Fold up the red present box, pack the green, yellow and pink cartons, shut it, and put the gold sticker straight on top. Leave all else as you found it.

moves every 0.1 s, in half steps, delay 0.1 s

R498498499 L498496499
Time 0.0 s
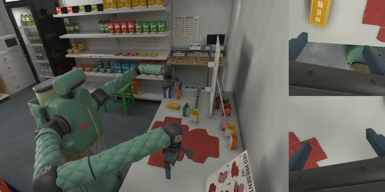C529 R517679387500600500452500412110e396640351 L535685576500600500452500412110e468660679

B499503500
B495511500
B491522500
B487532500
R498492509 B484541500
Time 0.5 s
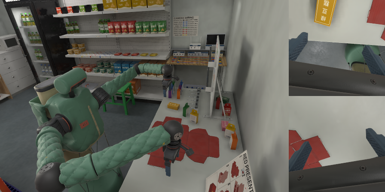C529 R518679399500600500452500412110e397640361 L536684587500600500453500412110e469660689

B481548500
L499498502 B479550499
B478552500
B480549500
B481547500
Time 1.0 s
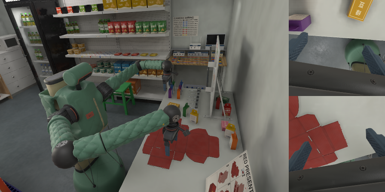C529 R521679425500600500452500412110e400640389 L539684614500600500452500412110e472660717

B484539501
B488531501
B493519500
hold
hold
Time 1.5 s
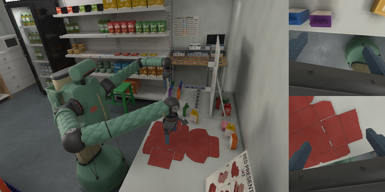C529 R523679440500600500452500412110e401640403 L541685629500600500452500412110e475659731

hold
hold
hold
hold
hold
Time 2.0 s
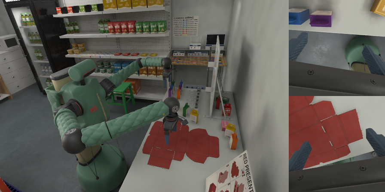C529 R523679440500600500452500412110e402640404 L541685629500600500453500412110e474660731

hold
R505516488500500500460 L500498473500500500460
R514536482500498500460 L504502446500500500460
R520560473500494500460 L509504418500500498460
R524572470500490500460e526540504 L510506401499498496460e551432439
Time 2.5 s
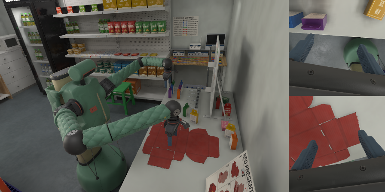C529 R526687436499600500454500411068e404644404 L542686618500600500453500412070e480653725

R519586475500488498460e523544503 L510508393497498495460e555430429
R510590483500486498460e518548500 L509508391496496491460e554436426
R504592489500486500472e516552498 L509508391495496489462e553444422
R501586496500488500500e516550500 L509508391493496489500e552450418
R500574498e515544501 L509508391493494487500e550454416
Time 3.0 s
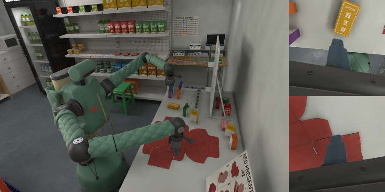C529 R530714432499600500466500406000e406655402 L546689586508600497456501410000e493636707

R498558500501498498500e513536501 L511508391492494485500e549456412
R498528500 L511508389492494485500e548460407
R496506501 L511508391493494487500e547468405
L511508389492494485500e546470399
L511508391492494485500e543472395
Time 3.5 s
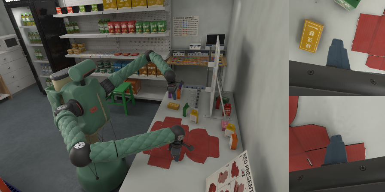C529 R529720432500600500466500406000e406659402 L550692559520598493461501408000e504625684

L512512392493496487500e539478396
L514520394493496487500e540486392
L520536401495496489500e539498394
L525554414495496489500e538512401
L530574437496496491500e536528419
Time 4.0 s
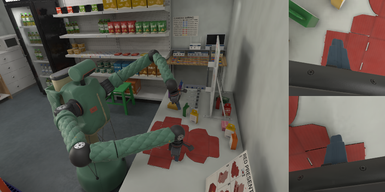C529 R529720432500600501466501406000e406659402 L555701532530595490465501406000e513622660

R498496500 L531582456e535538432
L527576475e529540450
L520560489498500499500e521536466
L510530498
L502508501
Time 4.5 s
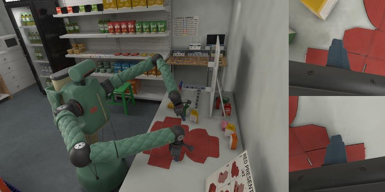C529 R530720432500600500466501406000e406659402 L562719525532594489466500406000e518628650

L499496502
hold
hold
hold
R499496502 L499496502
L497494503
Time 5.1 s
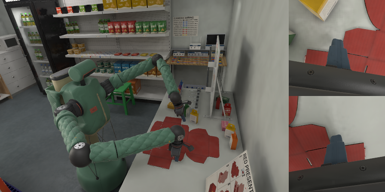C529 R529720432500600501466501406000e406659402 L562719526532594489466500406000e518628651

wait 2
R498496500
hold
R498502500 L498504500
R496512501498500500500 L497514503
R497520503 L497520503
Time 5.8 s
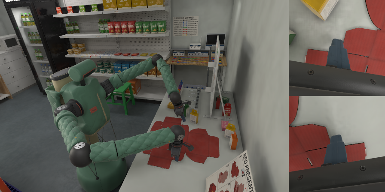C529 R529721432500600500466500406000e406660402 L561720526532594489466500406000e518629651

R497518503 L498518500
R496514501 L498514500
R498510500 L498508500
R498508500 L496506501
R498506500 L498506500
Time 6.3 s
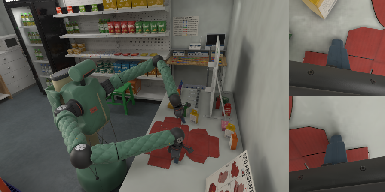C529 R529725433500600500466500406000e406662401 L561725526532594488466500406000e519631650

R498504500 L498504500
hold
hold
R499500504 L498502499
R499500506 L497500495
R500500510 L494500491
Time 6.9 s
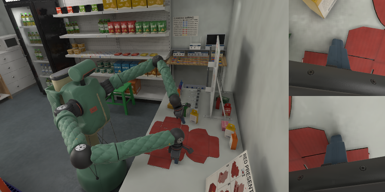C529 R529726433500600500466500406000e406662402 L561725526532594489466500406000e519632650

R501500512 L493502487
R503500512 L493502487e506502474
R503500512 L493502487
L496500491
R499496504 L496496493
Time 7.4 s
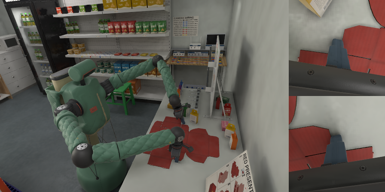C529 R530726435500600499466499406000e408662402 L561725525532594489466501406000e519630648

R499488504 L496488493
R499478504e514496509 L496478491
R500468508502498500500e515490511 L494468491
R501462512 L491462490
R502460518 L490462486
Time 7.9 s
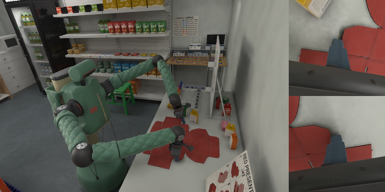C529 R530722435500600499466499406000e408659403 L560721523532594489466501406000e518628648

R505462521 L489462480
R506466525 L488464476
R505474521 L491472480e504496472
R494508491 L502508510e505510495
R485544461 L514542540e508530519
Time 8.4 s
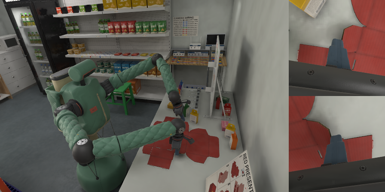C529 R531714439500600499467499406000e409657404 L559713520532594489466501406000e518626646

R485558464 L513556536e511538514
R493544489 L503544514
R500514510 L494514491
R505484519 L489482480
R506462523e525490517 L486462477
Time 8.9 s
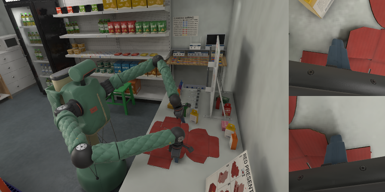C529 R530724435500600500467500406000e408661403 L561723524532594488466500406000e519630648

R506454525e525482519 L486454477
R510456533 L486456468
R511464537 L485464464
R514472540 L485474461
R514484542 L484484459e506496447
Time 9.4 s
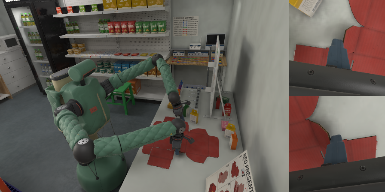C529 R533714443500600500466500406000e412655406 L558713516532594489466500406000e518625642

R514496544 L483496455e507500443
R513506544 L481504455e509508442
R513512544 L481512455e509514442
R513514544 L482514457e509514442
R512522540 L483522461
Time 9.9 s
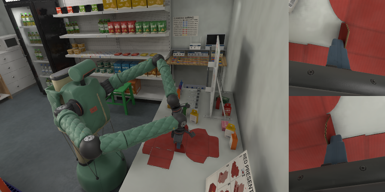C529 R537715454500600500467500406000e419656411 L554714504532594489466500406000e519624630

R510528535 L484528467
R509534529 L487532472
R506530523 L491530478
R501520514 L495520487
R499510506 L495510497
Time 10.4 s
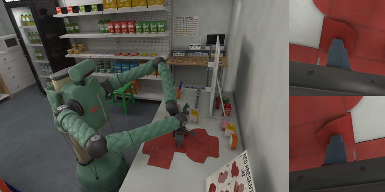C529 R540723462500600500466500406000e423660414 L551722496532594489466500406000e521628622

L496504501
hold
hold
R493484489e503496503 L503484514e500500500
R487462472 L507464531
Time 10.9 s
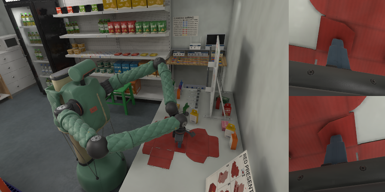C529 R540723462500600500467500406000e422659413 L551723497532594488466500406000e520627623

R475446448 L513450556
R464446433 L516450576e495496567
R447462424 L509466592e494500578
R433482425 L499482599503500503500e493508582
R421494428 L487496602506500515500e494516578
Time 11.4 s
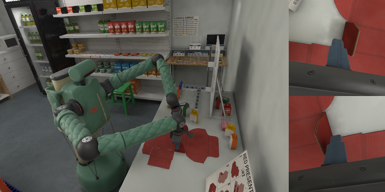C529 R530713446500600500467500406000e408655403 L554713515532594488466500406000e517624645

R415498438 L478500600510500526500
R410500439e420508457 L472502601514498534500
R408504442e421510461 L471502601515498536500
R415512446e429516468 L473512593511500530500
R425524452e438522473 L477526584507500521500
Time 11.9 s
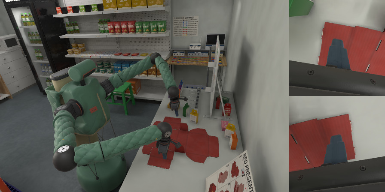C529 R507714429500600500467500406000e384657391 L548714542508600497466500406000e514629666

R452540470e468526485 L484542553505500511500
R479546489 L491546523
R493534497 L497532507
R498510499
L498496500
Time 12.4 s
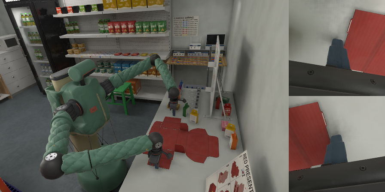C529 R499723423500600500467500406000e377661388 L545723552500600500466500406000e514634671

hold
hold
hold
R500506500 L494504501
R500512500 L490510502500498500500
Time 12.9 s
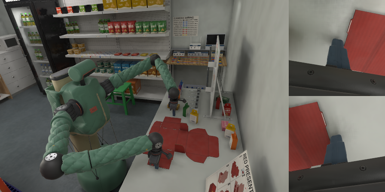C529 R499723423500600500467500406000e377661388 L545723552500600500466500406000e514635671

R500512502 L492512502
R499510504 L495510497
R500506508 L494506493
R503502512 L493502489
R504502516 L493502487
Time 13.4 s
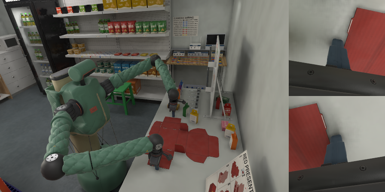C529 R499726424500600500466500406000e378662388 L543726551500600500467500406000e515635669

R503502514 L495502489
R502500510 L496500493
R502498510 L496498493
R502490510 L496490493
R502482510 L496482493
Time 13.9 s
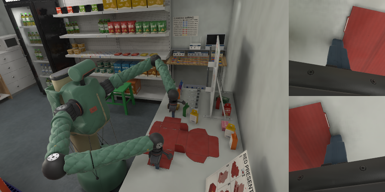C529 R500726425499600499466499406000e379662389 L543726550500600501467501406000e515635668

R501472512 L494472491e501490487
R502466516 L491466490
R503464520e518486508 L490462484
R506462523 L489462480
R508464527 L488466476
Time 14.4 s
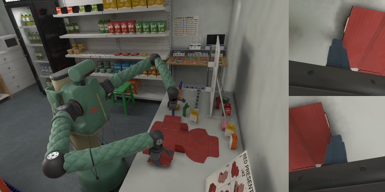C529 R500718427499600499466498406000e380658390 L543718549500600501467502406000e514631667

R509468531 L489468470
R512474534 L486472466
R513480536 L485478464e508490465
R513486536 L485486464e509492461
R509492531 L489492472e509498467
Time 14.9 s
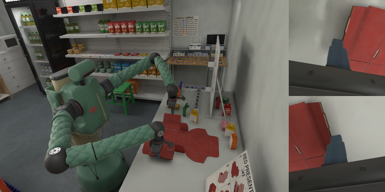C529 R503710434499600499466499406000e384654392 L540710541500600501467501405000e514627661

R500504502 L498504500e506510492
R489510472 L509510531e500516518
R480514451 L516514552e497522538
R479512445 L517512556e495524540
R483502465 L511502537e499514521
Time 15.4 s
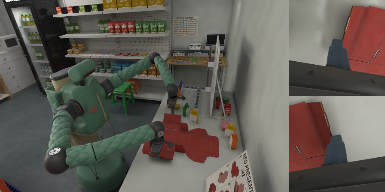C529 R501712429499600500467500406000e379656390 L542712547500600500467500406000e513630669

L501496514
R498496499
hold
R497498503 L496498499
R483496516 L479496497
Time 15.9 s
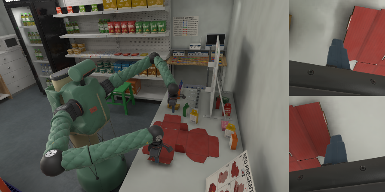C529 R500713426500600500467500406000e378657389 L543713550500600500467500406000e512630670

R471492534 L455492494
R457490551 L434490489
R445490562e487496497 L419490486e502488481
R440492568e485494495 L410492484e501482477
R441496572e489498496 L408496483e504486474
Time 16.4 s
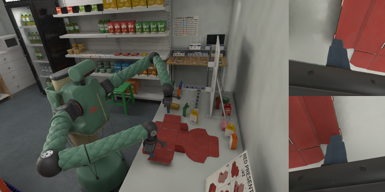C529 R488711439500600500467500406000e372655388 L525711547501600500467500406000e511626669

R455522560 L426522483e513500468
R472550539 L454550486e518516465
R489558523 L479558489e519522469
R499548513 L492548494e516522474
R501524506 L498524499
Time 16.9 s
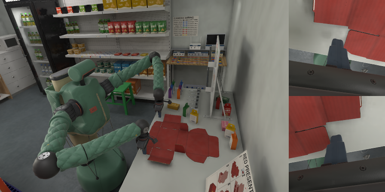C529 R482721449500600500466500406000e372659387 L514721543500600501467501406000e514628663

R497506503
hold
L498496500
R500500500 L500500500
R500506500 L500504500
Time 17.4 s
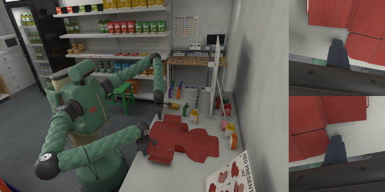C529 R481723449500600500467500406000e372660387 L514723543500600500467500406000e514628663

R499510502 L500510502
R499510504 L498510500
R499508506500498498500 L497510497
R502504508 L496506493
R503502512500500500500 L496500491
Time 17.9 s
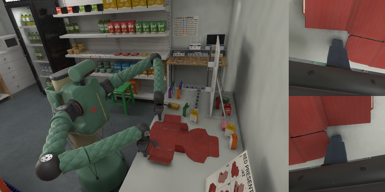C529 R482726450500600500467500406000e373661387 L514726542500600500467500406000e515630662

R503502514 L495502489
R503502512 L495500489
R502500510
R501496506 L497496495
R501488506 L497488495
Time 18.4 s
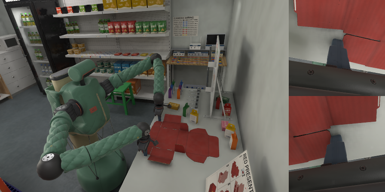C529 R482726452500600499467499406000e374661388 L514726541500600501467501406000e516629660

R502478508 L495478495
R501468512 L494468493
R502464516 L492466492e500488490
R502464518 L493464487e500488484
R505464521 L492464481e502488481
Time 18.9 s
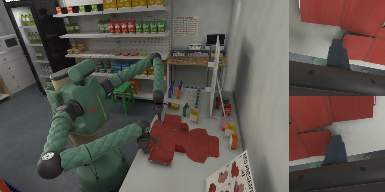C529 R483719453500600499467499406000e375658388 L513719539500600501467501406000e515626659

R508466525 L490466476e503490477
R507474523 L491474480e503494479
R496510493 L503510512e505516505
R485544462 L512544540e505534530
R488556468e481530490 L511556537e509538520
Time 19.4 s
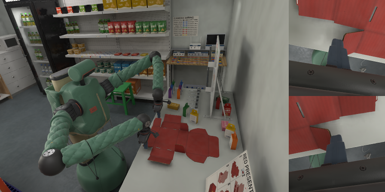C529 R482719452500600500467500406000e374658388 L513718540500600501467501406000e514626661

R493544489e499522496 L501546514e512528499
R500514510e515508503 L494516493e511510479
R505486519 L492486481e508498471
R506464525 L490462476e504486472
R506456527 L488454476e501484471
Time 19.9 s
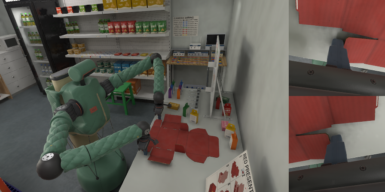C529 R483722453500600500467500406000e375658388 L513722539500600500467500406000e515627659

R510458535 L487458470e502484467
R513464538 L486466466e503486460
R514474542 L485474461e505488453
R514486544 L484484459e509494451
R514496544 L484496459e510496448
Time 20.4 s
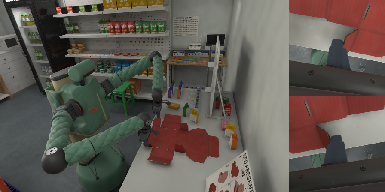C529 R486713463500600500467500406000e383654391 L510713529500600500467500406000e515622650

R513504544 L482506459
R513512546 L482512457
R513516544 L484514459
R512522540 L485522462
R511528537 L486530466e512516448
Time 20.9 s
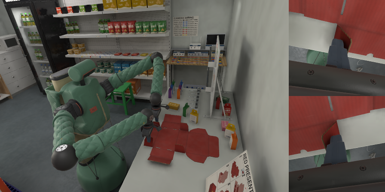C529 R490717474500600500467500406000e393655395 L506717518500600500467500406000e517622637

R509530529 L487532472e512516454
R506530525 L489530478e511518460
R501522514 L493520489e509518475
R499512506 L497512497e507516486
hold
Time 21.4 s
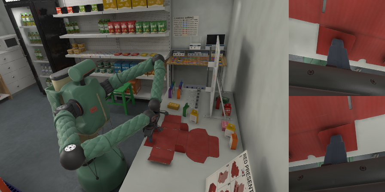C529 R492723479500600500467500406000e397658397 L504723513500600500467500406000e519623630

hold
hold
R496486493 L503482512
R492466481500500498500e485484495 L507460523
R486438475495500487500 L512430532
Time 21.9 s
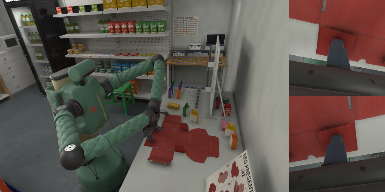C529 R492721477501600500467500406000e395656396 L505720515500600500467500406000e518622634

R476422475490500474530 L514410534497500497500e484472545
R467422481483500453500 L523404521491502480500e476456539
R456430490479500437500 L541414507486502458536e472448527
R443450501479500437500 L566450491479500439500e475460508
R442476507480500443500 L589488477476498432500e489478488
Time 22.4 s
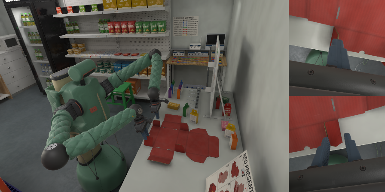C529 R483704473538592487467500406030e373649389 L512700519521598492466500406004e511610645

R472514504481500447500 L598520471476500434500e505500470
R508540498482500451500 L590534471480500443500e517518461
R527550494485500461500 L571542477487500464500e522532464
R531548491489500470500 L552538484494500483500e527548477
R527536494494500483500 L527520494e524542488
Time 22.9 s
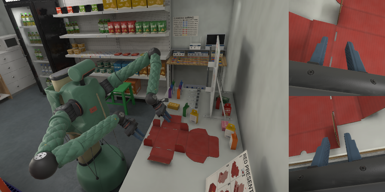C529 R482712472574562474467500406030e369661386 L536708512563575478467500406036e514614639

R519526495 L506506501
R510512498
hold
R500498502
hold
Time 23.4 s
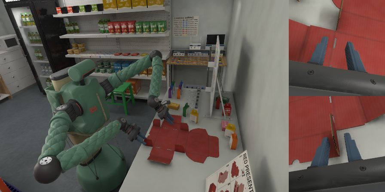C529 R485716471575560474467500406030e370664386 L537709512563574478467500406036e515616639

hold
hold
R499496502
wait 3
R499496506500502498470 L499496504500502500500
R498496509 L499496506
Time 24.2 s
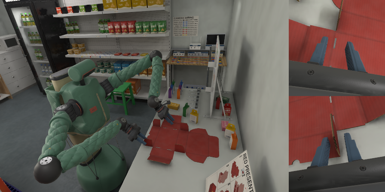C529 R485716472575560473466500406030e371664386 L537709512563574478466500406036e515616639

hold
R499496502500500502500 L500498502498500500500
R502494500503500512500
R508490498507500523500
R514488497513502536500 L499496502
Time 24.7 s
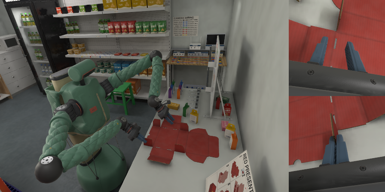C529 R485715472572565474466500406002e372661387 L537709512563574477466499406036e515617640

R517484494517502547500
R523484493522500558500e544456522
R527486492523500564500
R527490492524500566500
R529492491524502568500
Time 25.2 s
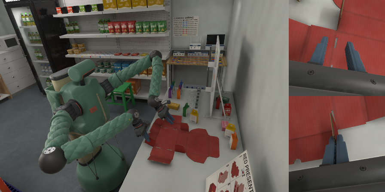C529 R491712470532594488466500406002e383651392 L537709512563574477466500406036e515617640

R529498491524502566500
R529502491524500566500e596512543 L499500502
R527506492523500562500 L499514502
R527510492523500562500 L496530501
R523512493519500555500 L498540500e515524478
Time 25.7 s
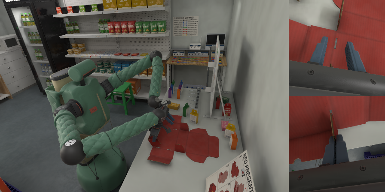C529 R499712467472595511466501406002e406654403 L537711512563574477466500406036e516619639

R517512494515500546500e575518546 L498540500e515526478
R509510496512500532500e556504538 L496532501e517536486
R505506497507500519500e540502530 L497526503e519544493
R500504498502500510500 L499518502e518546498
R498502500 L498512500e516542498
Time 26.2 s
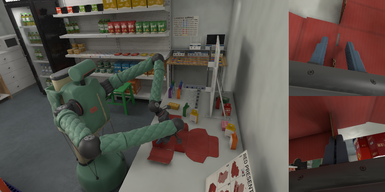C529 R503714466442579521466500406002e417654410 L537721512563575477466499406036e519626638

R498500500500500500500 Le513532493
L498508500
hold
hold
R498500500500500498528
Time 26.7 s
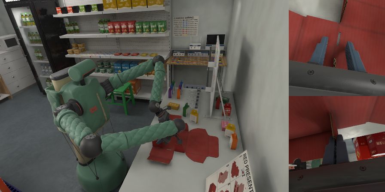C529 R503714466442579521466500406002e417655410 L537722512561576477466499406036e520629639

hold
hold
hold
hold
hold
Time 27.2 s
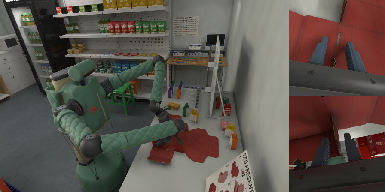C529 R503715466443579521466500406030e417655410 L537722512561576477466499406036e520629639

R507492496e518496514
R524482490e529476528
R547476483e547476542
R568478476e562490553
R581488470e574488569
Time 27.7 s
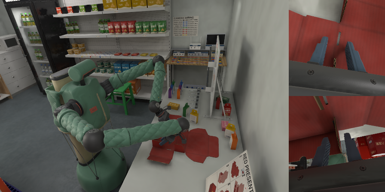C529 R513711462443579521466500406030e424649417 L537721512561576477466499406036e520629639

R587494467e580496578
R587498467e584524579
R581506470e585544581
R570516473e579544580
R547528483e563540567
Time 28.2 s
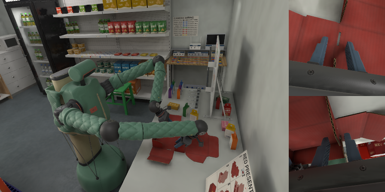C529 R536712454442579522466501406030e441651435 L537722512561576477466499406036e520629639

R522526491498500500470e540534548
R505512495
hold
hold
R498498500
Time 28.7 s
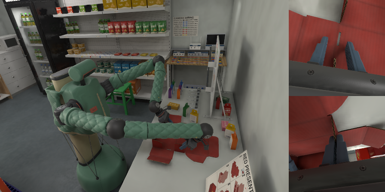C529 R540716453442579521465500406002e445653439 L537721512561576477466499406036e520629639

hold
hold
hold
R494496499498500492500
R492492500494500483500
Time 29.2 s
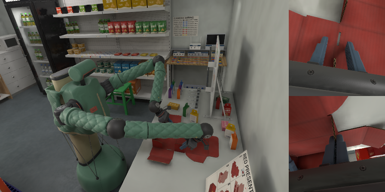C529 R539715453445581520466500406002e444652438 L537722512561576477466499406036e520629639

R486490501489500470500
R482486504484500457500e440450444
R477484506481500445500e418440431
R473484506479500437500e405440428
R469488509478498433500
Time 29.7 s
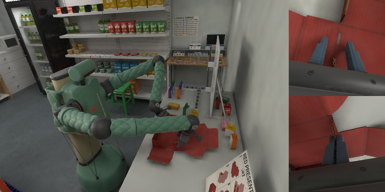C529 R535712454481598506465499406002e424636421 L537721513561576477466499406036e520629640

R467490510476498434500
R467496510476498434500
R467500510477498436500e419470460
R467504510479498439500e435478470
R469508509481498445500e452484480
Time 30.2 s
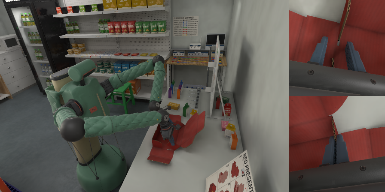C529 R527711457541590484465499406002e398624408 L537721513561576477465499406036e520629640

R473512508482498451500e470496485
R477514507484498457500e481520482
R479514507487500462500e491540478
R485512506489500472500
R488510503493498481500 L500506500499500494464
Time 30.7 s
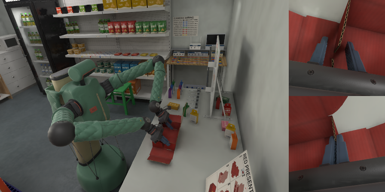C529 R522713459573563473465500406002e391628402 L537721512561576477465499406036e520629640

R492510502498498490500
R494510501499500496500 L498506500
hold
hold
R498508500
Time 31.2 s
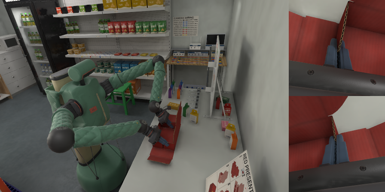C529 R521714459578556472466500406002e390632400 L537721512561576477466500406002e520629639

hold
hold
R498498500500500500500
hold
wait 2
R499496502
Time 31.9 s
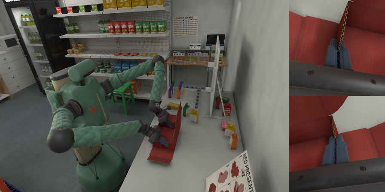C529 R521714459578557472466500406002e390632400 L537721512561576477466500406002e520629639

hold
hold
hold
R498498500500500500524
hold
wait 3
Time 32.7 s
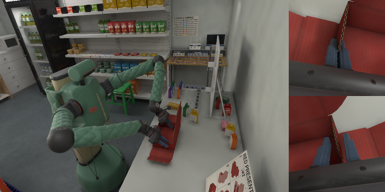C529 R521714459577557472466500406026e390632400 L537721512561576477466499406002e520629639

R499484502500500502500
R497466503
R486450491507498511500e474462504
R470444470516498525474e449446502
R459452450523496536500e433474485
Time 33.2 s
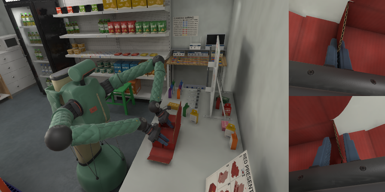C529 R519707458574562475467501406026e382624400 L537721512561576477466499406002e520629639

R454476437529494543500e432530463
R452494427533492546500e444572454
R449498422537492551500e459582458
R444502419538492557500e479566472
R448518426538490555500e503550485
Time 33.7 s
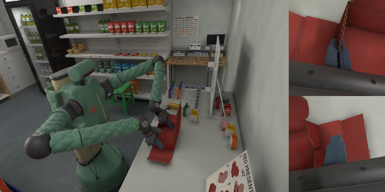C529 R506702439542591501469515406000e367636391 L537721512561576477466500406002e520629639

R458538436534492547500e519546492
R475566457523494536500e534548496
R490584476514496523500e541548499
R499572494507498511500e535536500
R500552500
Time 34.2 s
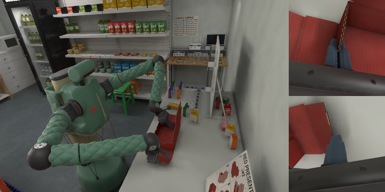C529 R499718426509597524467526409000e371647389 L537721512561576477465500406002e520629639

R500524502
hold
hold
hold
hold
R508502535517502494500
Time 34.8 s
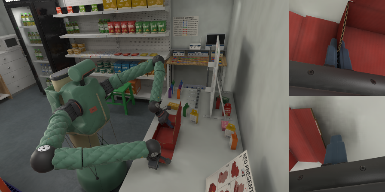C529 R499723426509597525467526409000e371648389 L537721512561576477465500406002e520629639

R518506566534502488500
R523506571534500488500e516546496
R522504567526500490500e523534501
R520512557513500495500
R512508532
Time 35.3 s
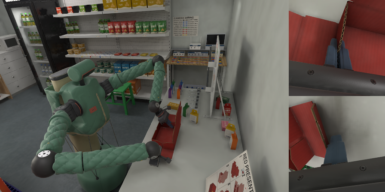C529 R504724441517587546470549418000e373657388 L536721512561576477465500406002e520629640

R504488516503500497500
R500480510507500496514
R500476508511500495500
R501472506513500495526
R503470514515502492500
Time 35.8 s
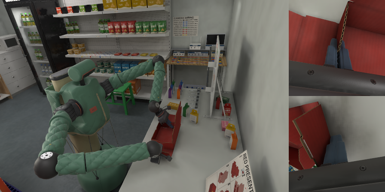C529 R505720443520583553471556422026e371659387 L537721512561576477465500406002e520629640

R509466522514504489500
R513466528511508485500e498508499
R517468535510510481500e496502499
R518472533504514481500e496500499
R519476530496516482509
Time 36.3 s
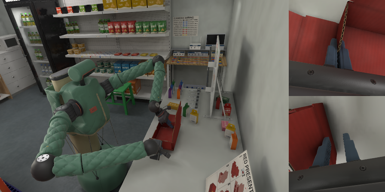C529 R509713450535574557474566430026e368659386 L537721512561576477465499406002e520629640

R522474532484518483500
R525472537473520482510
R526472541469522481500
R527478545469520481506e540418530
R528484549471518480500e551424535
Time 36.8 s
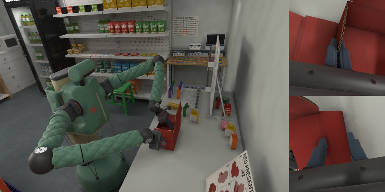C529 R514707458555576535471556422047e371642390 L537721513561576476465499406002e520629640

R528492547473516480500
R519498528477514483500
R511502510481510488500
R505510503475504500500e538476522
R503516505465502510500
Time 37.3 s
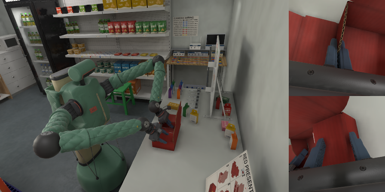C529 R519705465568573511469542415048e379631396 L537721513562576478466500406002e520629639

R502524508461500515500
R501530506461500515497
R500536502466500514500e563476539
R499536496474500512500e553486533
R497536495483500508490e540500519
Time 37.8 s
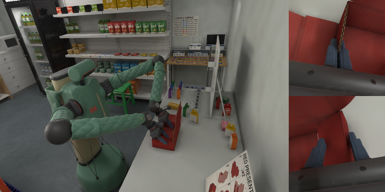C529 R520711465560579484466507406046e392621406 L537721512561576477466500406002e520629639

R496532491489500507490
R494532491495500503488
R493528487500500502478
R493528489
R494528493500502502491
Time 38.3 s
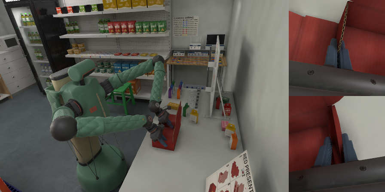C529 R518717462557579479466500406016e394623406 L537721513561575477466500406002e520629639

R497522495500502502492
R500524498500500502500
R500526500500500502496
R500530500
R500534500
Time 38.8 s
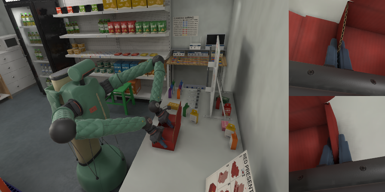C529 R518719461558579479466500406008e393624405 L537721513562575477466500406002e520629639

R500540500501500504504
R500546500
R500548500e523524503
R500542500e519522502
R500542500e521522501
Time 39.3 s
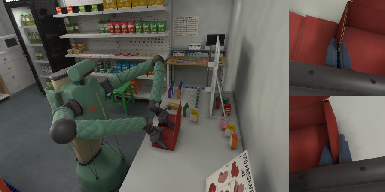C529 R518721461557579479466500406009e394624405 L537721513561576477466500406002e520629639

hold
hold
hold
hold
hold
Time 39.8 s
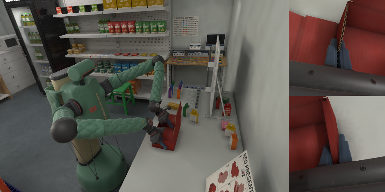C529 R518721461556580479466499406009e395624406 L537721513562575477466500406002e520629639

R500526498 L500508498499500496523
R500518498 L500502498
L498480499
L497450503
L494416510499500502500e484466526
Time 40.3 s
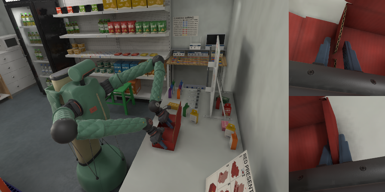C529 R518721461556580479466500406009e394624406 L537715513562575477465500406025e519627641

L495404522499502513475e476460547
L505428556501504529500e478488588
L515464591500506545500e481526620
L522490610501506557500e483550627
L525496613502508561500e484560613
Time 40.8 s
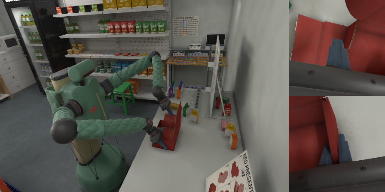C529 R518721461556580479466500406009e394624405 L539702530535590476464489407000e512627667

L523510606502508559500e487566593
R500516498 L522526600501508555500e490566572
L519558572502506543500
L514586540501504529500
L505586513501502514500
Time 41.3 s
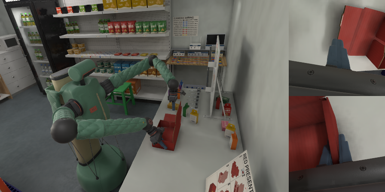C529 R518721461556580479466499406009e394624405 L545714551493597475466474410000e510643684

L500564502e515524484
L498532499e510508483
L498510499
hold
hold
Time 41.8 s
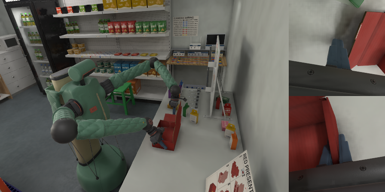C529 R518721461556580479466499406009e394624405 L545723552491597475466474410000e511646684

hold
hold
L498498499
L497498497
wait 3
L486500468483498508500
L474504440466498514500
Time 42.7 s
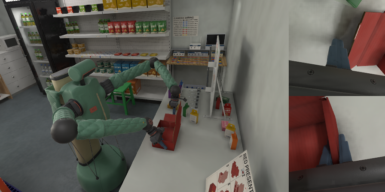C529 R518721461556580479466499406009e394624405 L544723551490596474466472410000e512647683

L472504435466498512500e512536491
L475504438473500508500e515524478
L477512448487500505500
L486506466495500503500
L493488487494500501500
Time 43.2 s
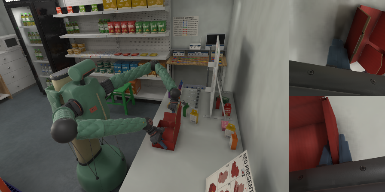C529 R518721461556580479466500406009e394624405 L539724537483587453471450418000e514653681

L494480493492500502514
L495476495490500502500
L497472495488500503526
L494470485484498504500
L493470477482496500500
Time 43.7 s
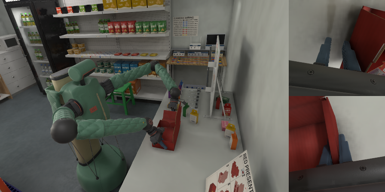C529 R518721461556580479466500406009e394624405 L539719535481582446472443423025e513655685

L491468471481492496500e500502500
L492468465482488494500
R500516498 L493472463485486489500
L494478465492484483509
L495476462500482475500
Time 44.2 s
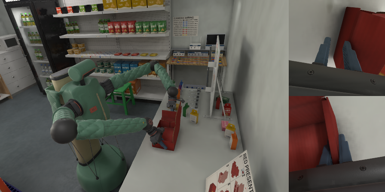C529 R518721461556580479466500406009e394624405 L537712527491574433475433430026e512652684

L494474458509480469516
L490474451513480466500
L490476447512480464506e513422415
L492484448510480465500e514440412
L494490450508482465500e516458412
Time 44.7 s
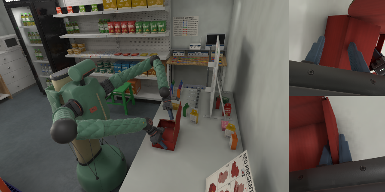C529 R518721461556580479466499406009e394624406 L536706515525576440471447420047e514632668

L498498466506486472500
L501502485508490480500
R500516502500500498500 L501508498519496483500
L499516496531500484500e503460425
R500516500 L499524496538500485500e500454412
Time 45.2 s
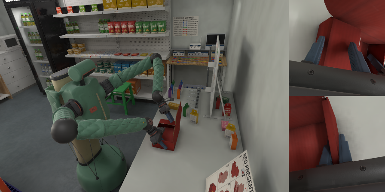C529 R518721461556580479465499406009e394624406 L536706509547575452468464412048e516624653

L499528496540500486497
L500532500536500487500
L501532506531498491500
L502532508521498493491e515520457
L503528512513500495479e521542483
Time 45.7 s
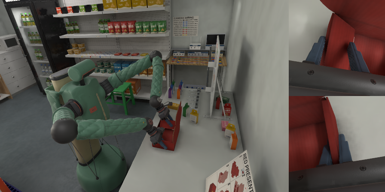C529 R518721461556580479465500406009e394624406 L536713509556580477466496406038e516618637

L503532514e520544497
L500532510500500502490
L503528514500500502490
L502526510500500502491
R500516500 L502520508500500502492
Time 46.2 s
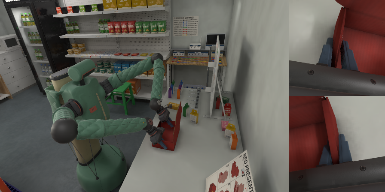C529 R518722461556580479465499406009e394624406 L537718512557580479466500406013e518624638

L501520506502500501494
L501522504
L500526502500498502500
L500532502
L501538504
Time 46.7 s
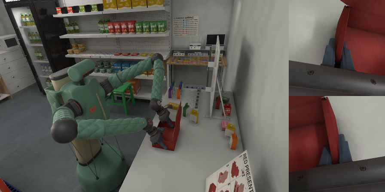C529 R518722461556580479465499406009e395624406 L537719513557580479466500406008e518624639

L501542504
L501544504
L501544504
hold
L501540504
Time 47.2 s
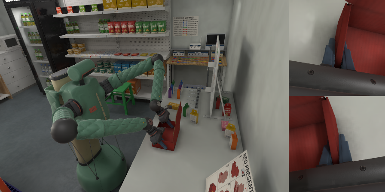C529 R518722461556580479465500406009e395625406 L537720513558579479466500406009e519626638

hold
hold
hold
hold
hold
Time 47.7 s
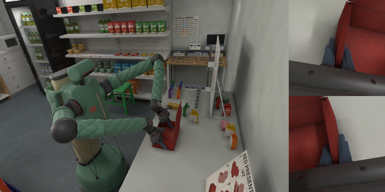C529 R518722461556580479465500406009e395625406 L537721513557580479466500406009e519626638

hold
R500522500500500498512 L502536501
R500528500 L502538501
L502536501500500500500
hold
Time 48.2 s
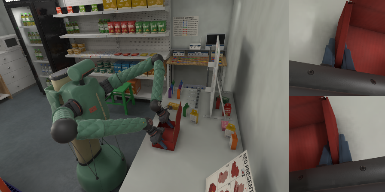C529 R518722461555581480465500406021e395625406 L537721513556580480466500406009e519626638

hold
hold
hold
R501496498 L503532503500500498512
R501464498e492488502 L503528503
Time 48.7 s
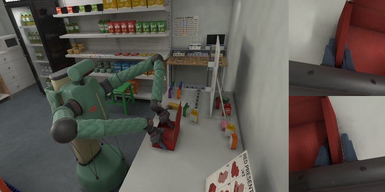C529 R518722461554582481466500406021e395625406 L537721513556580480466500406009e519626638

R498422500e479466505
R489392505497500495540e467452508
R480382509493494496540e461450507 Le507514484
R476384510489488496540e459450508 L505518503
R472390511485480497540e454452507 L503498503
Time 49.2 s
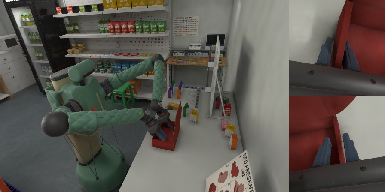C529 R514696462558579479470496405047e384612407 L536722513554582480465500406021e519625638

R471392515479474497538e453454509 L501472504
R474392522474468496500e460458512 L497438505
R485388530470462497500e472456519 L491408506497500497540
R509400545469460497500e500460527 L488398511500500500540
R538418557466458496500e531466536 L486402518502502501540
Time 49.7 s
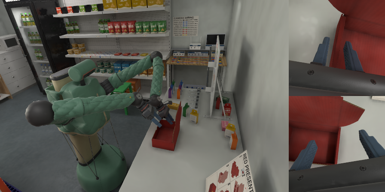C529 R511668469567572480500473404085e373598412 L535705514556581480466500406051e514617644

R564436561464454494500e553472541 L476420537504504507540
R575448565462452495500e562478543 L460440559505504511531
R578454570462450495500e568484544 L447452572505506513500
R578454568462448495500e566488544 L442460575506508515500
R577454566459448493500e565492542 L440464576508508517500
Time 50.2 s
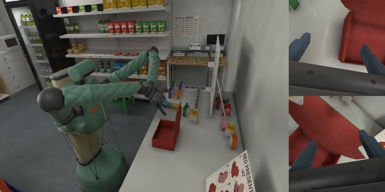C529 R533652489578562491541439432085e385590424 L523688531545587481460500408100e507611662

R577454566459448493500e565496542 L438466576508508519500
R577454564459446493500e567500542 L438468576508508517500
R576454562461448493500e567506540 L440470576508508515500
R576456562461450493500e571514539 L439468574507506513500
R576456562461450493500e577524537 L439468572505506511500
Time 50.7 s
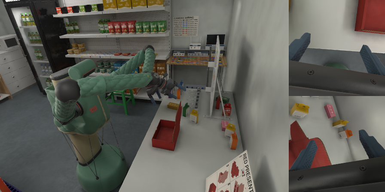C529 R555640507582557508558420485085e401588436 L507679552532593483454500411100e498614684

R577454564462450495500e582534536 L444470567
R578454562464452494500e588548535 L456476556
R586456552466454494500e596564533 L472486531
R592462534468458493500e602576533 L490494509
R599470503472462494500e602586533
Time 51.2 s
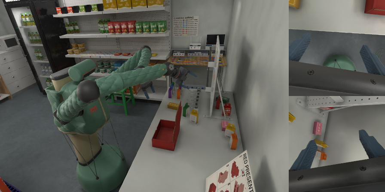C529 R576630520578559521552420531085e422600445 L500675561530594483453500412100e492617695

R602478478474464494500e599594536
R594486455476468495500e592594540
R589492442481474496500e588590549 L494496501
R589496432487484497500e581580563
R583498435e574568579
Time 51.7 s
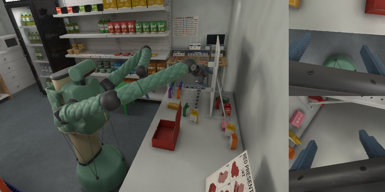C529 R603627509572562530538428558085e444620456 L500675562530594484453500412100e492617696

R574496441e571560592
R557498454e561550594
R528498471
hold
hold
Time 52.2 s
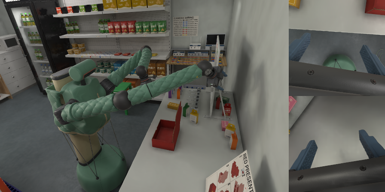C529 R616628499573562530537428558085e453627470 L500675561530594483453500412100e492617695

R493494497
hold
hold
hold
L498492499
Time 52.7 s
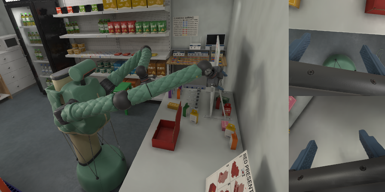C529 R616627499573562530537428559085e454627470 L500676562530594483453500412100e492617695

R493498497e514512515 L496488499e507496494
Re515508513 L496486499e507492494
L498484499e507490494
Re514506515 L498482499e507490494
Re513504513 L498476499e507486494
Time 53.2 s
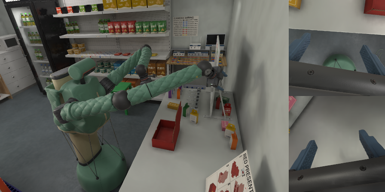C529 R616628499573562529537428558085e453625467 L500672561530594484453500412100e492613695

Re515502511 L496474499e507482494
Re514502509 L496470499e505480497
Re514500507 L496468499e505478497
Re514498507 L498466500e505476497
Re514496507 L498464500e505472495
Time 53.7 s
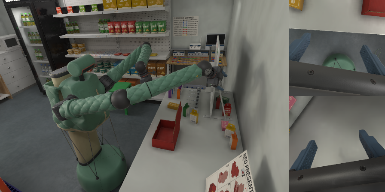C529 R616628499573562529537428558085e452620463 L500664561530594484453500412100e492606695

Re514494507 L498462499e507470494
Re514494507 L496460499e507470494
Re514494505 L496456499e505466495
Re514494505 L496456499e505464495
Re514492507 L498456499e507464494
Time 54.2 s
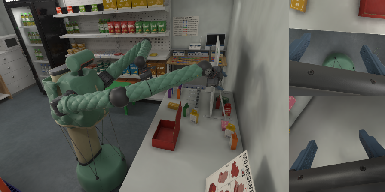C529 R616628499573562529537428558085e452614459 L500654561530594484453500412100e492595695

Re514492507 L498454499e507462494
R496496499e514492507 L498452500e507460494
Re514492507 L496450501e507460494
Re514492507 L496450499e507460494
Re514492509 L496450499e507460494
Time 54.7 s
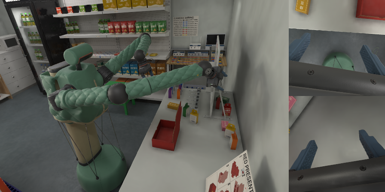C529 R616628499573562530537428558085e451607455 L500640561530594484453500412100e492583695

Re514492509 L498450499e507460494
Re514492509 L498450499e507460494
Re515492511 L496450499e507458494
Re515494511 L496452499e507460494
Re515494511 L498452499e507460494
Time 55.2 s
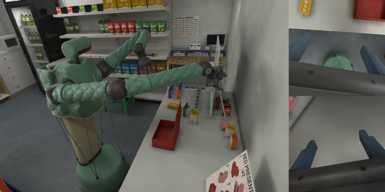C529 R616628499573562530537428558085e451599452 L500628561530594484453500412100e492571695

Re515494511 L498454499e507460494
Re515496513 L496456499e507462494
Re515496513 L496454499e507464494
Re516500515 L496458499e507468494
Re516500515 L496460499e507468494
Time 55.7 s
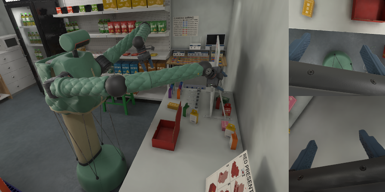C529 R616628499573562530537428558085e452593450 L500618561530594484453500412100e492559695

Re516502515 L496460499e507470494
Re516504515 L496462499e507472494
Re516506517 L496466499e507476494
R496492499e514506517 L498470499e507480494
Re514508517 L498472499e507482494
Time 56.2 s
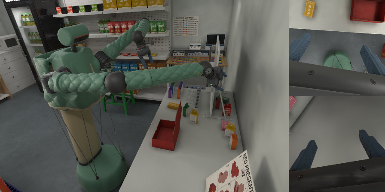C529 R616628499573562530537428558085e452588449 L500609561530594484453500412100e492550695

Re514510517 L496474499e507484494
Re515512519 L496476499e507486494
L496480499e507490494
L496484499e507494494
L496486499e507496494
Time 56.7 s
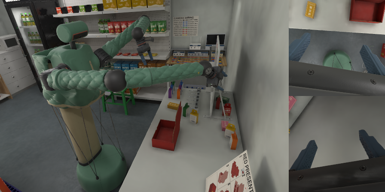C529 R616628499573562530537428558085e452585449 L500604561530594484453500412100e492546695

hold
hold
hold
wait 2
R493494496 L496494499 B500500501
R489494490 B501500503
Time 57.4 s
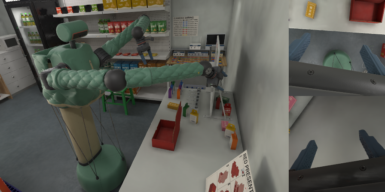C529 R616628499573562530537428558085e452585449 L500604561530594484453500412100e492545696

R486494485500502498500 B502500504
R483496479 B503500506
R481496474500504500500 L498498499 B504500507
R479496472e497506495 B504501508
R476494469500504500500 B504501510
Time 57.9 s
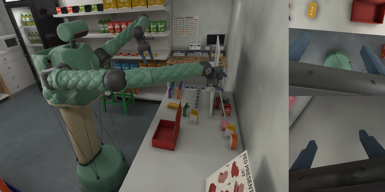C529 R616628498573561529537428558085e453583445 L502604564530594484454500411100e491545698

R470494462500506500500 B505500512
R468492460500506500500 B506500513
R468496450500506500500e484508475 B507501514
R465498447500506500500e483504473 B508501515
R464498445500506500500e481500472 B508501516
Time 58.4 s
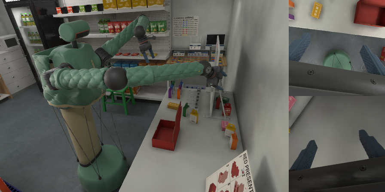C529 R615627498573561529537428558085e455578439 L505603570531594486459500409100e488545704

R460496442500506500500e476500467 B508501518
R458494442500506500500e475502465 B508501519
R454494437500508500500e473500463 B509501520
R453492431500508500500e470498462 B510501520
R452498427500508500500e470500460 B510501521
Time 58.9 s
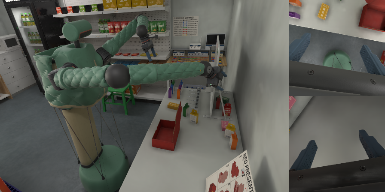C529 R615627499573561530537428558085e459572432 L509603579532594488465500406100e483545712

R453498425500510500500e466498459 B510501523
R451498425500510500500e466498459 B511501523
R447496424500510500500e461496456 B512501524
R447496422500508500500e461496456 B511501524
R447498422500508500500e459498456 B511501524
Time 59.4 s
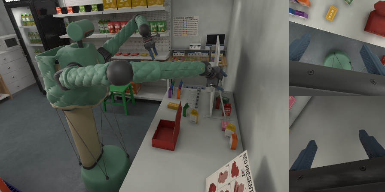C529 R615627499574561530537427558085e464566425 L514603591533594491473500404100e476545721

R446496418500510500500e459500456 B511501524
R443496417500510502500e456500455 B512501525
R443496417500510502500 B512501525
R446498418498510500500 B512501525
R448498420498510500500e454504455 B512501525
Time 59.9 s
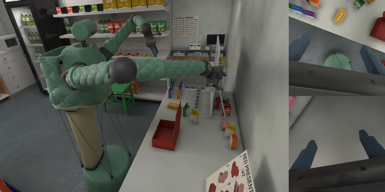C529 R615627498573561530537427558085e469563418 L518603603534594494482500402100e468546730

R449498422500510500500e455504457 B511501525
R446498420500510500500e452506454 B511501525
R447498422500510500500e454512455 B511501524
R449496424500510500500e455512457 B511501523
R451498425500508502500e455512459 B511501523
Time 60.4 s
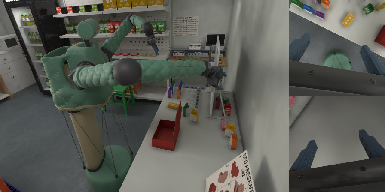C529 R615627499574561529537428558085e473564412 L521603616534594497492500400100e459546738

R452498427500508502500e456510461 B511501522
R455500431500508500500e458514463 B510501521
R456498434500508500500e459514465 B509501521
R457496440500508500500e462512468 B509501520
R460496442500508500500e464510471 B509501518
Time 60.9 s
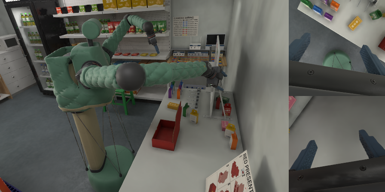C529 R615627499573561530537428558085e476566406 L522604628534594500500500400100e451546744

R464498445500506500500 B508501517
R465498447500506500500 B508501517
R468498450500506500500 B507500516
R471498457500506500500 B506500514
R472496459500506500500 B506501513
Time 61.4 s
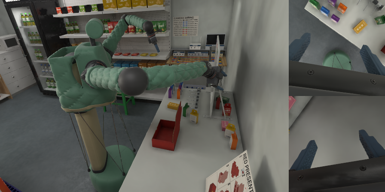C529 R615628499573561530537427558085e479571403 L523603638534594502507500400100e445546748

R475494463 B506501511
R477496471500504500500 B505500510
R482498476 B504500509
R485498479500502500500e496496499 B503500507
R486496483498502500500e498496500 B502500505
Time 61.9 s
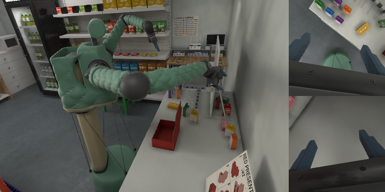C529 R616628499573561530537427558085e480573401 L523603643534594503510500400100e441546751

R487494489 B502500504
R492496494
hold
hold
hold
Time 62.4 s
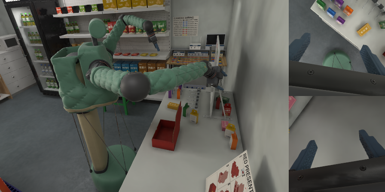C529 R616627499573561530537428559085e480574401 L523603644534594504511500401100e440546751

hold
R502520501499504506500e526510512
R510544498499510515500e540518519
R516562496497522538500e566494544
R518564496496536561500e591466573
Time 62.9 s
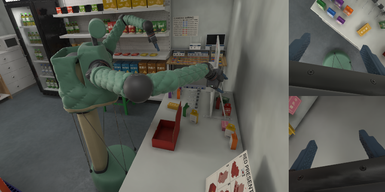C529 R618636498566571523551435556085e486575404 L523603644534594504511500401100e440546751

R516562500495544573500e606460592
R513560501493546576500e611466605
R512562499495544575500e615486613
R512562497496540569500e608514608
R512562497496526546500e584550577
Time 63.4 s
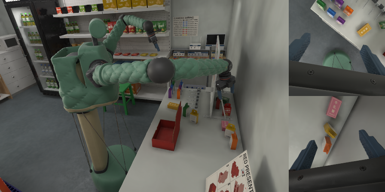C529 R623656497506600503597493524085e511569428 L523604644534594503511500401100e440546751

R511556495497512521500e556560544
R504534493499504506500
R500506498500502500500
hold
hold
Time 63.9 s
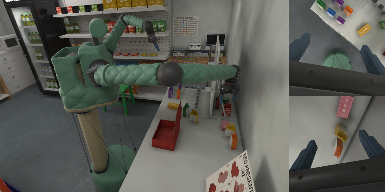C529 R624663496501600502598498521085e517576432 L522603644534594504511500401100e440546751

hold
hold
R500498498
hold
R498496499
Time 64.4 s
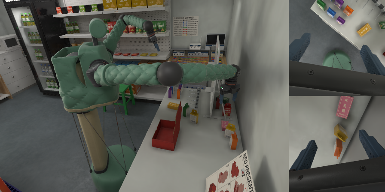C529 R625663496501600502598498521085e517576433 L523604644534594503511500401100e440546751

hold
hold
hold
R498498499
R495498495 B500500501
R494496491 B501500502
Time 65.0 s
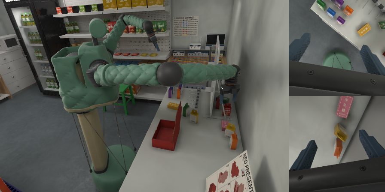C529 R625663496501600502598498521085e517577432 L523603644534594504511500401100e440546751

R491496490500502500500 B501499504
R491496488 B501499505
R488496482500502500500 B501499505
R487496478500504500500 B501499506
R484496477 B502499508
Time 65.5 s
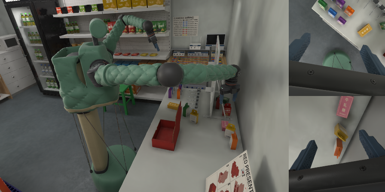C529 R625663496501600502598499520085e517577431 L522603647534594504513500401100e437546752

R484496475500502500500 B502498509
R483498471500504500500 B502498510
R480498466500506500500e491502490 B503498511
R477496464500506500500 B503498512
R477496462500504500500 B503498513
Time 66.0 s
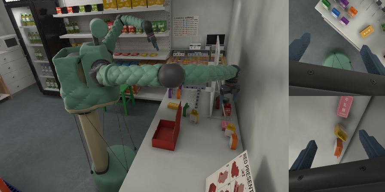C529 R625663496501600502598498520085e519577428 L521603650534594505517500401100e432546753

R474496459500504500500 B503498514
R473496457500506500500 B503497515
R471496455500506500500 B504497516
R472496451500508500500e480502478 B504497517
R469498448498508500500 B504497518
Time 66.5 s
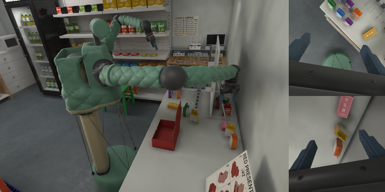C529 R625663496501600502598498521085e521578425 L518603657533594507522500403100e423546754

R467496448498506500500 B504497518
R466496444500508500500 B504497519
R466496442500508500500 B504497520
R463496441500508500500e470506470 B505497520
R461496441500508500500e468508469 B505496521
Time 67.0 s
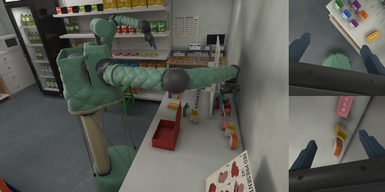C529 R625663496501600502598498521085e523581421 L514603664533594510529500404100e413546754

R463496439500508500500e465514465 B505496522
R462496437500508500500 B505496522
R460496434500510500500 B505496522
R458496434499510502500 B505496523
R459496432498510500500 B506496524
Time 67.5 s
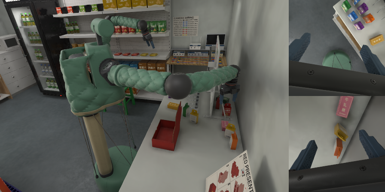C529 R625663496501600502598498521085e525587417 L509603673532594513537500407100e400546754

R457496432500510500500 B506496525
R459498430500510500500e451526458 B506496524
R456496428500510500500e449524459 B506496525
R458496428500510500500 B505496525
R454496427500510500500 B505496526
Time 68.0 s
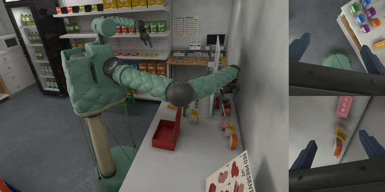C529 R625663496502600502598498521085e527596413 L502603682531594516546500411100e387546752

R456496428498510500500 B506496525
R456496428499510502500 B506495525
R459496430500510502500 B506495524
R456498428500510500500 B506496525
R456496428500510500500e443552468 B506496525
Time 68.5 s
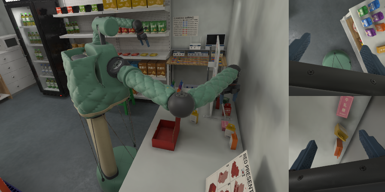C529 R625663496501600502598498520085e528609412 L495603690529594518554500416100e373546749

R455494431500508500500e446554472 B505496525
R456496428500508500500e444550472 B505496525
R457498430498510500500e447544476 B506496524
R459498430498510500500e447544477 B506496524
R461498431500510500500e445542478 B505496524
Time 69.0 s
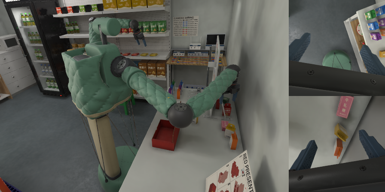C529 R625663496501600502598498521085e529625414 L486603698527594521562500422100e360546745

R459498432500510500500e446542480 B505496524
R458496434498508500500e448538481 B505496523
R460496435498508500500 B505496522
R462496437500510500500 B505496522
R463498439500510500500e451526483 B505496521
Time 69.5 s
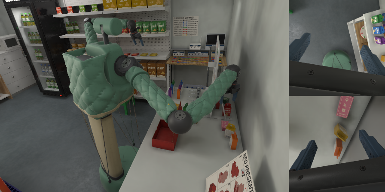C529 R625663496501600502598498521085e529636417 L479603704525594523568500427100e349546740

R465498440500508500500e454530486 B505496521
R466496442500506500500e456528488 B505497520
R466496444500508500500e456524488 B505497520
R467496446498508500500e458520487 B504497519
R469496448498506500500e460514487 B504497518
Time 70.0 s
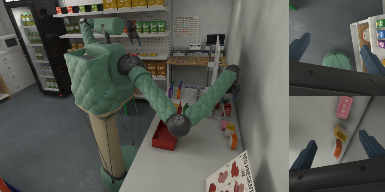C529 R625663497501600502598498521085e529644422 L471603709523594525574500433100e339546735

R470498450500506500500e460518489 B504497516
R472498453500506500500e462514488 B503497516
R473498455500506500500e467512491 B503497516
R474496459500506500500e467514491 B503497514
R477496462500506500500e471510492 B503498512
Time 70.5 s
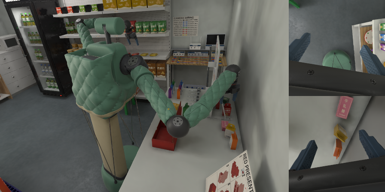C529 R625663497501600502598498521085e528649425 L466603712522594526577500437100e332546731

R477496464500506500500e473508492 B503498513
R480496468e478508495 B503498511
R481496472498504500500 B502498510
R483496473500504500500 B502499509
R486498477500502500500 B502499508
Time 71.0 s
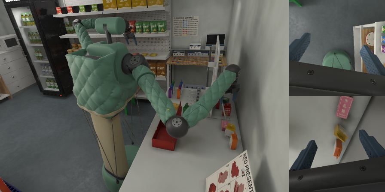C529 R625663497501600502598498521085e528651428 L461603714521594527580500440100e327546728

R487498478500502500500 B502499507
R488496484500502500500e489506498 B501499506
R489496486500502500500e492508500 B501499505
R491496490 B501499504
R494496493500502500500
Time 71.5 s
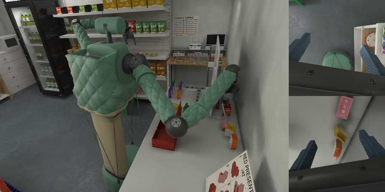C529 R625663497501600502598499522085e528652429 L459603715520594528581500442100e324546726

R495496495
hold
hold
hold
hold
Re501490496
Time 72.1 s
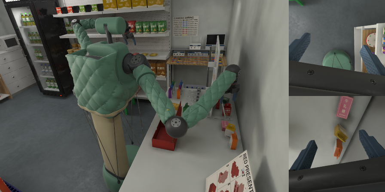C529 R625663497501600502598499521085e527652429 L459603715520594528581500442100e324546726

Re499468488
Re498452482
Re497448480
Re500450484
Re501450485
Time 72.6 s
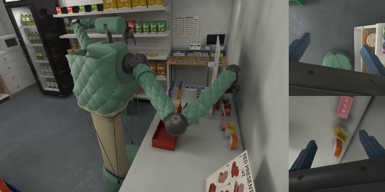C529 R625663497501600502598499521085e526641425 L459603715520594528581500442100e324546726

Re501446485
Re499446486
Re499448488
Re500450490
Re503460493
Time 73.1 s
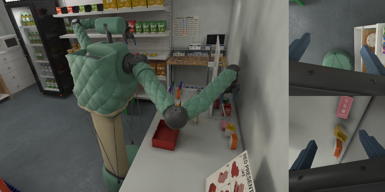C529 R625663497501600502598499521085e525627421 L459603715520594528581500442100e324546726

hold
hold
hold
hold
R509494520500496500500
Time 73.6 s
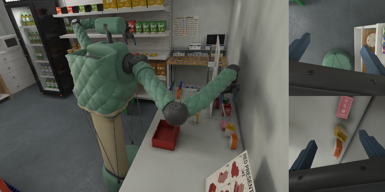C529 R625663497501600502598499521085e525625421 L459603715520594528581500442100e324546726

R522492542500490500500
R532492558500486500500e570490527
R536492564498486500500e575488530
R536492565498488500500e578488535
R535492568498488500500e576484535
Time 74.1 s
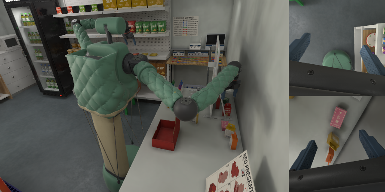C529 R634662512500600501595500532085e541622427 L459603715520594528581500442100e324546726

R533494570500488500500e575484538
R533498570502490500500e571486539
R534500572501490498500e569486541
R534502574501492498500e570486545
R532506575504492499500
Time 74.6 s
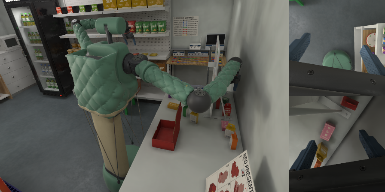C529 R644662532500600502591499541085e559618437 L459603715520594528581500442100e324546726

R528508576504494501500
R525512572502494501500
R523516573502494500500e561486551
R521520573502494500500
R519520572500494502500
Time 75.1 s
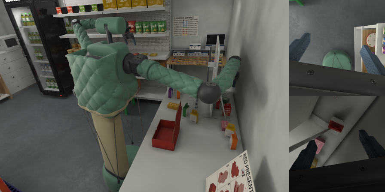C529 R651667552499600504589500546085e575613449 L459603715520594528581500442100e324546726

R517526574501492504500
R517530574500492502500
R517534570500494502500
R514534569503494503500
R514538567503494503500
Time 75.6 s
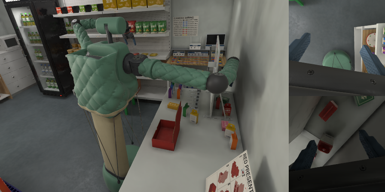C529 R657677571494600504586503552085e589608465 L459603715520594528581500442100e324546726

R514540567502494501500
R513546563503496503500
R513550563503496503500
R509554557505496505500
R508554552505498505500
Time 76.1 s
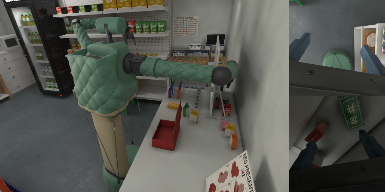C529 R661692590489599506583505556085e600605482 L459603715520594528581500442100e324546726

R506556544505500503500
R503556538507500503500e527498555 Le509498504
R502544526507500503500
R500526516
R497514507502500500500
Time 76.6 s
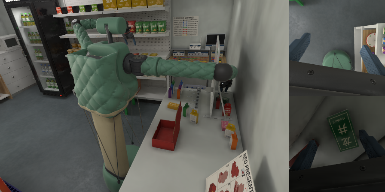C529 R663704598487599510583505556085e605605492 L459603715520594528581500442100e324546725

hold
R498496499
hold
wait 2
R496494499
hold
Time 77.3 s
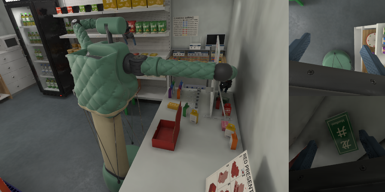C529 R662705598487599511583505556085e605606492 L459603715520594528581500442100e324546725

hold
hold
R500508502501498498500
R503524503501496494500
R505534503500496492500
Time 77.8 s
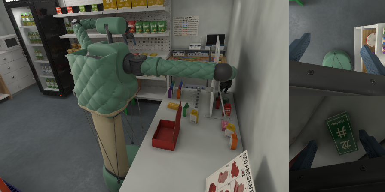C529 R663709599489599511582502558085e606606493 L459603715520594528581500442100e324546725

R504536501498496492500
R505538503499496494500
R503538505499496494500
R500536502
R498526499
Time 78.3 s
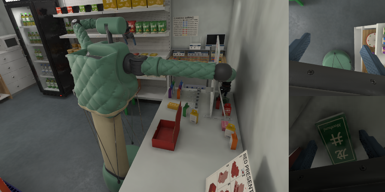C529 R665719600493599509580500560085e608608498 L459603715520594528581500442100e324546725

R495514497
hold
R498494500
R498494500500500500460
R498496500500500500460
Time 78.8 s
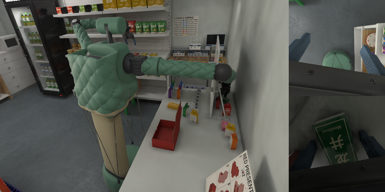C529 R664721599493599509580500560078e608609498 L459603715520594528581500442100e324546725

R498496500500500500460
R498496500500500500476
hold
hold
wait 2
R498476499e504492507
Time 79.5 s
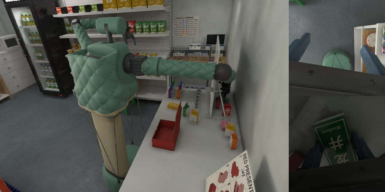C529 R664721599493599509580500560056e608609498 L459603715520594528581500442100e324546725

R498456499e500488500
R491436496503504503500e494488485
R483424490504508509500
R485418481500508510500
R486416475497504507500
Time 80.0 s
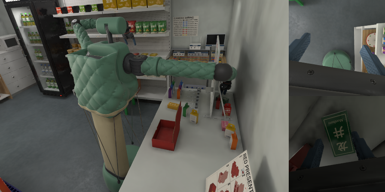C529 R662705597489599511583502556050e605606491 L459603715520594528581500442100e323546725

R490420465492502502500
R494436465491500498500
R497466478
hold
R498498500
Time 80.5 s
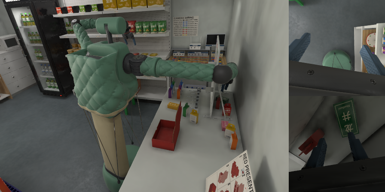C529 R662693591489599507583505556044e601605484 L459603715520594528581500442100e324546725

hold
hold
R496498501500500500540
R500510510501500498540
R503524520503500497535
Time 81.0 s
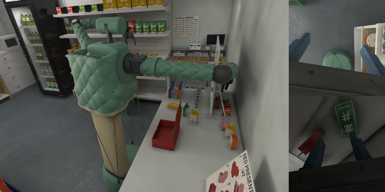C529 R662694592490599508583504556072e602605485 L459603715520594528581500442100e324546725

R504534524503500497500
R504538524
R503540520501498498500
R502540516
R501544514
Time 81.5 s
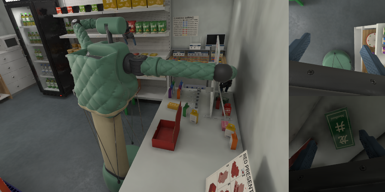C529 R663706598491599509582502557085e605606492 L459603715520594528581500442100e324546725

R502546510502498500500
R499550504
R499550502
R500542498e511504528
R498532499
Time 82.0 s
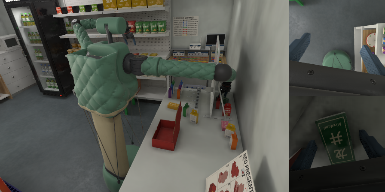C529 R664720599491599510582502557085e608609498 L459603715520594528581500442100e324546725

R498516500
hold
hold
R498494499502500500460
R498496499500500500460
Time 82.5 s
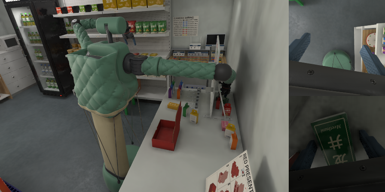C529 R664722599491599510582501557083e608609499 L459603715520594528581500442100e324546725

R498496499500500500460
hold
hold
hold
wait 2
R499478502498500499500
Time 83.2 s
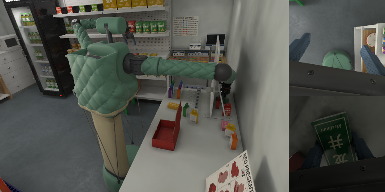C529 R664722599491599510582502557055e608609499 L459603715520594528581500442100e324546725

R501458504497500497500
R501436496499502496500
R498424484501506498500
R494418477502510500500
R494420473502512500500
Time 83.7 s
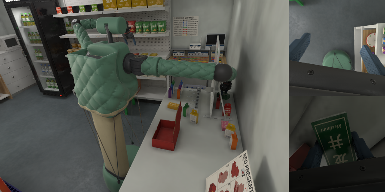C529 R664707597494599510584500554055e605607490 L459603715520594528581500442100e323546725

R494420466500514500500
R492424459500514502500
R490430449500514502500
R486436440500516500500
R480446435500514498500
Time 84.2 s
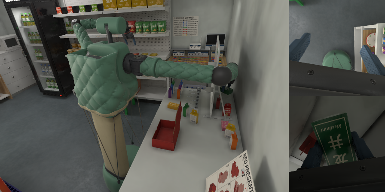C529 R662687583495599512591500540055e596606475 L459603715520594528581500442100e324546725

R480452433500512498500e461508448
R477456429500512498500e459516448
R476458425497512497500
R474462424497512497500
R474468424497512497500
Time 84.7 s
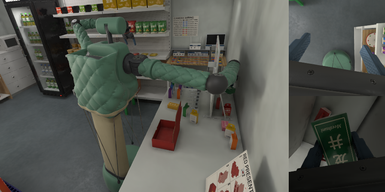C529 R656677563500599511595497530055e583609458 L459603715520594528581500442100e324546725

R474468424495512497500
R474470424496510499500e457512459
R473472422494512499500e455514459
R472474424493512497500e456514463
R471476421493514497500e452512462
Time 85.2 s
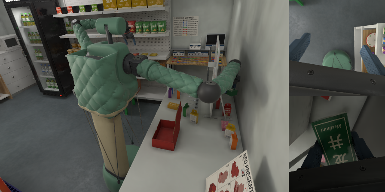C529 R650670542503600505598496519055e568613444 L459603715520594528581500442100e324546725

R471480421494514499500
R471482422494514501500
R470484425494514501500e453506468
R468486425494516499500e449508467
R468488427494516501500e452506470
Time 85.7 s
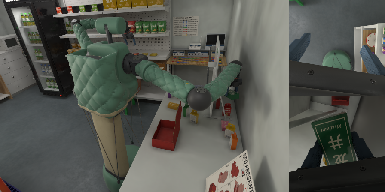C529 R642667521503600500600497505055e553615433 L459603715520594528581500442100e324546726

R468490423494518501500e450502471
R467488420492518502500e450500473
R464488416492518502500e449500475
R465488420492518502500e446498474
R466488426492516502500e454494478
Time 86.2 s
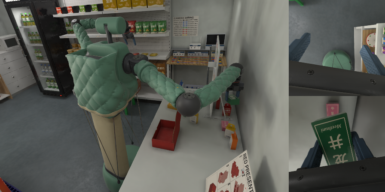C529 R635665502501600494599498490055e537616424 L459603715520594528581500442100e324546726

R462488437492514502500e457498481
R446482470496510501500
R426476501
R421476513e459466485
R429478513e466456487
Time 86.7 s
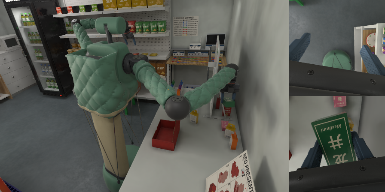C529 R618661495500600490599498483055e523613419 L459603715520594528581500442100e324546726

R457486508
hold
hold
R500498500
hold
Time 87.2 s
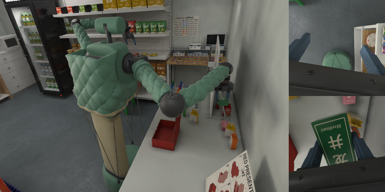C529 R615660496500600491599499483055e520610418 L459603715520594528581500442100e325545726

hold
hold
R494494499
hold
hold
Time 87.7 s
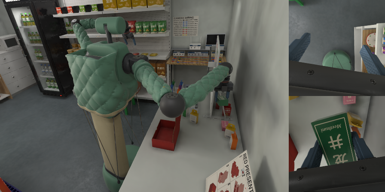C529 R614660496500600491599498483055e520610418 L459603715520594528581500442100e324546726

R498496500
hold
R496492501 L496494499
R496480499e507482503 L496484499e504486501
R496464499e507466503 L496468501e504468501
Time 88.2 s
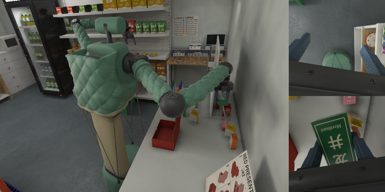C529 R614658496500600491599499483055e520608418 L459602715520594528581500442100e324545726

R498452499e507458503 L496454501e504456501
R498446499e507456503 L496446499e504454501
R498448499e507456503 L498450499e506456501
R498452500e507458503 L498456499e507458503
R498454500e507458503 L496456499e505458503
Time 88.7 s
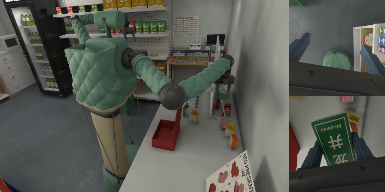C529 R614646496500600491599499483055e520597418 L459590715520594528581500442100e324533725

R496456501e507458503 L496458501e505456503
R496454499e506456501 L496456501e504454501
R496456499e506458501 L496458499e506456501
R496464499e507462503 L496466499e507460503
R498480499e507474503 L496482499e507472504
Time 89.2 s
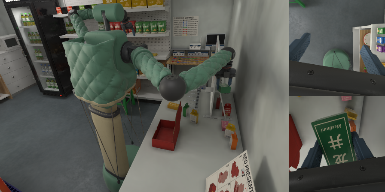C529 R614635496500600491599499483055e520586418 L459579715520594528581500442100e324522726

hold
hold
R496494501
hold
L496496499
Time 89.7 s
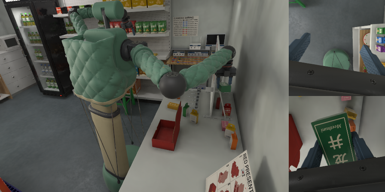C529 R614635496500600491599499483055e520585418 L459578715520594528581500442100e324521726

R498494500
R499496502 B500500499
R500496508500498500500 B499500498
R502496510 B499501497
R505494511500498500500 B499501496
R506494515 B498501494
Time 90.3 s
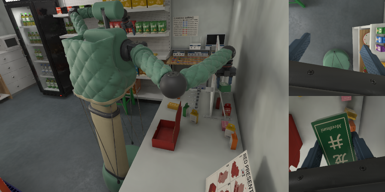C529 R615635497500600491599499483055e521584417 L460578715520594528581500441100e325521726

R507496519500498500500 B498501493
R509496522500496500500e531502509 B498501493
R510496526e536504512 B497501492
R513496528500496500500e538502514 B497502491
R513494530500496500500e538496512 B497502489
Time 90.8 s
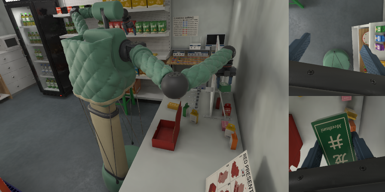C529 R615635497499600491599499483055e522584416 L463578713521594527579500439100e329521729

R512494534500496498500e543500517 B496502489
R515496538500496498500 B496502488
R517494539500494500500 B496502487
R520496541500494500500 B496502486
R523494546500494500500e556502522 B495502485
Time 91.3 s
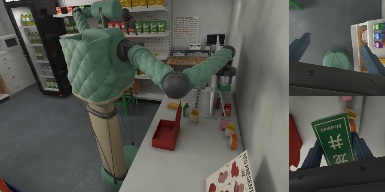C529 R615635497500600490599499483055e524583414 L467578710522594526576500435100e334520732

R521496546500494500500 B495502484
R522496548502492500500 B495503483
R523494552501492498500 B495503483
R524494556500494498500e567498531 B494503483
R528496557500494500500e567500529 B494503481
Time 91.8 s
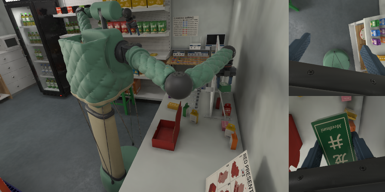C529 R615635497500600491599499483055e526583412 L473578705524594525572500430100e341521735

R528496557500492500500e567496531 B494503481
R528496559500492500500e567496533 B494503480
R529494563500492500500e570494535 B493504479
R532496564500490498500e570496537 B493504479
R530494565500490498500 B493503479
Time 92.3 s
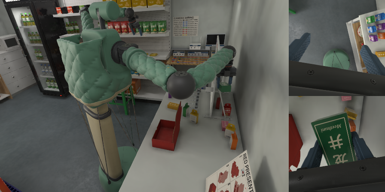C529 R615635497500600490599499484055e527582411 L480579699526594523566500425100e351521739

R530492567500492500500 B493503478
R533496570500492500500 B493504476
R533496570502490500500 B493504477
R534494574502490500500 B492504476
R534494574500490498500 B492504476
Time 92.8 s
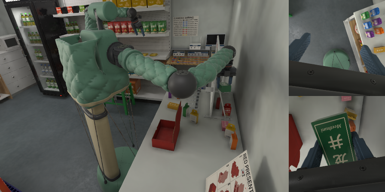C529 R615635497499600491599499484055e528580410 L487578692527594520560500420100e362521743

R534494574500490498500 B493504476
R534496576500490500500 B492504475
R536496576500490500500 B492504475
R537494578500490500500 B492505474
R537494578500490498500 B492505474
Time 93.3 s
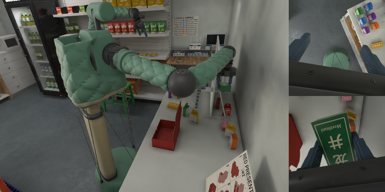C529 R615635497499600491599499483055e528579410 L495578683529594517551500414100e374521746

R535494580500490498500 B492504475
R535494578500490500500e573492559 Le514498499 B492504475
R536496576502490500500e572490559 B492504475
R539494577501490498500e572492561 B492505474
R535496578500490498500e573494565 B492504475
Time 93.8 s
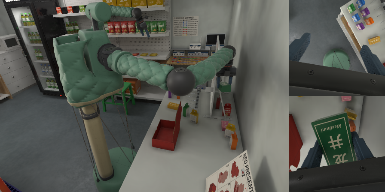C529 R615635497500600491599499483055e526577411 L500578674531594515543500410100e386521748

R535494578500490500500 B492504475
R536494576500490500500 B492504475
R534494576500490498500 B492504475
R534496576500490498500 B492504475
R534496576500490500500 B492505475
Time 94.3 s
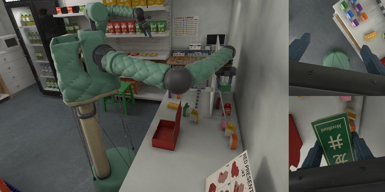C529 R615635497500600490599499483055e523577414 L505578664532594512535500406100e399521748

R534494574500490500500 B493504476
R534494574500490498500e563498565 B493504476
R535496572500490498500e561492566 B493504476
R533494568500490500500 B493504478
R530494567500492500500 B493504479
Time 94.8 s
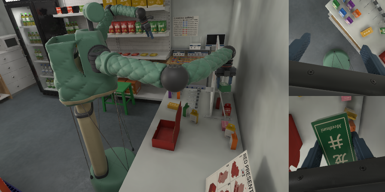C529 R615635497499600490599499484055e520575418 L510578654533594509525500403100e411521748

R531494569501492498500 B493504477
R528496565501492498500 B493503478
R529494563500492500500 B493503480
R529494563500492500500 B494503480
R529494561500492498500e552498564 B494503480
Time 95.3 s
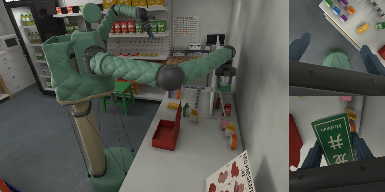C529 R615635497499600491599499483055e516576421 L512578646534594506518500402100e422521746

R526496558500492498500e547496559 B494503481
R525494556500492500500 B494503482
R523494552500492500500 B495503483
R522494550500494500500 B495503484
R522498550500494498500 B495503484
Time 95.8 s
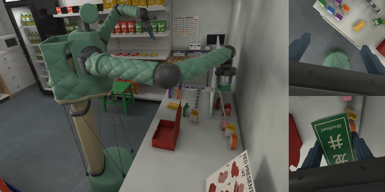C529 R615635497499600491599499483055e513575425 L514578638534594504511500401100e430521745

R521496546500494498500 B495503485
R520496542500494500500 B495502486
R517496539500494500500 B496502487
R515496536e534498547 B496502488
R516496533500496498500 B496502488
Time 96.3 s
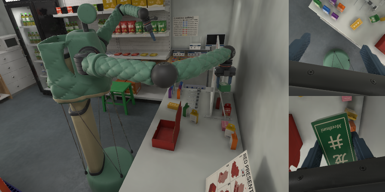C529 R614635497500600490599499483055e510575429 L515578632534594502507500400100e437521743

R514494532500496500500 B497502490
R513496528500496500500 B497502491
R512496524500496500500 B497501491
R507496521 B498501492
R506496517500498500500 B498501494
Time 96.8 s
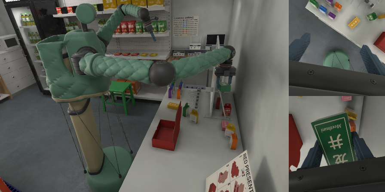C529 R614635497499600490599499483055e508575431 L516578628534594501503500400100e441521741

R506496515 B498501495
R505496513500498498500 B499501496
R502494510 B499500496
R501496506
R498496500
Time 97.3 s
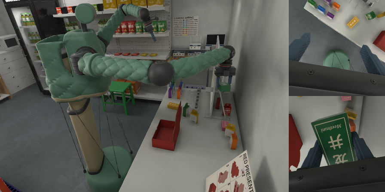C529 R614635497500600490599498483055e507575432 L516579627534594500502500400100e443521741

hold
hold
R474496510 L504508491500500500510
R448494523 L512524481
R427494530 L518554473502504500500
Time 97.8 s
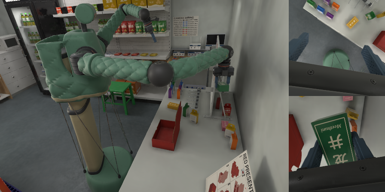C529 R609635499500599490599498483055e505575430 L517581625534594500502500400110e446520739

R412496537500504500500e485504479 L523584468502512501500e567510470
R402498539502514500500e482502477 L523600466505526503500e571520471
R399496544504524499500e485504479 L523602468507538503500e574530472
R401496544503530497500e485508481 L524602470507548503500e572538473
R400494546503534497500e488508484 L523602468507554504500e571538471
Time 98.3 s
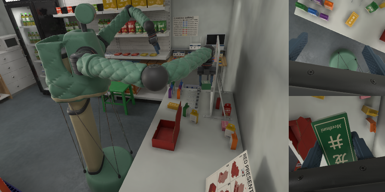C529 R585635510501600491595496468055e499575421 L525607616531595496475504403110e462525733

R398496547503540497500e489510486 L524604470510560506500e574542466
R400496546505542497500e491508490 L523602468512564505500e575542462
R401496544505546495500e492508492 L524602470512568505500e574544458
R397498543505548495500e494508493 L523604468512572505500e575546453
R397498543505550495500 L523602468512572505500e576546449
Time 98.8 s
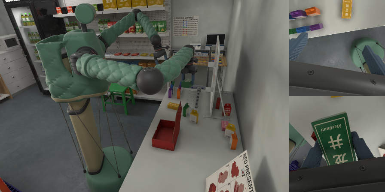C529 R555635523504600494571493430055e494576415 L533639607519598490419510442110e480536724

R400504538505550495500 L522600470512572507500e577546443
R403518525505552495500 L524600470512572507500e576548439
R405538508505552495500 L524602470512570505500e575552433
R422558482505552495500 L524604470512568505500e574556429
R443570460505550495500 L523598468511564504500e570556424
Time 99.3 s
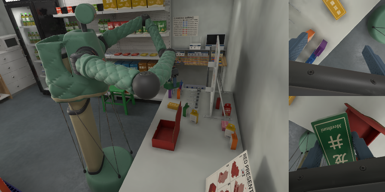C529 R534643526507600496535493407055e488580410 L539664600508599492400507498110e498547708

R457578447505550495500 L523602468511562504500e568562422
R467580440505548495500 L524602470511556504500e562568424
R471580439505546495500 L524604470509550504500e554590434
R470580441503542495500 L524600472507542503500e543606447
R470578443503540495500 L523600476504528501500e533606455
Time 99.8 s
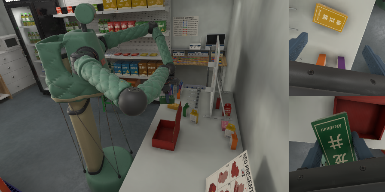C529 R525668508510599496487497401055e472590397 L547696590500600500413500550110e513567691

R470578443503536495500 L520596479502514501500
R472578443501530496500 L513580485500506500500
R474578442501526496500 L508558490e505578486
R477582446501516498500 L501532498
R483580453
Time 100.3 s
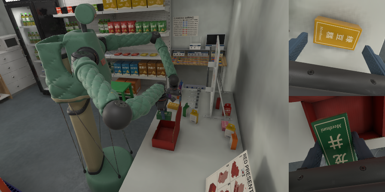C529 R519690493512599495465500406055e457598389 L550712587500600500415500553110e516585686

R493566469500502500500 L499496502
R502548483e505514505
R503524495
R500504500
R499496502
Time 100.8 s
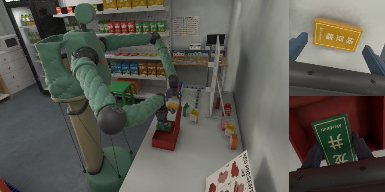C529 R519700489512599495465500406055e454601388 L550712587500600500415500553110e516585686

hold
hold
hold
R498496500
R500498498 L497496505
hold
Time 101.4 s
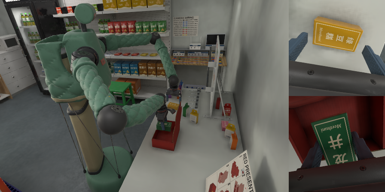C529 R519700489512599495465500406055e454601388 L550712587500600500415500553110e516585686

hold
hold
R518502496 L498512499
R534514488500498498500 L497526495
R532536488 L497534495
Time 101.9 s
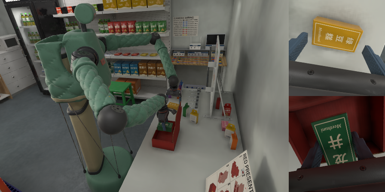C529 R524703487513599495466500406055e455602389 L549716586500600500415500553110e516587685

R519554493 L498534499
R508562498e525526519 L496530501
R500562502500500500500e527524520 L496526501500500498478
R497550503 L497514503
R496536501500500500510
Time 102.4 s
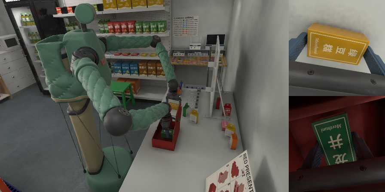C529 R526718486512599495466500406055e459608392 L549723586500600500415500553110e517593683

R497516503500500500508
R498502500
hold
hold
hold
R499470502
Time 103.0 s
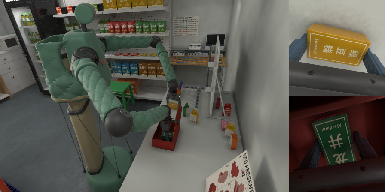C529 R526721486512599496466500406063e460609393 L549723586501600500415500553099e517593683

R497442503
R493414504
R489400505500500500540e491464488
R485390506500500500540e491458488
R483390508500500500540e491462490
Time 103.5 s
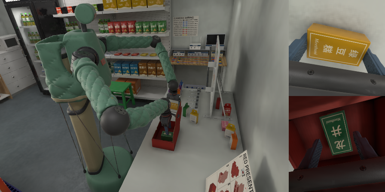C529 R524699487513599496466500406089e455600388 L549723586501600500415500553099e516593683

R482394510500500502521e494466493
R483394516
R493400532
R504410552499498502500
R520438575
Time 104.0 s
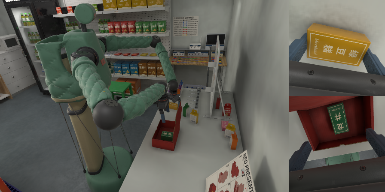C529 R522672493512599496466500406110e456592388 L549723586501600500415500553099e516593683

R534464593501500504500e600504557 L500494502
R542484599e606506567 L499470502
R546492598500498502500e604512574 L498440500
R552496590500498502500e596514576 L496412501500498500500e498452511
R563496584e588516578 L492398494e502446510
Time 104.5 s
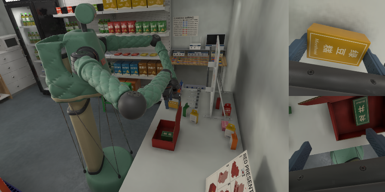C529 R534668518509600496467499406110e482594405 L550712586501600500415501553099e516586686

R578496560502500501500e571510567 L485406464500496500500e508456484
R592500532502498501500e554506555 L476432432500494502500e521478452
R603502502502498501500e541504544 L471458404500492502500e530496427
R605502483500498502500e533504535 L468478392500492500500e533510414
R602502472500500502500e528502530 L466488391500492500500e528518411
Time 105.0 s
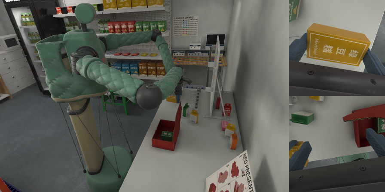C529 R557668526507600498468500405110e494594417 L545697570500600500412500548099e521578674

R602498472500500502500 L465488393500490500500e527522407
R600498472 L465488395498490499500e524520408
R600498472500498500500 L465488397498490499500e521518405
R602498472500498502500 L465488395500492500500e518520401
R602498472 L466490393500492500500e513526400
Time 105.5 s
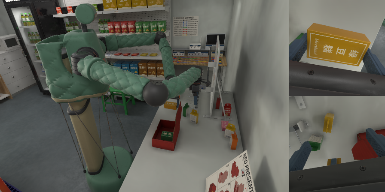C529 R588669517503600498469499405110e501594425 L535695538500600500408500540099e527580650

R602500472502500500500 L466490391498492500500e510526401
R600500472502500500500 L467492397498494499500e505526400
R602502470500498502500 L467504397500496498500e501536399
R600498472 L477510405500496498500e497534400
R599514475 L488528431e494544423
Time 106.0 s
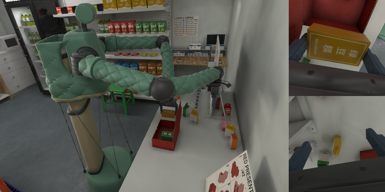C529 R613670510501600500470500405110e511594439 L529695512500600500406500535099e528585623

R593532476500500500500 L499534461e493546454
R572556481 L504522489498500500500e495532481
R548582487 L500506498
R521600493
R503602497
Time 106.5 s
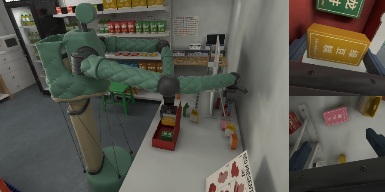C529 R634688505500600500470500405110e518604457 L528701504500600500406500534099e528590617

R495604497 L496496501
R495596497
R496582501498498500500e512554577
R497558503e510538570
R497524503500500498500
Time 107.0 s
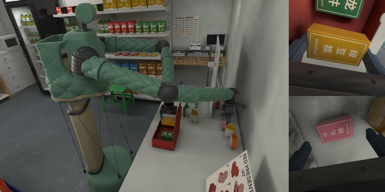C529 R634712504499600500471500404110e518616466 L528701504500600500406500534099e528590618

R496504501
hold
hold
R495514505 L494512508
R496534509 L489532513
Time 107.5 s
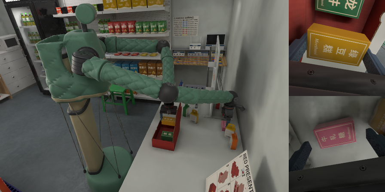C529 R634713504500600500470500405110e518618466 L528701504500600500406500534099e528591618

R496542509 L492548510e495538489
R495534505500498500464 L499552504
R494520501 L498556500
R496502499 L498552500
L498542500
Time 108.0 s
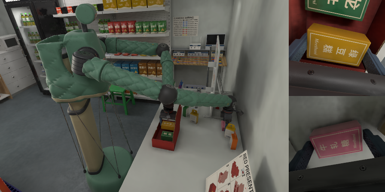C529 R633723505500600500471500404085e518622471 L527716505500600500406500534099e526600616

L497530503500500500510
L499514502500500500507
hold
hold
hold
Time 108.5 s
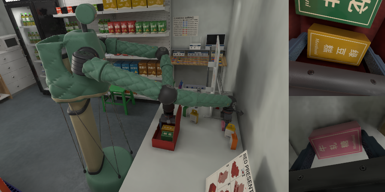C529 R633723505500600500471500404084e518622471 L527722505500600500406500534106e526604615

hold
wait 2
R497466503 L497470503e501490498
R497436503 L495442503e505470505
R498406499 L491414504e508456515
R492392500 L483398508500500500460e508448519
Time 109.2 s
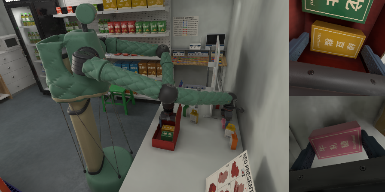C529 R633712505500600500471500404084e517616465 L527712505500600500406500534106e527596617

R471392492500490500500 L482394519498500500460e508444535
R449400483500480500500 L481394531494500501460
R429414476500472502500e474464426 L494398545491500504462
R416428475500466502500e468466423 L510406553485500508500
R411432470500458502500 L525406562482500510500
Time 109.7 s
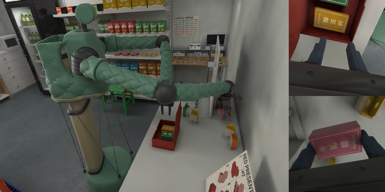C529 R619688500501600500490500400084e510603440 L525684514498600493406500534040e529580635

R408436468499454502500 L529410563480500511500
R411438470499452502500 L533412560478500509500
R406436467500450502500e453474433 L539412561478500509500e483496609
R406436469500448502500e450472436 L551420550480500511500e483500586
R406436467500446502500e449472440 L568430535482500510500e484514561
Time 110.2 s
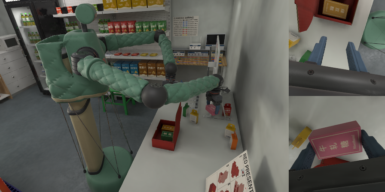C529 R595672491501600500535499406084e494593416 L535661529489596473406499535040e524575665

R408436468500446502500 L585454513485500508500e495530522
R411436470500448502500 L593476492489500505500e505532486
R410438468500448502500 L578482482
R406438469499448502500 L553476481
R402438476499452502500 L524480490
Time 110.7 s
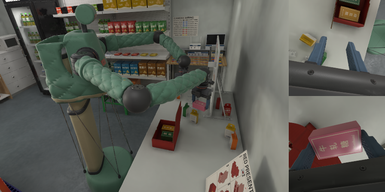C529 R571656482501600500575499433084e475586399 L556653528484593466406497535040e524578665

R397442483500456502500e443478460
R392452497500460502500
R389464510500464502500
R390480522500474502500
R394496529500484502500e467502483
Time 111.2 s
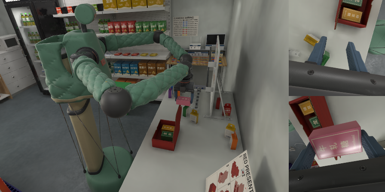C529 R543645482501600500592500462084e458582388 L557652528485593465406498535040e524578665

R396516529e470502485
R401536523
R418564509
R437584494
R455596482500500500500
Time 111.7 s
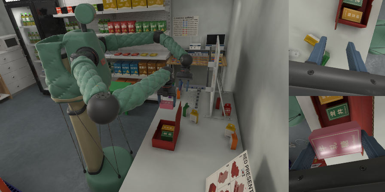C529 R520659485500600500594500465084e448586383 L557652528485593466406498535040e524578665

R465600475
R474600475e487526497
R474602475e492524500
R480600476e496526501
R485594479e503530505
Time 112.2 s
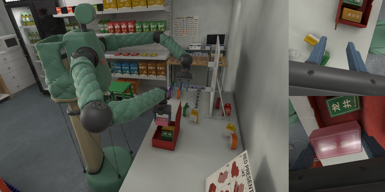C529 R513690477500600500594500465084e442592381 L557652528485593466406498535040e524578665

R494582485e514528509
R502556491
R503526497
hold
hold
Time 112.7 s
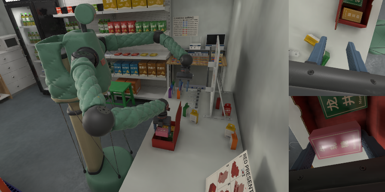C529 R513701475500600500594500465084e443596382 L557652528485593466406498535040e524578665

hold
R505512497
R514530490
R511546493
R505554497
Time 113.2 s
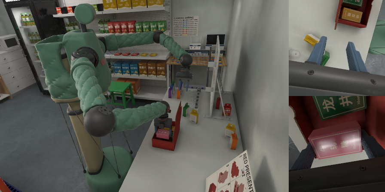C529 R515707474500600500594500465084e445599383 L557652528485593466406498535040e524578665

R500558500
R498552500
R497542503e524520515
R499530502500500500510e524512513
R499514502500500500508
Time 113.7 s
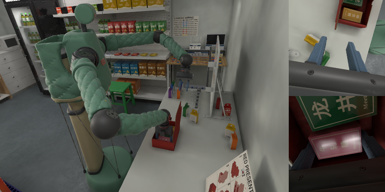C529 R515722474500600500594500465084e449604386 L557652528485593466406498535040e524578665

hold
hold
hold
hold
R496470501
R497442503
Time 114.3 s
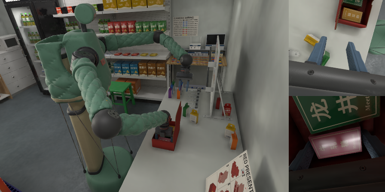C529 R515720473500600500594500465092e448603386 L557652528485593466406498535040e524578665

R491416504
R482400504500500500460
R470396497504500499460
R463402482509500496460
R462412453521500493465
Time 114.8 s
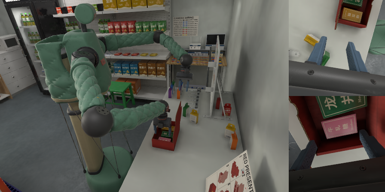C529 R511698473501600502594500465064e435594379 L557652528485593466406498535040e524578665

R469424429531500491500 L498500499
R478432415538502489500 L494520491
R489438410540502486500 L490544484
R514450410540500486500 L488568474e509544459
R539460415538500487500 L487582470e509552451
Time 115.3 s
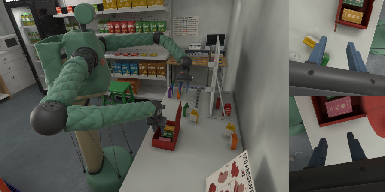C529 R506679452511594532594501465040e398580372 L556659525485593466406498535040e525583661

R566484433532500488500 L487576472e506548457
R580508463523500493500 L491554480500500498500e505538462
R567524495511500495500 L494530491e503524477
R543526517
R517516519
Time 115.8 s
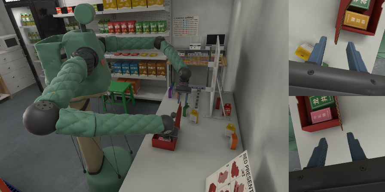C529 R523680440517584552594502465040e405583373 L554675519485593466406498535040e526590655

hold
hold
hold
hold
hold
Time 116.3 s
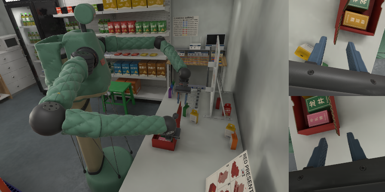C529 R524681442518584551594502465040e406583373 L553674519486593466406498535040e526590655

R500498502 L500498502
R500498502 L500498502
hold
hold
hold
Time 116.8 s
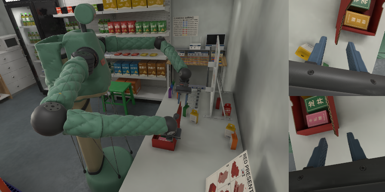C529 R525682442518584551594502465040e406583373 L554674519485593466406498535040e526590655

R501512512 L493512496
R505526519500500502500 L487530489
R506532523 L487538487500500502500
R505528521500500500460 L493532489500500502460
R501516514 L495518495
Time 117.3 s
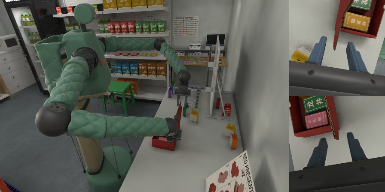C529 R526688445517584552594503465040e411586373 L552681516485593466406497535040e526595652

hold
hold
hold
L499496502
hold
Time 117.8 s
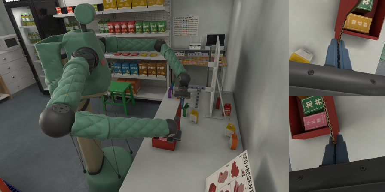C529 R526689446517584552594502465002e412586373 L552682516485593466406497535002e526596652

hold
R497496503500502500500 L497496503500498500500e501504487
R491496506500514498500 L493496504500484498500e501494496
R484496510500530498500 L487494505500468498500e502486500
R478496513500542498500 L481494505500458498500
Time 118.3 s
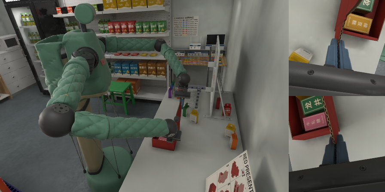C529 R526689447521584550591502458002e409585373 L551683516488593465404498527002e526593653

R479496515498550499500 L479496505500450498500
R479496517498548500500 L478496503500450498500e500500500
R481498517500546498500 L480496501500454498500e497530503
R484500518500544498500 L480500501498458499500e492560508
R484500518499542496500 L482500500497458497500e490566509
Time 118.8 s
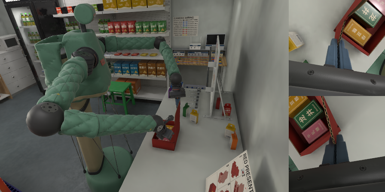C529 R520689451543584533561500421002e402583372 L546682516508593463402501480002e525595657

R484500520499540496500 L481498498497458497500e493550497
R484500520499540496500 L479498497497458495500
R486500520499540494500 L479498497497460495500
R487502524499544494500 L478500495495456495500
R488502527501550494500 L478502493493450496500
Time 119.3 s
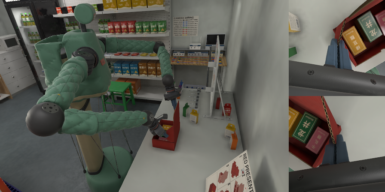C529 R517689455557581513526497404002e404585373 L541683515526591467417503444002e523604657

R488506529502556489500 L475502491492446494500e496548466
R491508531501556485500e579536512 L473504490489444488500e493556463
R491508531500554482500 L471506490486444485500e491562461
R492510529499550478500 L473508492484450483500e487566464
R489514525500542473500 L472512494481458480500e484566469
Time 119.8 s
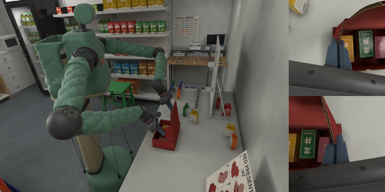C529 R515691462567573484479498402002e423595376 L535684513548585477452503412002e521618649

R487516524497532470500 L471514499480468476500
R486520518495520468500 L470518503481480472500
R484522512490508467500 L473522506484492467500
R483524508488502468500 L473526508486498466500e483540498
R485526508486500466500 L476526510486500466500e485534497
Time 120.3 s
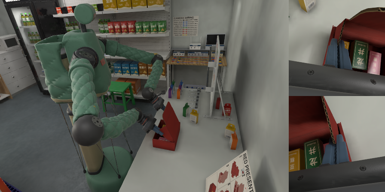C529 R512697466582547466460504409002e434609381 L528690513574563476471497404002e517632647

R487524507486500468500 L480526509488500468500
R489522505490500474500 L483524506490500474500
R493514504494500483500e520526516 L487516505493502481518
R495506503496500491500
hold
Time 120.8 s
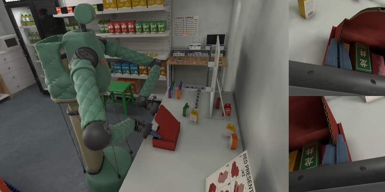C529 R510702467589526463461505408002e439618386 L525695514585544471470496405002e514638646

L496498501
hold
hold
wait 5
L497496503
hold
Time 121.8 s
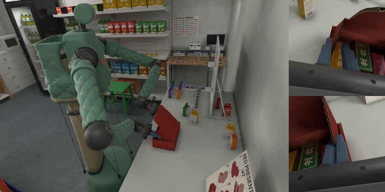C529 R510702467589526463461505408002e439618386 L525695514585544471470496405020e514639646

hold
hold
L478486509
L458474520e499498506
L454462542504504501500e506478527
L465452562513512501500e511456557
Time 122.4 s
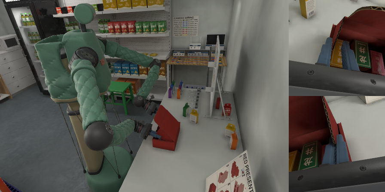C529 R510702467589525463461505408002e439618386 L519692517585544471469496405020e514637650

L492440562530534507500e505444591
L513430548550552511500e498444612
L524428525556560511500e497448581
L523428503558562511500e505450546
L519432483558562511500e517446504
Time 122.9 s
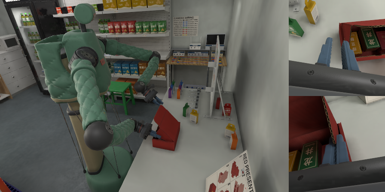C529 R510702467589526463461505408002e439618386 L520676528566564461434525429020e514623671

R498498500 L514438472556562511533e538406470
L507448459556562511500e554366434
L502458446560564512500e554358399
L494472430562564512500e545378368
L485486417559562513500e531404345
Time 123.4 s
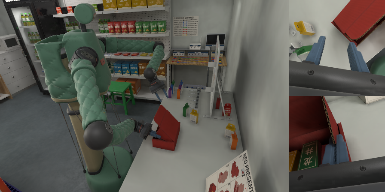C529 R510702467589526463461505408002e439618386 L523662517537589473407538496053e526592650

L480498408545548510500e517444346
L477506405526528506500e505486363
L480524425511510502500e496516398
L482544449e496534429
L482548477e495538460
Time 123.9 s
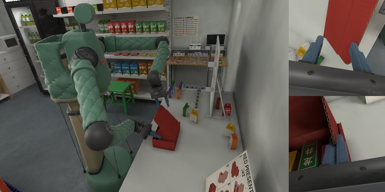C529 R510702467589526463461505408002e439618386 L518667493526596491410527533053e528586619

L482546500e496538482
L481532507e496528493
L481534507e497530495
L487532505e496526493
L488534503e496528493
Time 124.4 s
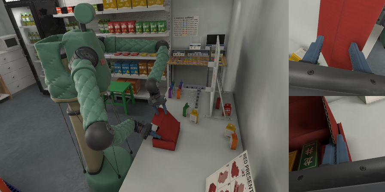C529 R510703467589525463461505408002e439618386 L514676493526596490410527533052e527593617

L494532501e496528493
L502532500e496526493
L508530498501500506500e496526493
L510526498505500513500e496528491
L510522498507500519500e495526489
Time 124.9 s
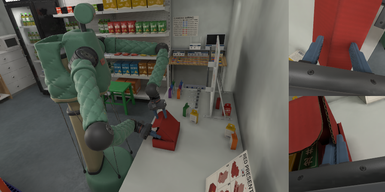C529 R510702467590525463461505408002e439618386 L515685492521597492409522534052e527598616

L508516498507500523500
L506514501508500525500
L506512501508500525492
L506510501502500508500
L508508498494500485482
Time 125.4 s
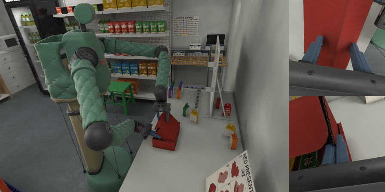C529 R510702467589526463461505408002e439618386 L517688492502600499406502535051e526602615

L506506499490500476500
R499496502500500502516 L504506499490500476500
L504504501492500483500
L502502501496500493500
L502502501
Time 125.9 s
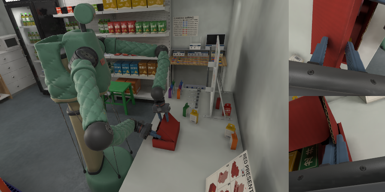C529 R510702467589526463461505408013e439618386 L519689491519598493408520534035e526600615

R497496503 L502502501500500500507
R474490510 L497502503501500504500
R443480522 L491502506502500508500e498506492
R417470522 L489506507500500502500
R405462514498500500516e471494488 L489512507498500490497
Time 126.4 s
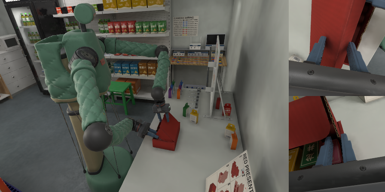C529 R502700470589526464461505408018e436619385 L518690491516599494408517534044e526600615

R417464479492498502500e450464473 L485520508493500479500
R438466439485494506500e423430461 L484524510490500474490
R457478412478492509500e405410455 L484526510489500472500
R468490399472488513500e399406462 L485526508490500474509
R475496395468486514500 L487526507490500474500
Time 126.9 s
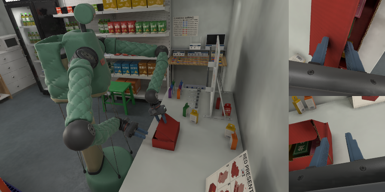C529 R485693456589527465466491406034e415601376 L515695492536592486414539532033e526602615

R478500398469486516500 L489526507490500476500
R479502394465486518500 L491526506491500478497
R479502394461484519500 L493520506493500481512
R480502398461482517500 L489518507499500496500
R480502396459482518500 L481520508505500513528e497512495
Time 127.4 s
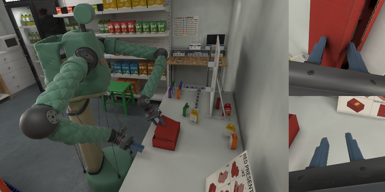C529 R480694428590530468483457411034e391580372 L513702493553582480423557529042e525608613

R480502396459482520500e433446505 L478524511510500526500e498510499
R480502398459482520500 L476522512512500534500e498510499
R479502394459482520500 L480518509514500540500
R480502398459482520500 L487512505514500542500
R480502398459484520500 L493514504512500534500
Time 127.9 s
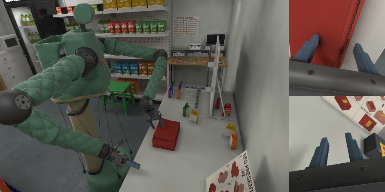C529 R475695399589535471508426434034e376566374 L508708495528595489411530533070e524610615

R481500395461484519500 L497516503510500524500
R480502396463484519500 L497512503505500513500
R480500398467486516500
R478502400468486514500e494494501
R480502398470488513500e498500500
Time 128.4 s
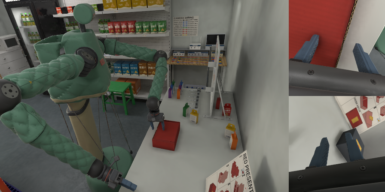C529 R470697370587540472530411465034e371559376 L508710495513599495407514534070e524611615

R481502394472490513500e506502499
R484504399478492511500e516506496
R499508402485494508500e523522493
R515516406
R529520431
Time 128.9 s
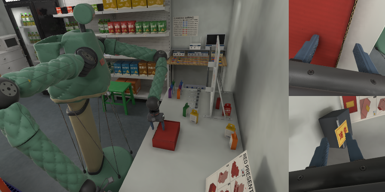C529 R469700339586542471540409487034e373560375 L508710495514599495407515534070e524611615

R534518463
R525510484
hold
hold
hold
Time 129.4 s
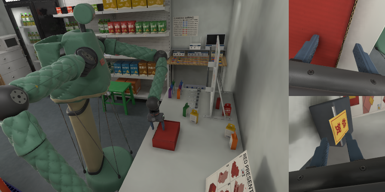C529 R474703334586543471540409486034e377565374 L508710495514599495407515534070e524611615

R499496502
hold
hold
R497494503
hold
hold
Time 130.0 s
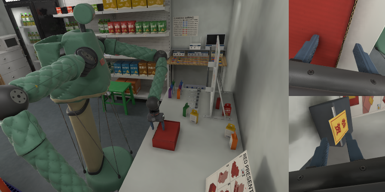C529 R474703334586542471540409486034e377564374 L508710495514599495407515534070e524611615

hold
R514504499500502500500 L497480505
R530512495500506500500 L500456508500500502460
R537514493 L513436522500500500460e510464516
R531512493500502500466 L526432539500500500460e512456534
R516504496 L544444557500500500460e511458549
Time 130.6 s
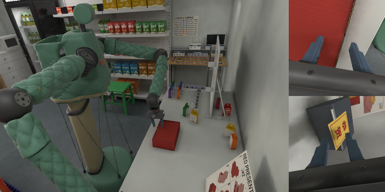C529 R480706332585543469540410485034e382569373 L510701498513599495407514534031e526604621

R502498501 L558466571500500500477
L564476577
L565476577
L560480572
L560480570e498478552
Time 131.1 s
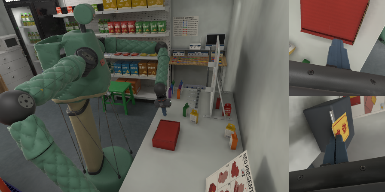C529 R482706332585543468540410485000e382570373 L526692517513599494407514534000e527597642

L551482558
L537486545
L516492525
L505494511
hold
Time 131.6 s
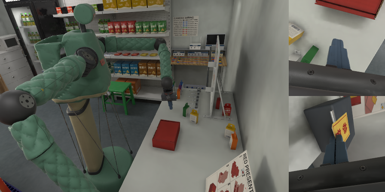C529 R482707332585543469540410485000e382570373 L536689528513599494407514534000e526593651

hold
hold
hold
hold
R497496503
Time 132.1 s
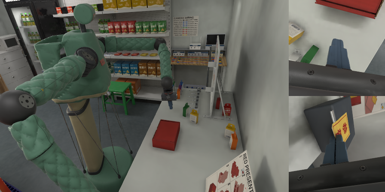C529 R482707332585543469540410485000e382570373 L536689528513599495407514534000e526593651

hold
hold
R485480508
R476462510
R466440514
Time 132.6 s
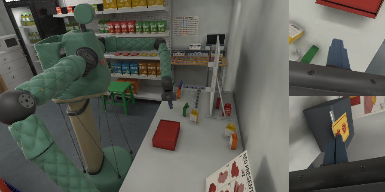C529 R480705332585543469540410485000e379566374 L536689528513599495407514534000e526593651

R468422514
R476406520
R491408533e453452517
R510432561e466472512
R523468589500498498500
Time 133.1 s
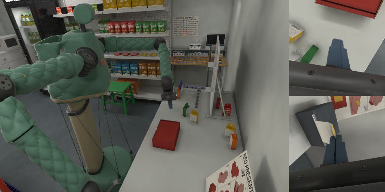C529 R475684339585543468540410485000e365551378 L536689529513599495407514534000e526593651

R531488604
R531496606
R529498606
R530498608
R527496607
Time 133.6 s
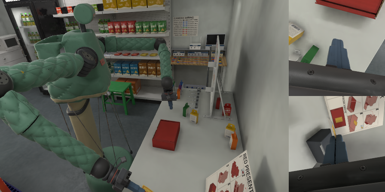C529 R483682366585542469540409485000e368552377 L536689528513599495407514534000e526593651

R529496606
R530498610500500500500
R531498606
R530498608
R529498606
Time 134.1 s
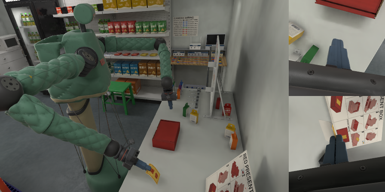C529 R492682395585542468540409485000e378560375 L536689529513599495407514534000e526593651

R529498606
R530498608
R530498610
R530498608
R530498608
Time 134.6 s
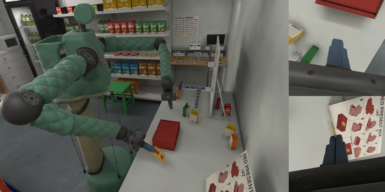C529 R500683424585542469540409485000e392576372 L536689528513599495407514534000e526593651

R530498608
R530498608
R530496608
R530498610e593590521
R529498606e595586527
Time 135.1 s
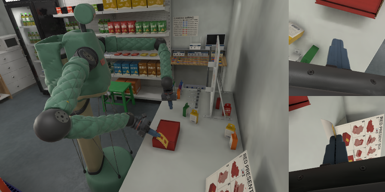C529 R509683455585543468540409485000e413598375 L536689528513599495407514534000e526593651

R530498610e601588538
R529502606
R527508596
R522518583
R514526558
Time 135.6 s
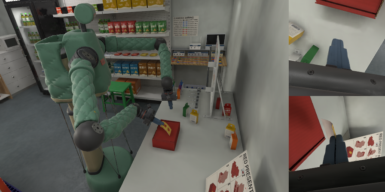C529 R517685481585543469540409485000e436620386 L536689529513599495407514534000e526592651

R505530532
R499520513
R497506505
hold
hold
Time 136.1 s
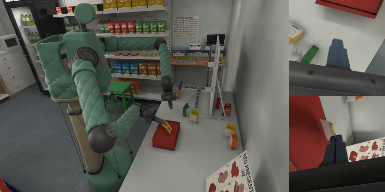C529 R518690485585542469540409485000e440626389 L536689528513599495407514534000e526592651

hold
hold
R500498500
hold
hold
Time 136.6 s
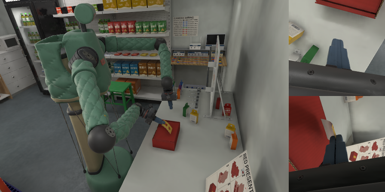C529 R518690485585542469540409485000e440625389 L536689529513599495407514534000e526592651

hold
R491510506500502500500e514506507 L493502481
R486524510 L490506459
R485530508498502500500 L485512438503500503500
R485526506 L482514422504500507500
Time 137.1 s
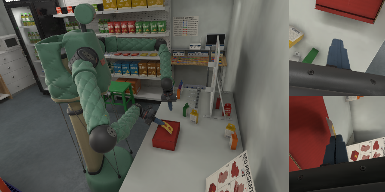C529 R517694486585542468540409485000e441628390 L535691522513599495407514534000e527595642

R483526508 L480516414502500510500e500530405
R481528508 L479516412502500510500e497528400
R483526508 L477518413504500509500
R487522507 L476522415504500509500
R493516506 L473530422502500508500
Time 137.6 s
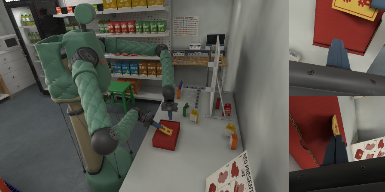C529 R513703487584542467540409485000e441633392 L529697496502600500406502535000e526603617

R495512505 L469542431501500506500
L473538449
L477532462e483528446
L488522482
L495514497
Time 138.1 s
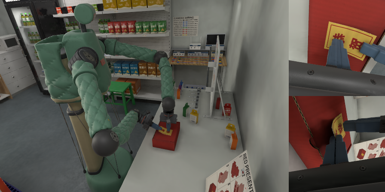C529 R512704488584542467540409485000e441634393 L524707483500600501406499535000e522610603

L499510504
R499496502500500500514 L499508502
R499494502 L499506502
R498490500
hold
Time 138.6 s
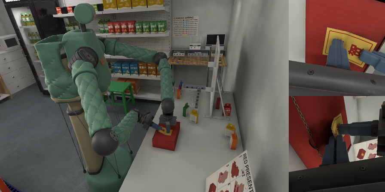C529 R512704488584542467540409485014e441633393 L524708483500600500406500535000e522611603

R497494503
R478492511
R456488514 L499504502
R440480498 L498492500
R434472472500500500540e460464468 L497478503500500500540
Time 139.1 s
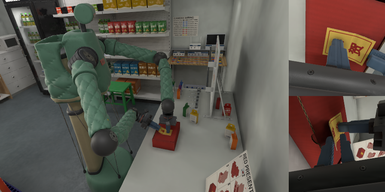C529 R506702489584543467540410485014e438634392 L524708483500600500406500535000e522611603

R438468445500500498540e446436453 L483476508500500500540
R447468422500500498540e432414446 L470484513500500500540
R455470412500500500540 L476496510500500500540
R456470410500500500540 L489504507500500500521
R459472415500500500540 L497510503
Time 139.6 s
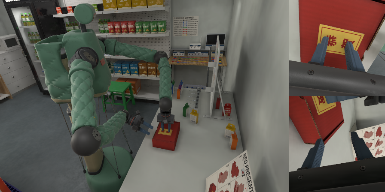C529 R491694468584542467539409485078e419612379 L520706485500600500406500535044e523610605

R464474424500500500522 L499514502
R469478438 L500514502
R475484457 L499510502
R487490478
L499502502
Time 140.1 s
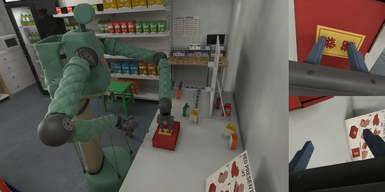C529 R484689453585542467540409485100e405595374 L520708485500600500406500535044e522612605

L499480504e501492494
L500452510500500500540e507474503
L500426533500500500540e514460523
L498420560500500500540e517458554
L501426584500498500536e517458572
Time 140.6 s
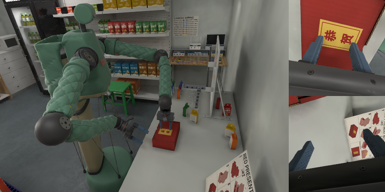C529 R484690453584543467540409485100e405595374 L520698489500600500406500535074e525603613

L505438598e514462585
L505450600e509470588
L506454593e504472579
L502464578e501478566
L500474553e499486541
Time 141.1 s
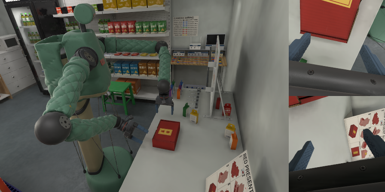C529 R484689453584542467540409485100e405594373 L521683513500600500406500534100e528593637

R498498500 L499484529
hold
hold
hold
hold
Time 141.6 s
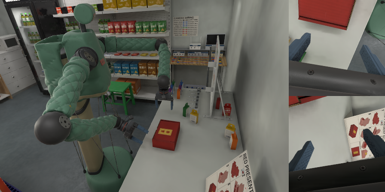C529 R484689453584542467540409485100e405594373 L522681518500600500406500534100e528592640

hold
hold
hold
hold
hold
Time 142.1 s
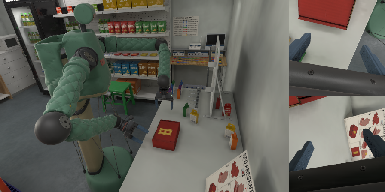C529 R484689453584542467540409485100e405594374 L522681519500600500406500534100e528592640

hold
hold
hold
hold
hold
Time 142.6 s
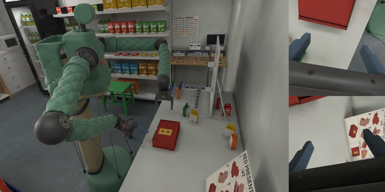C529 R484689453584542467540409485100e405594374 L522681519500600500406500534100e528592640

done
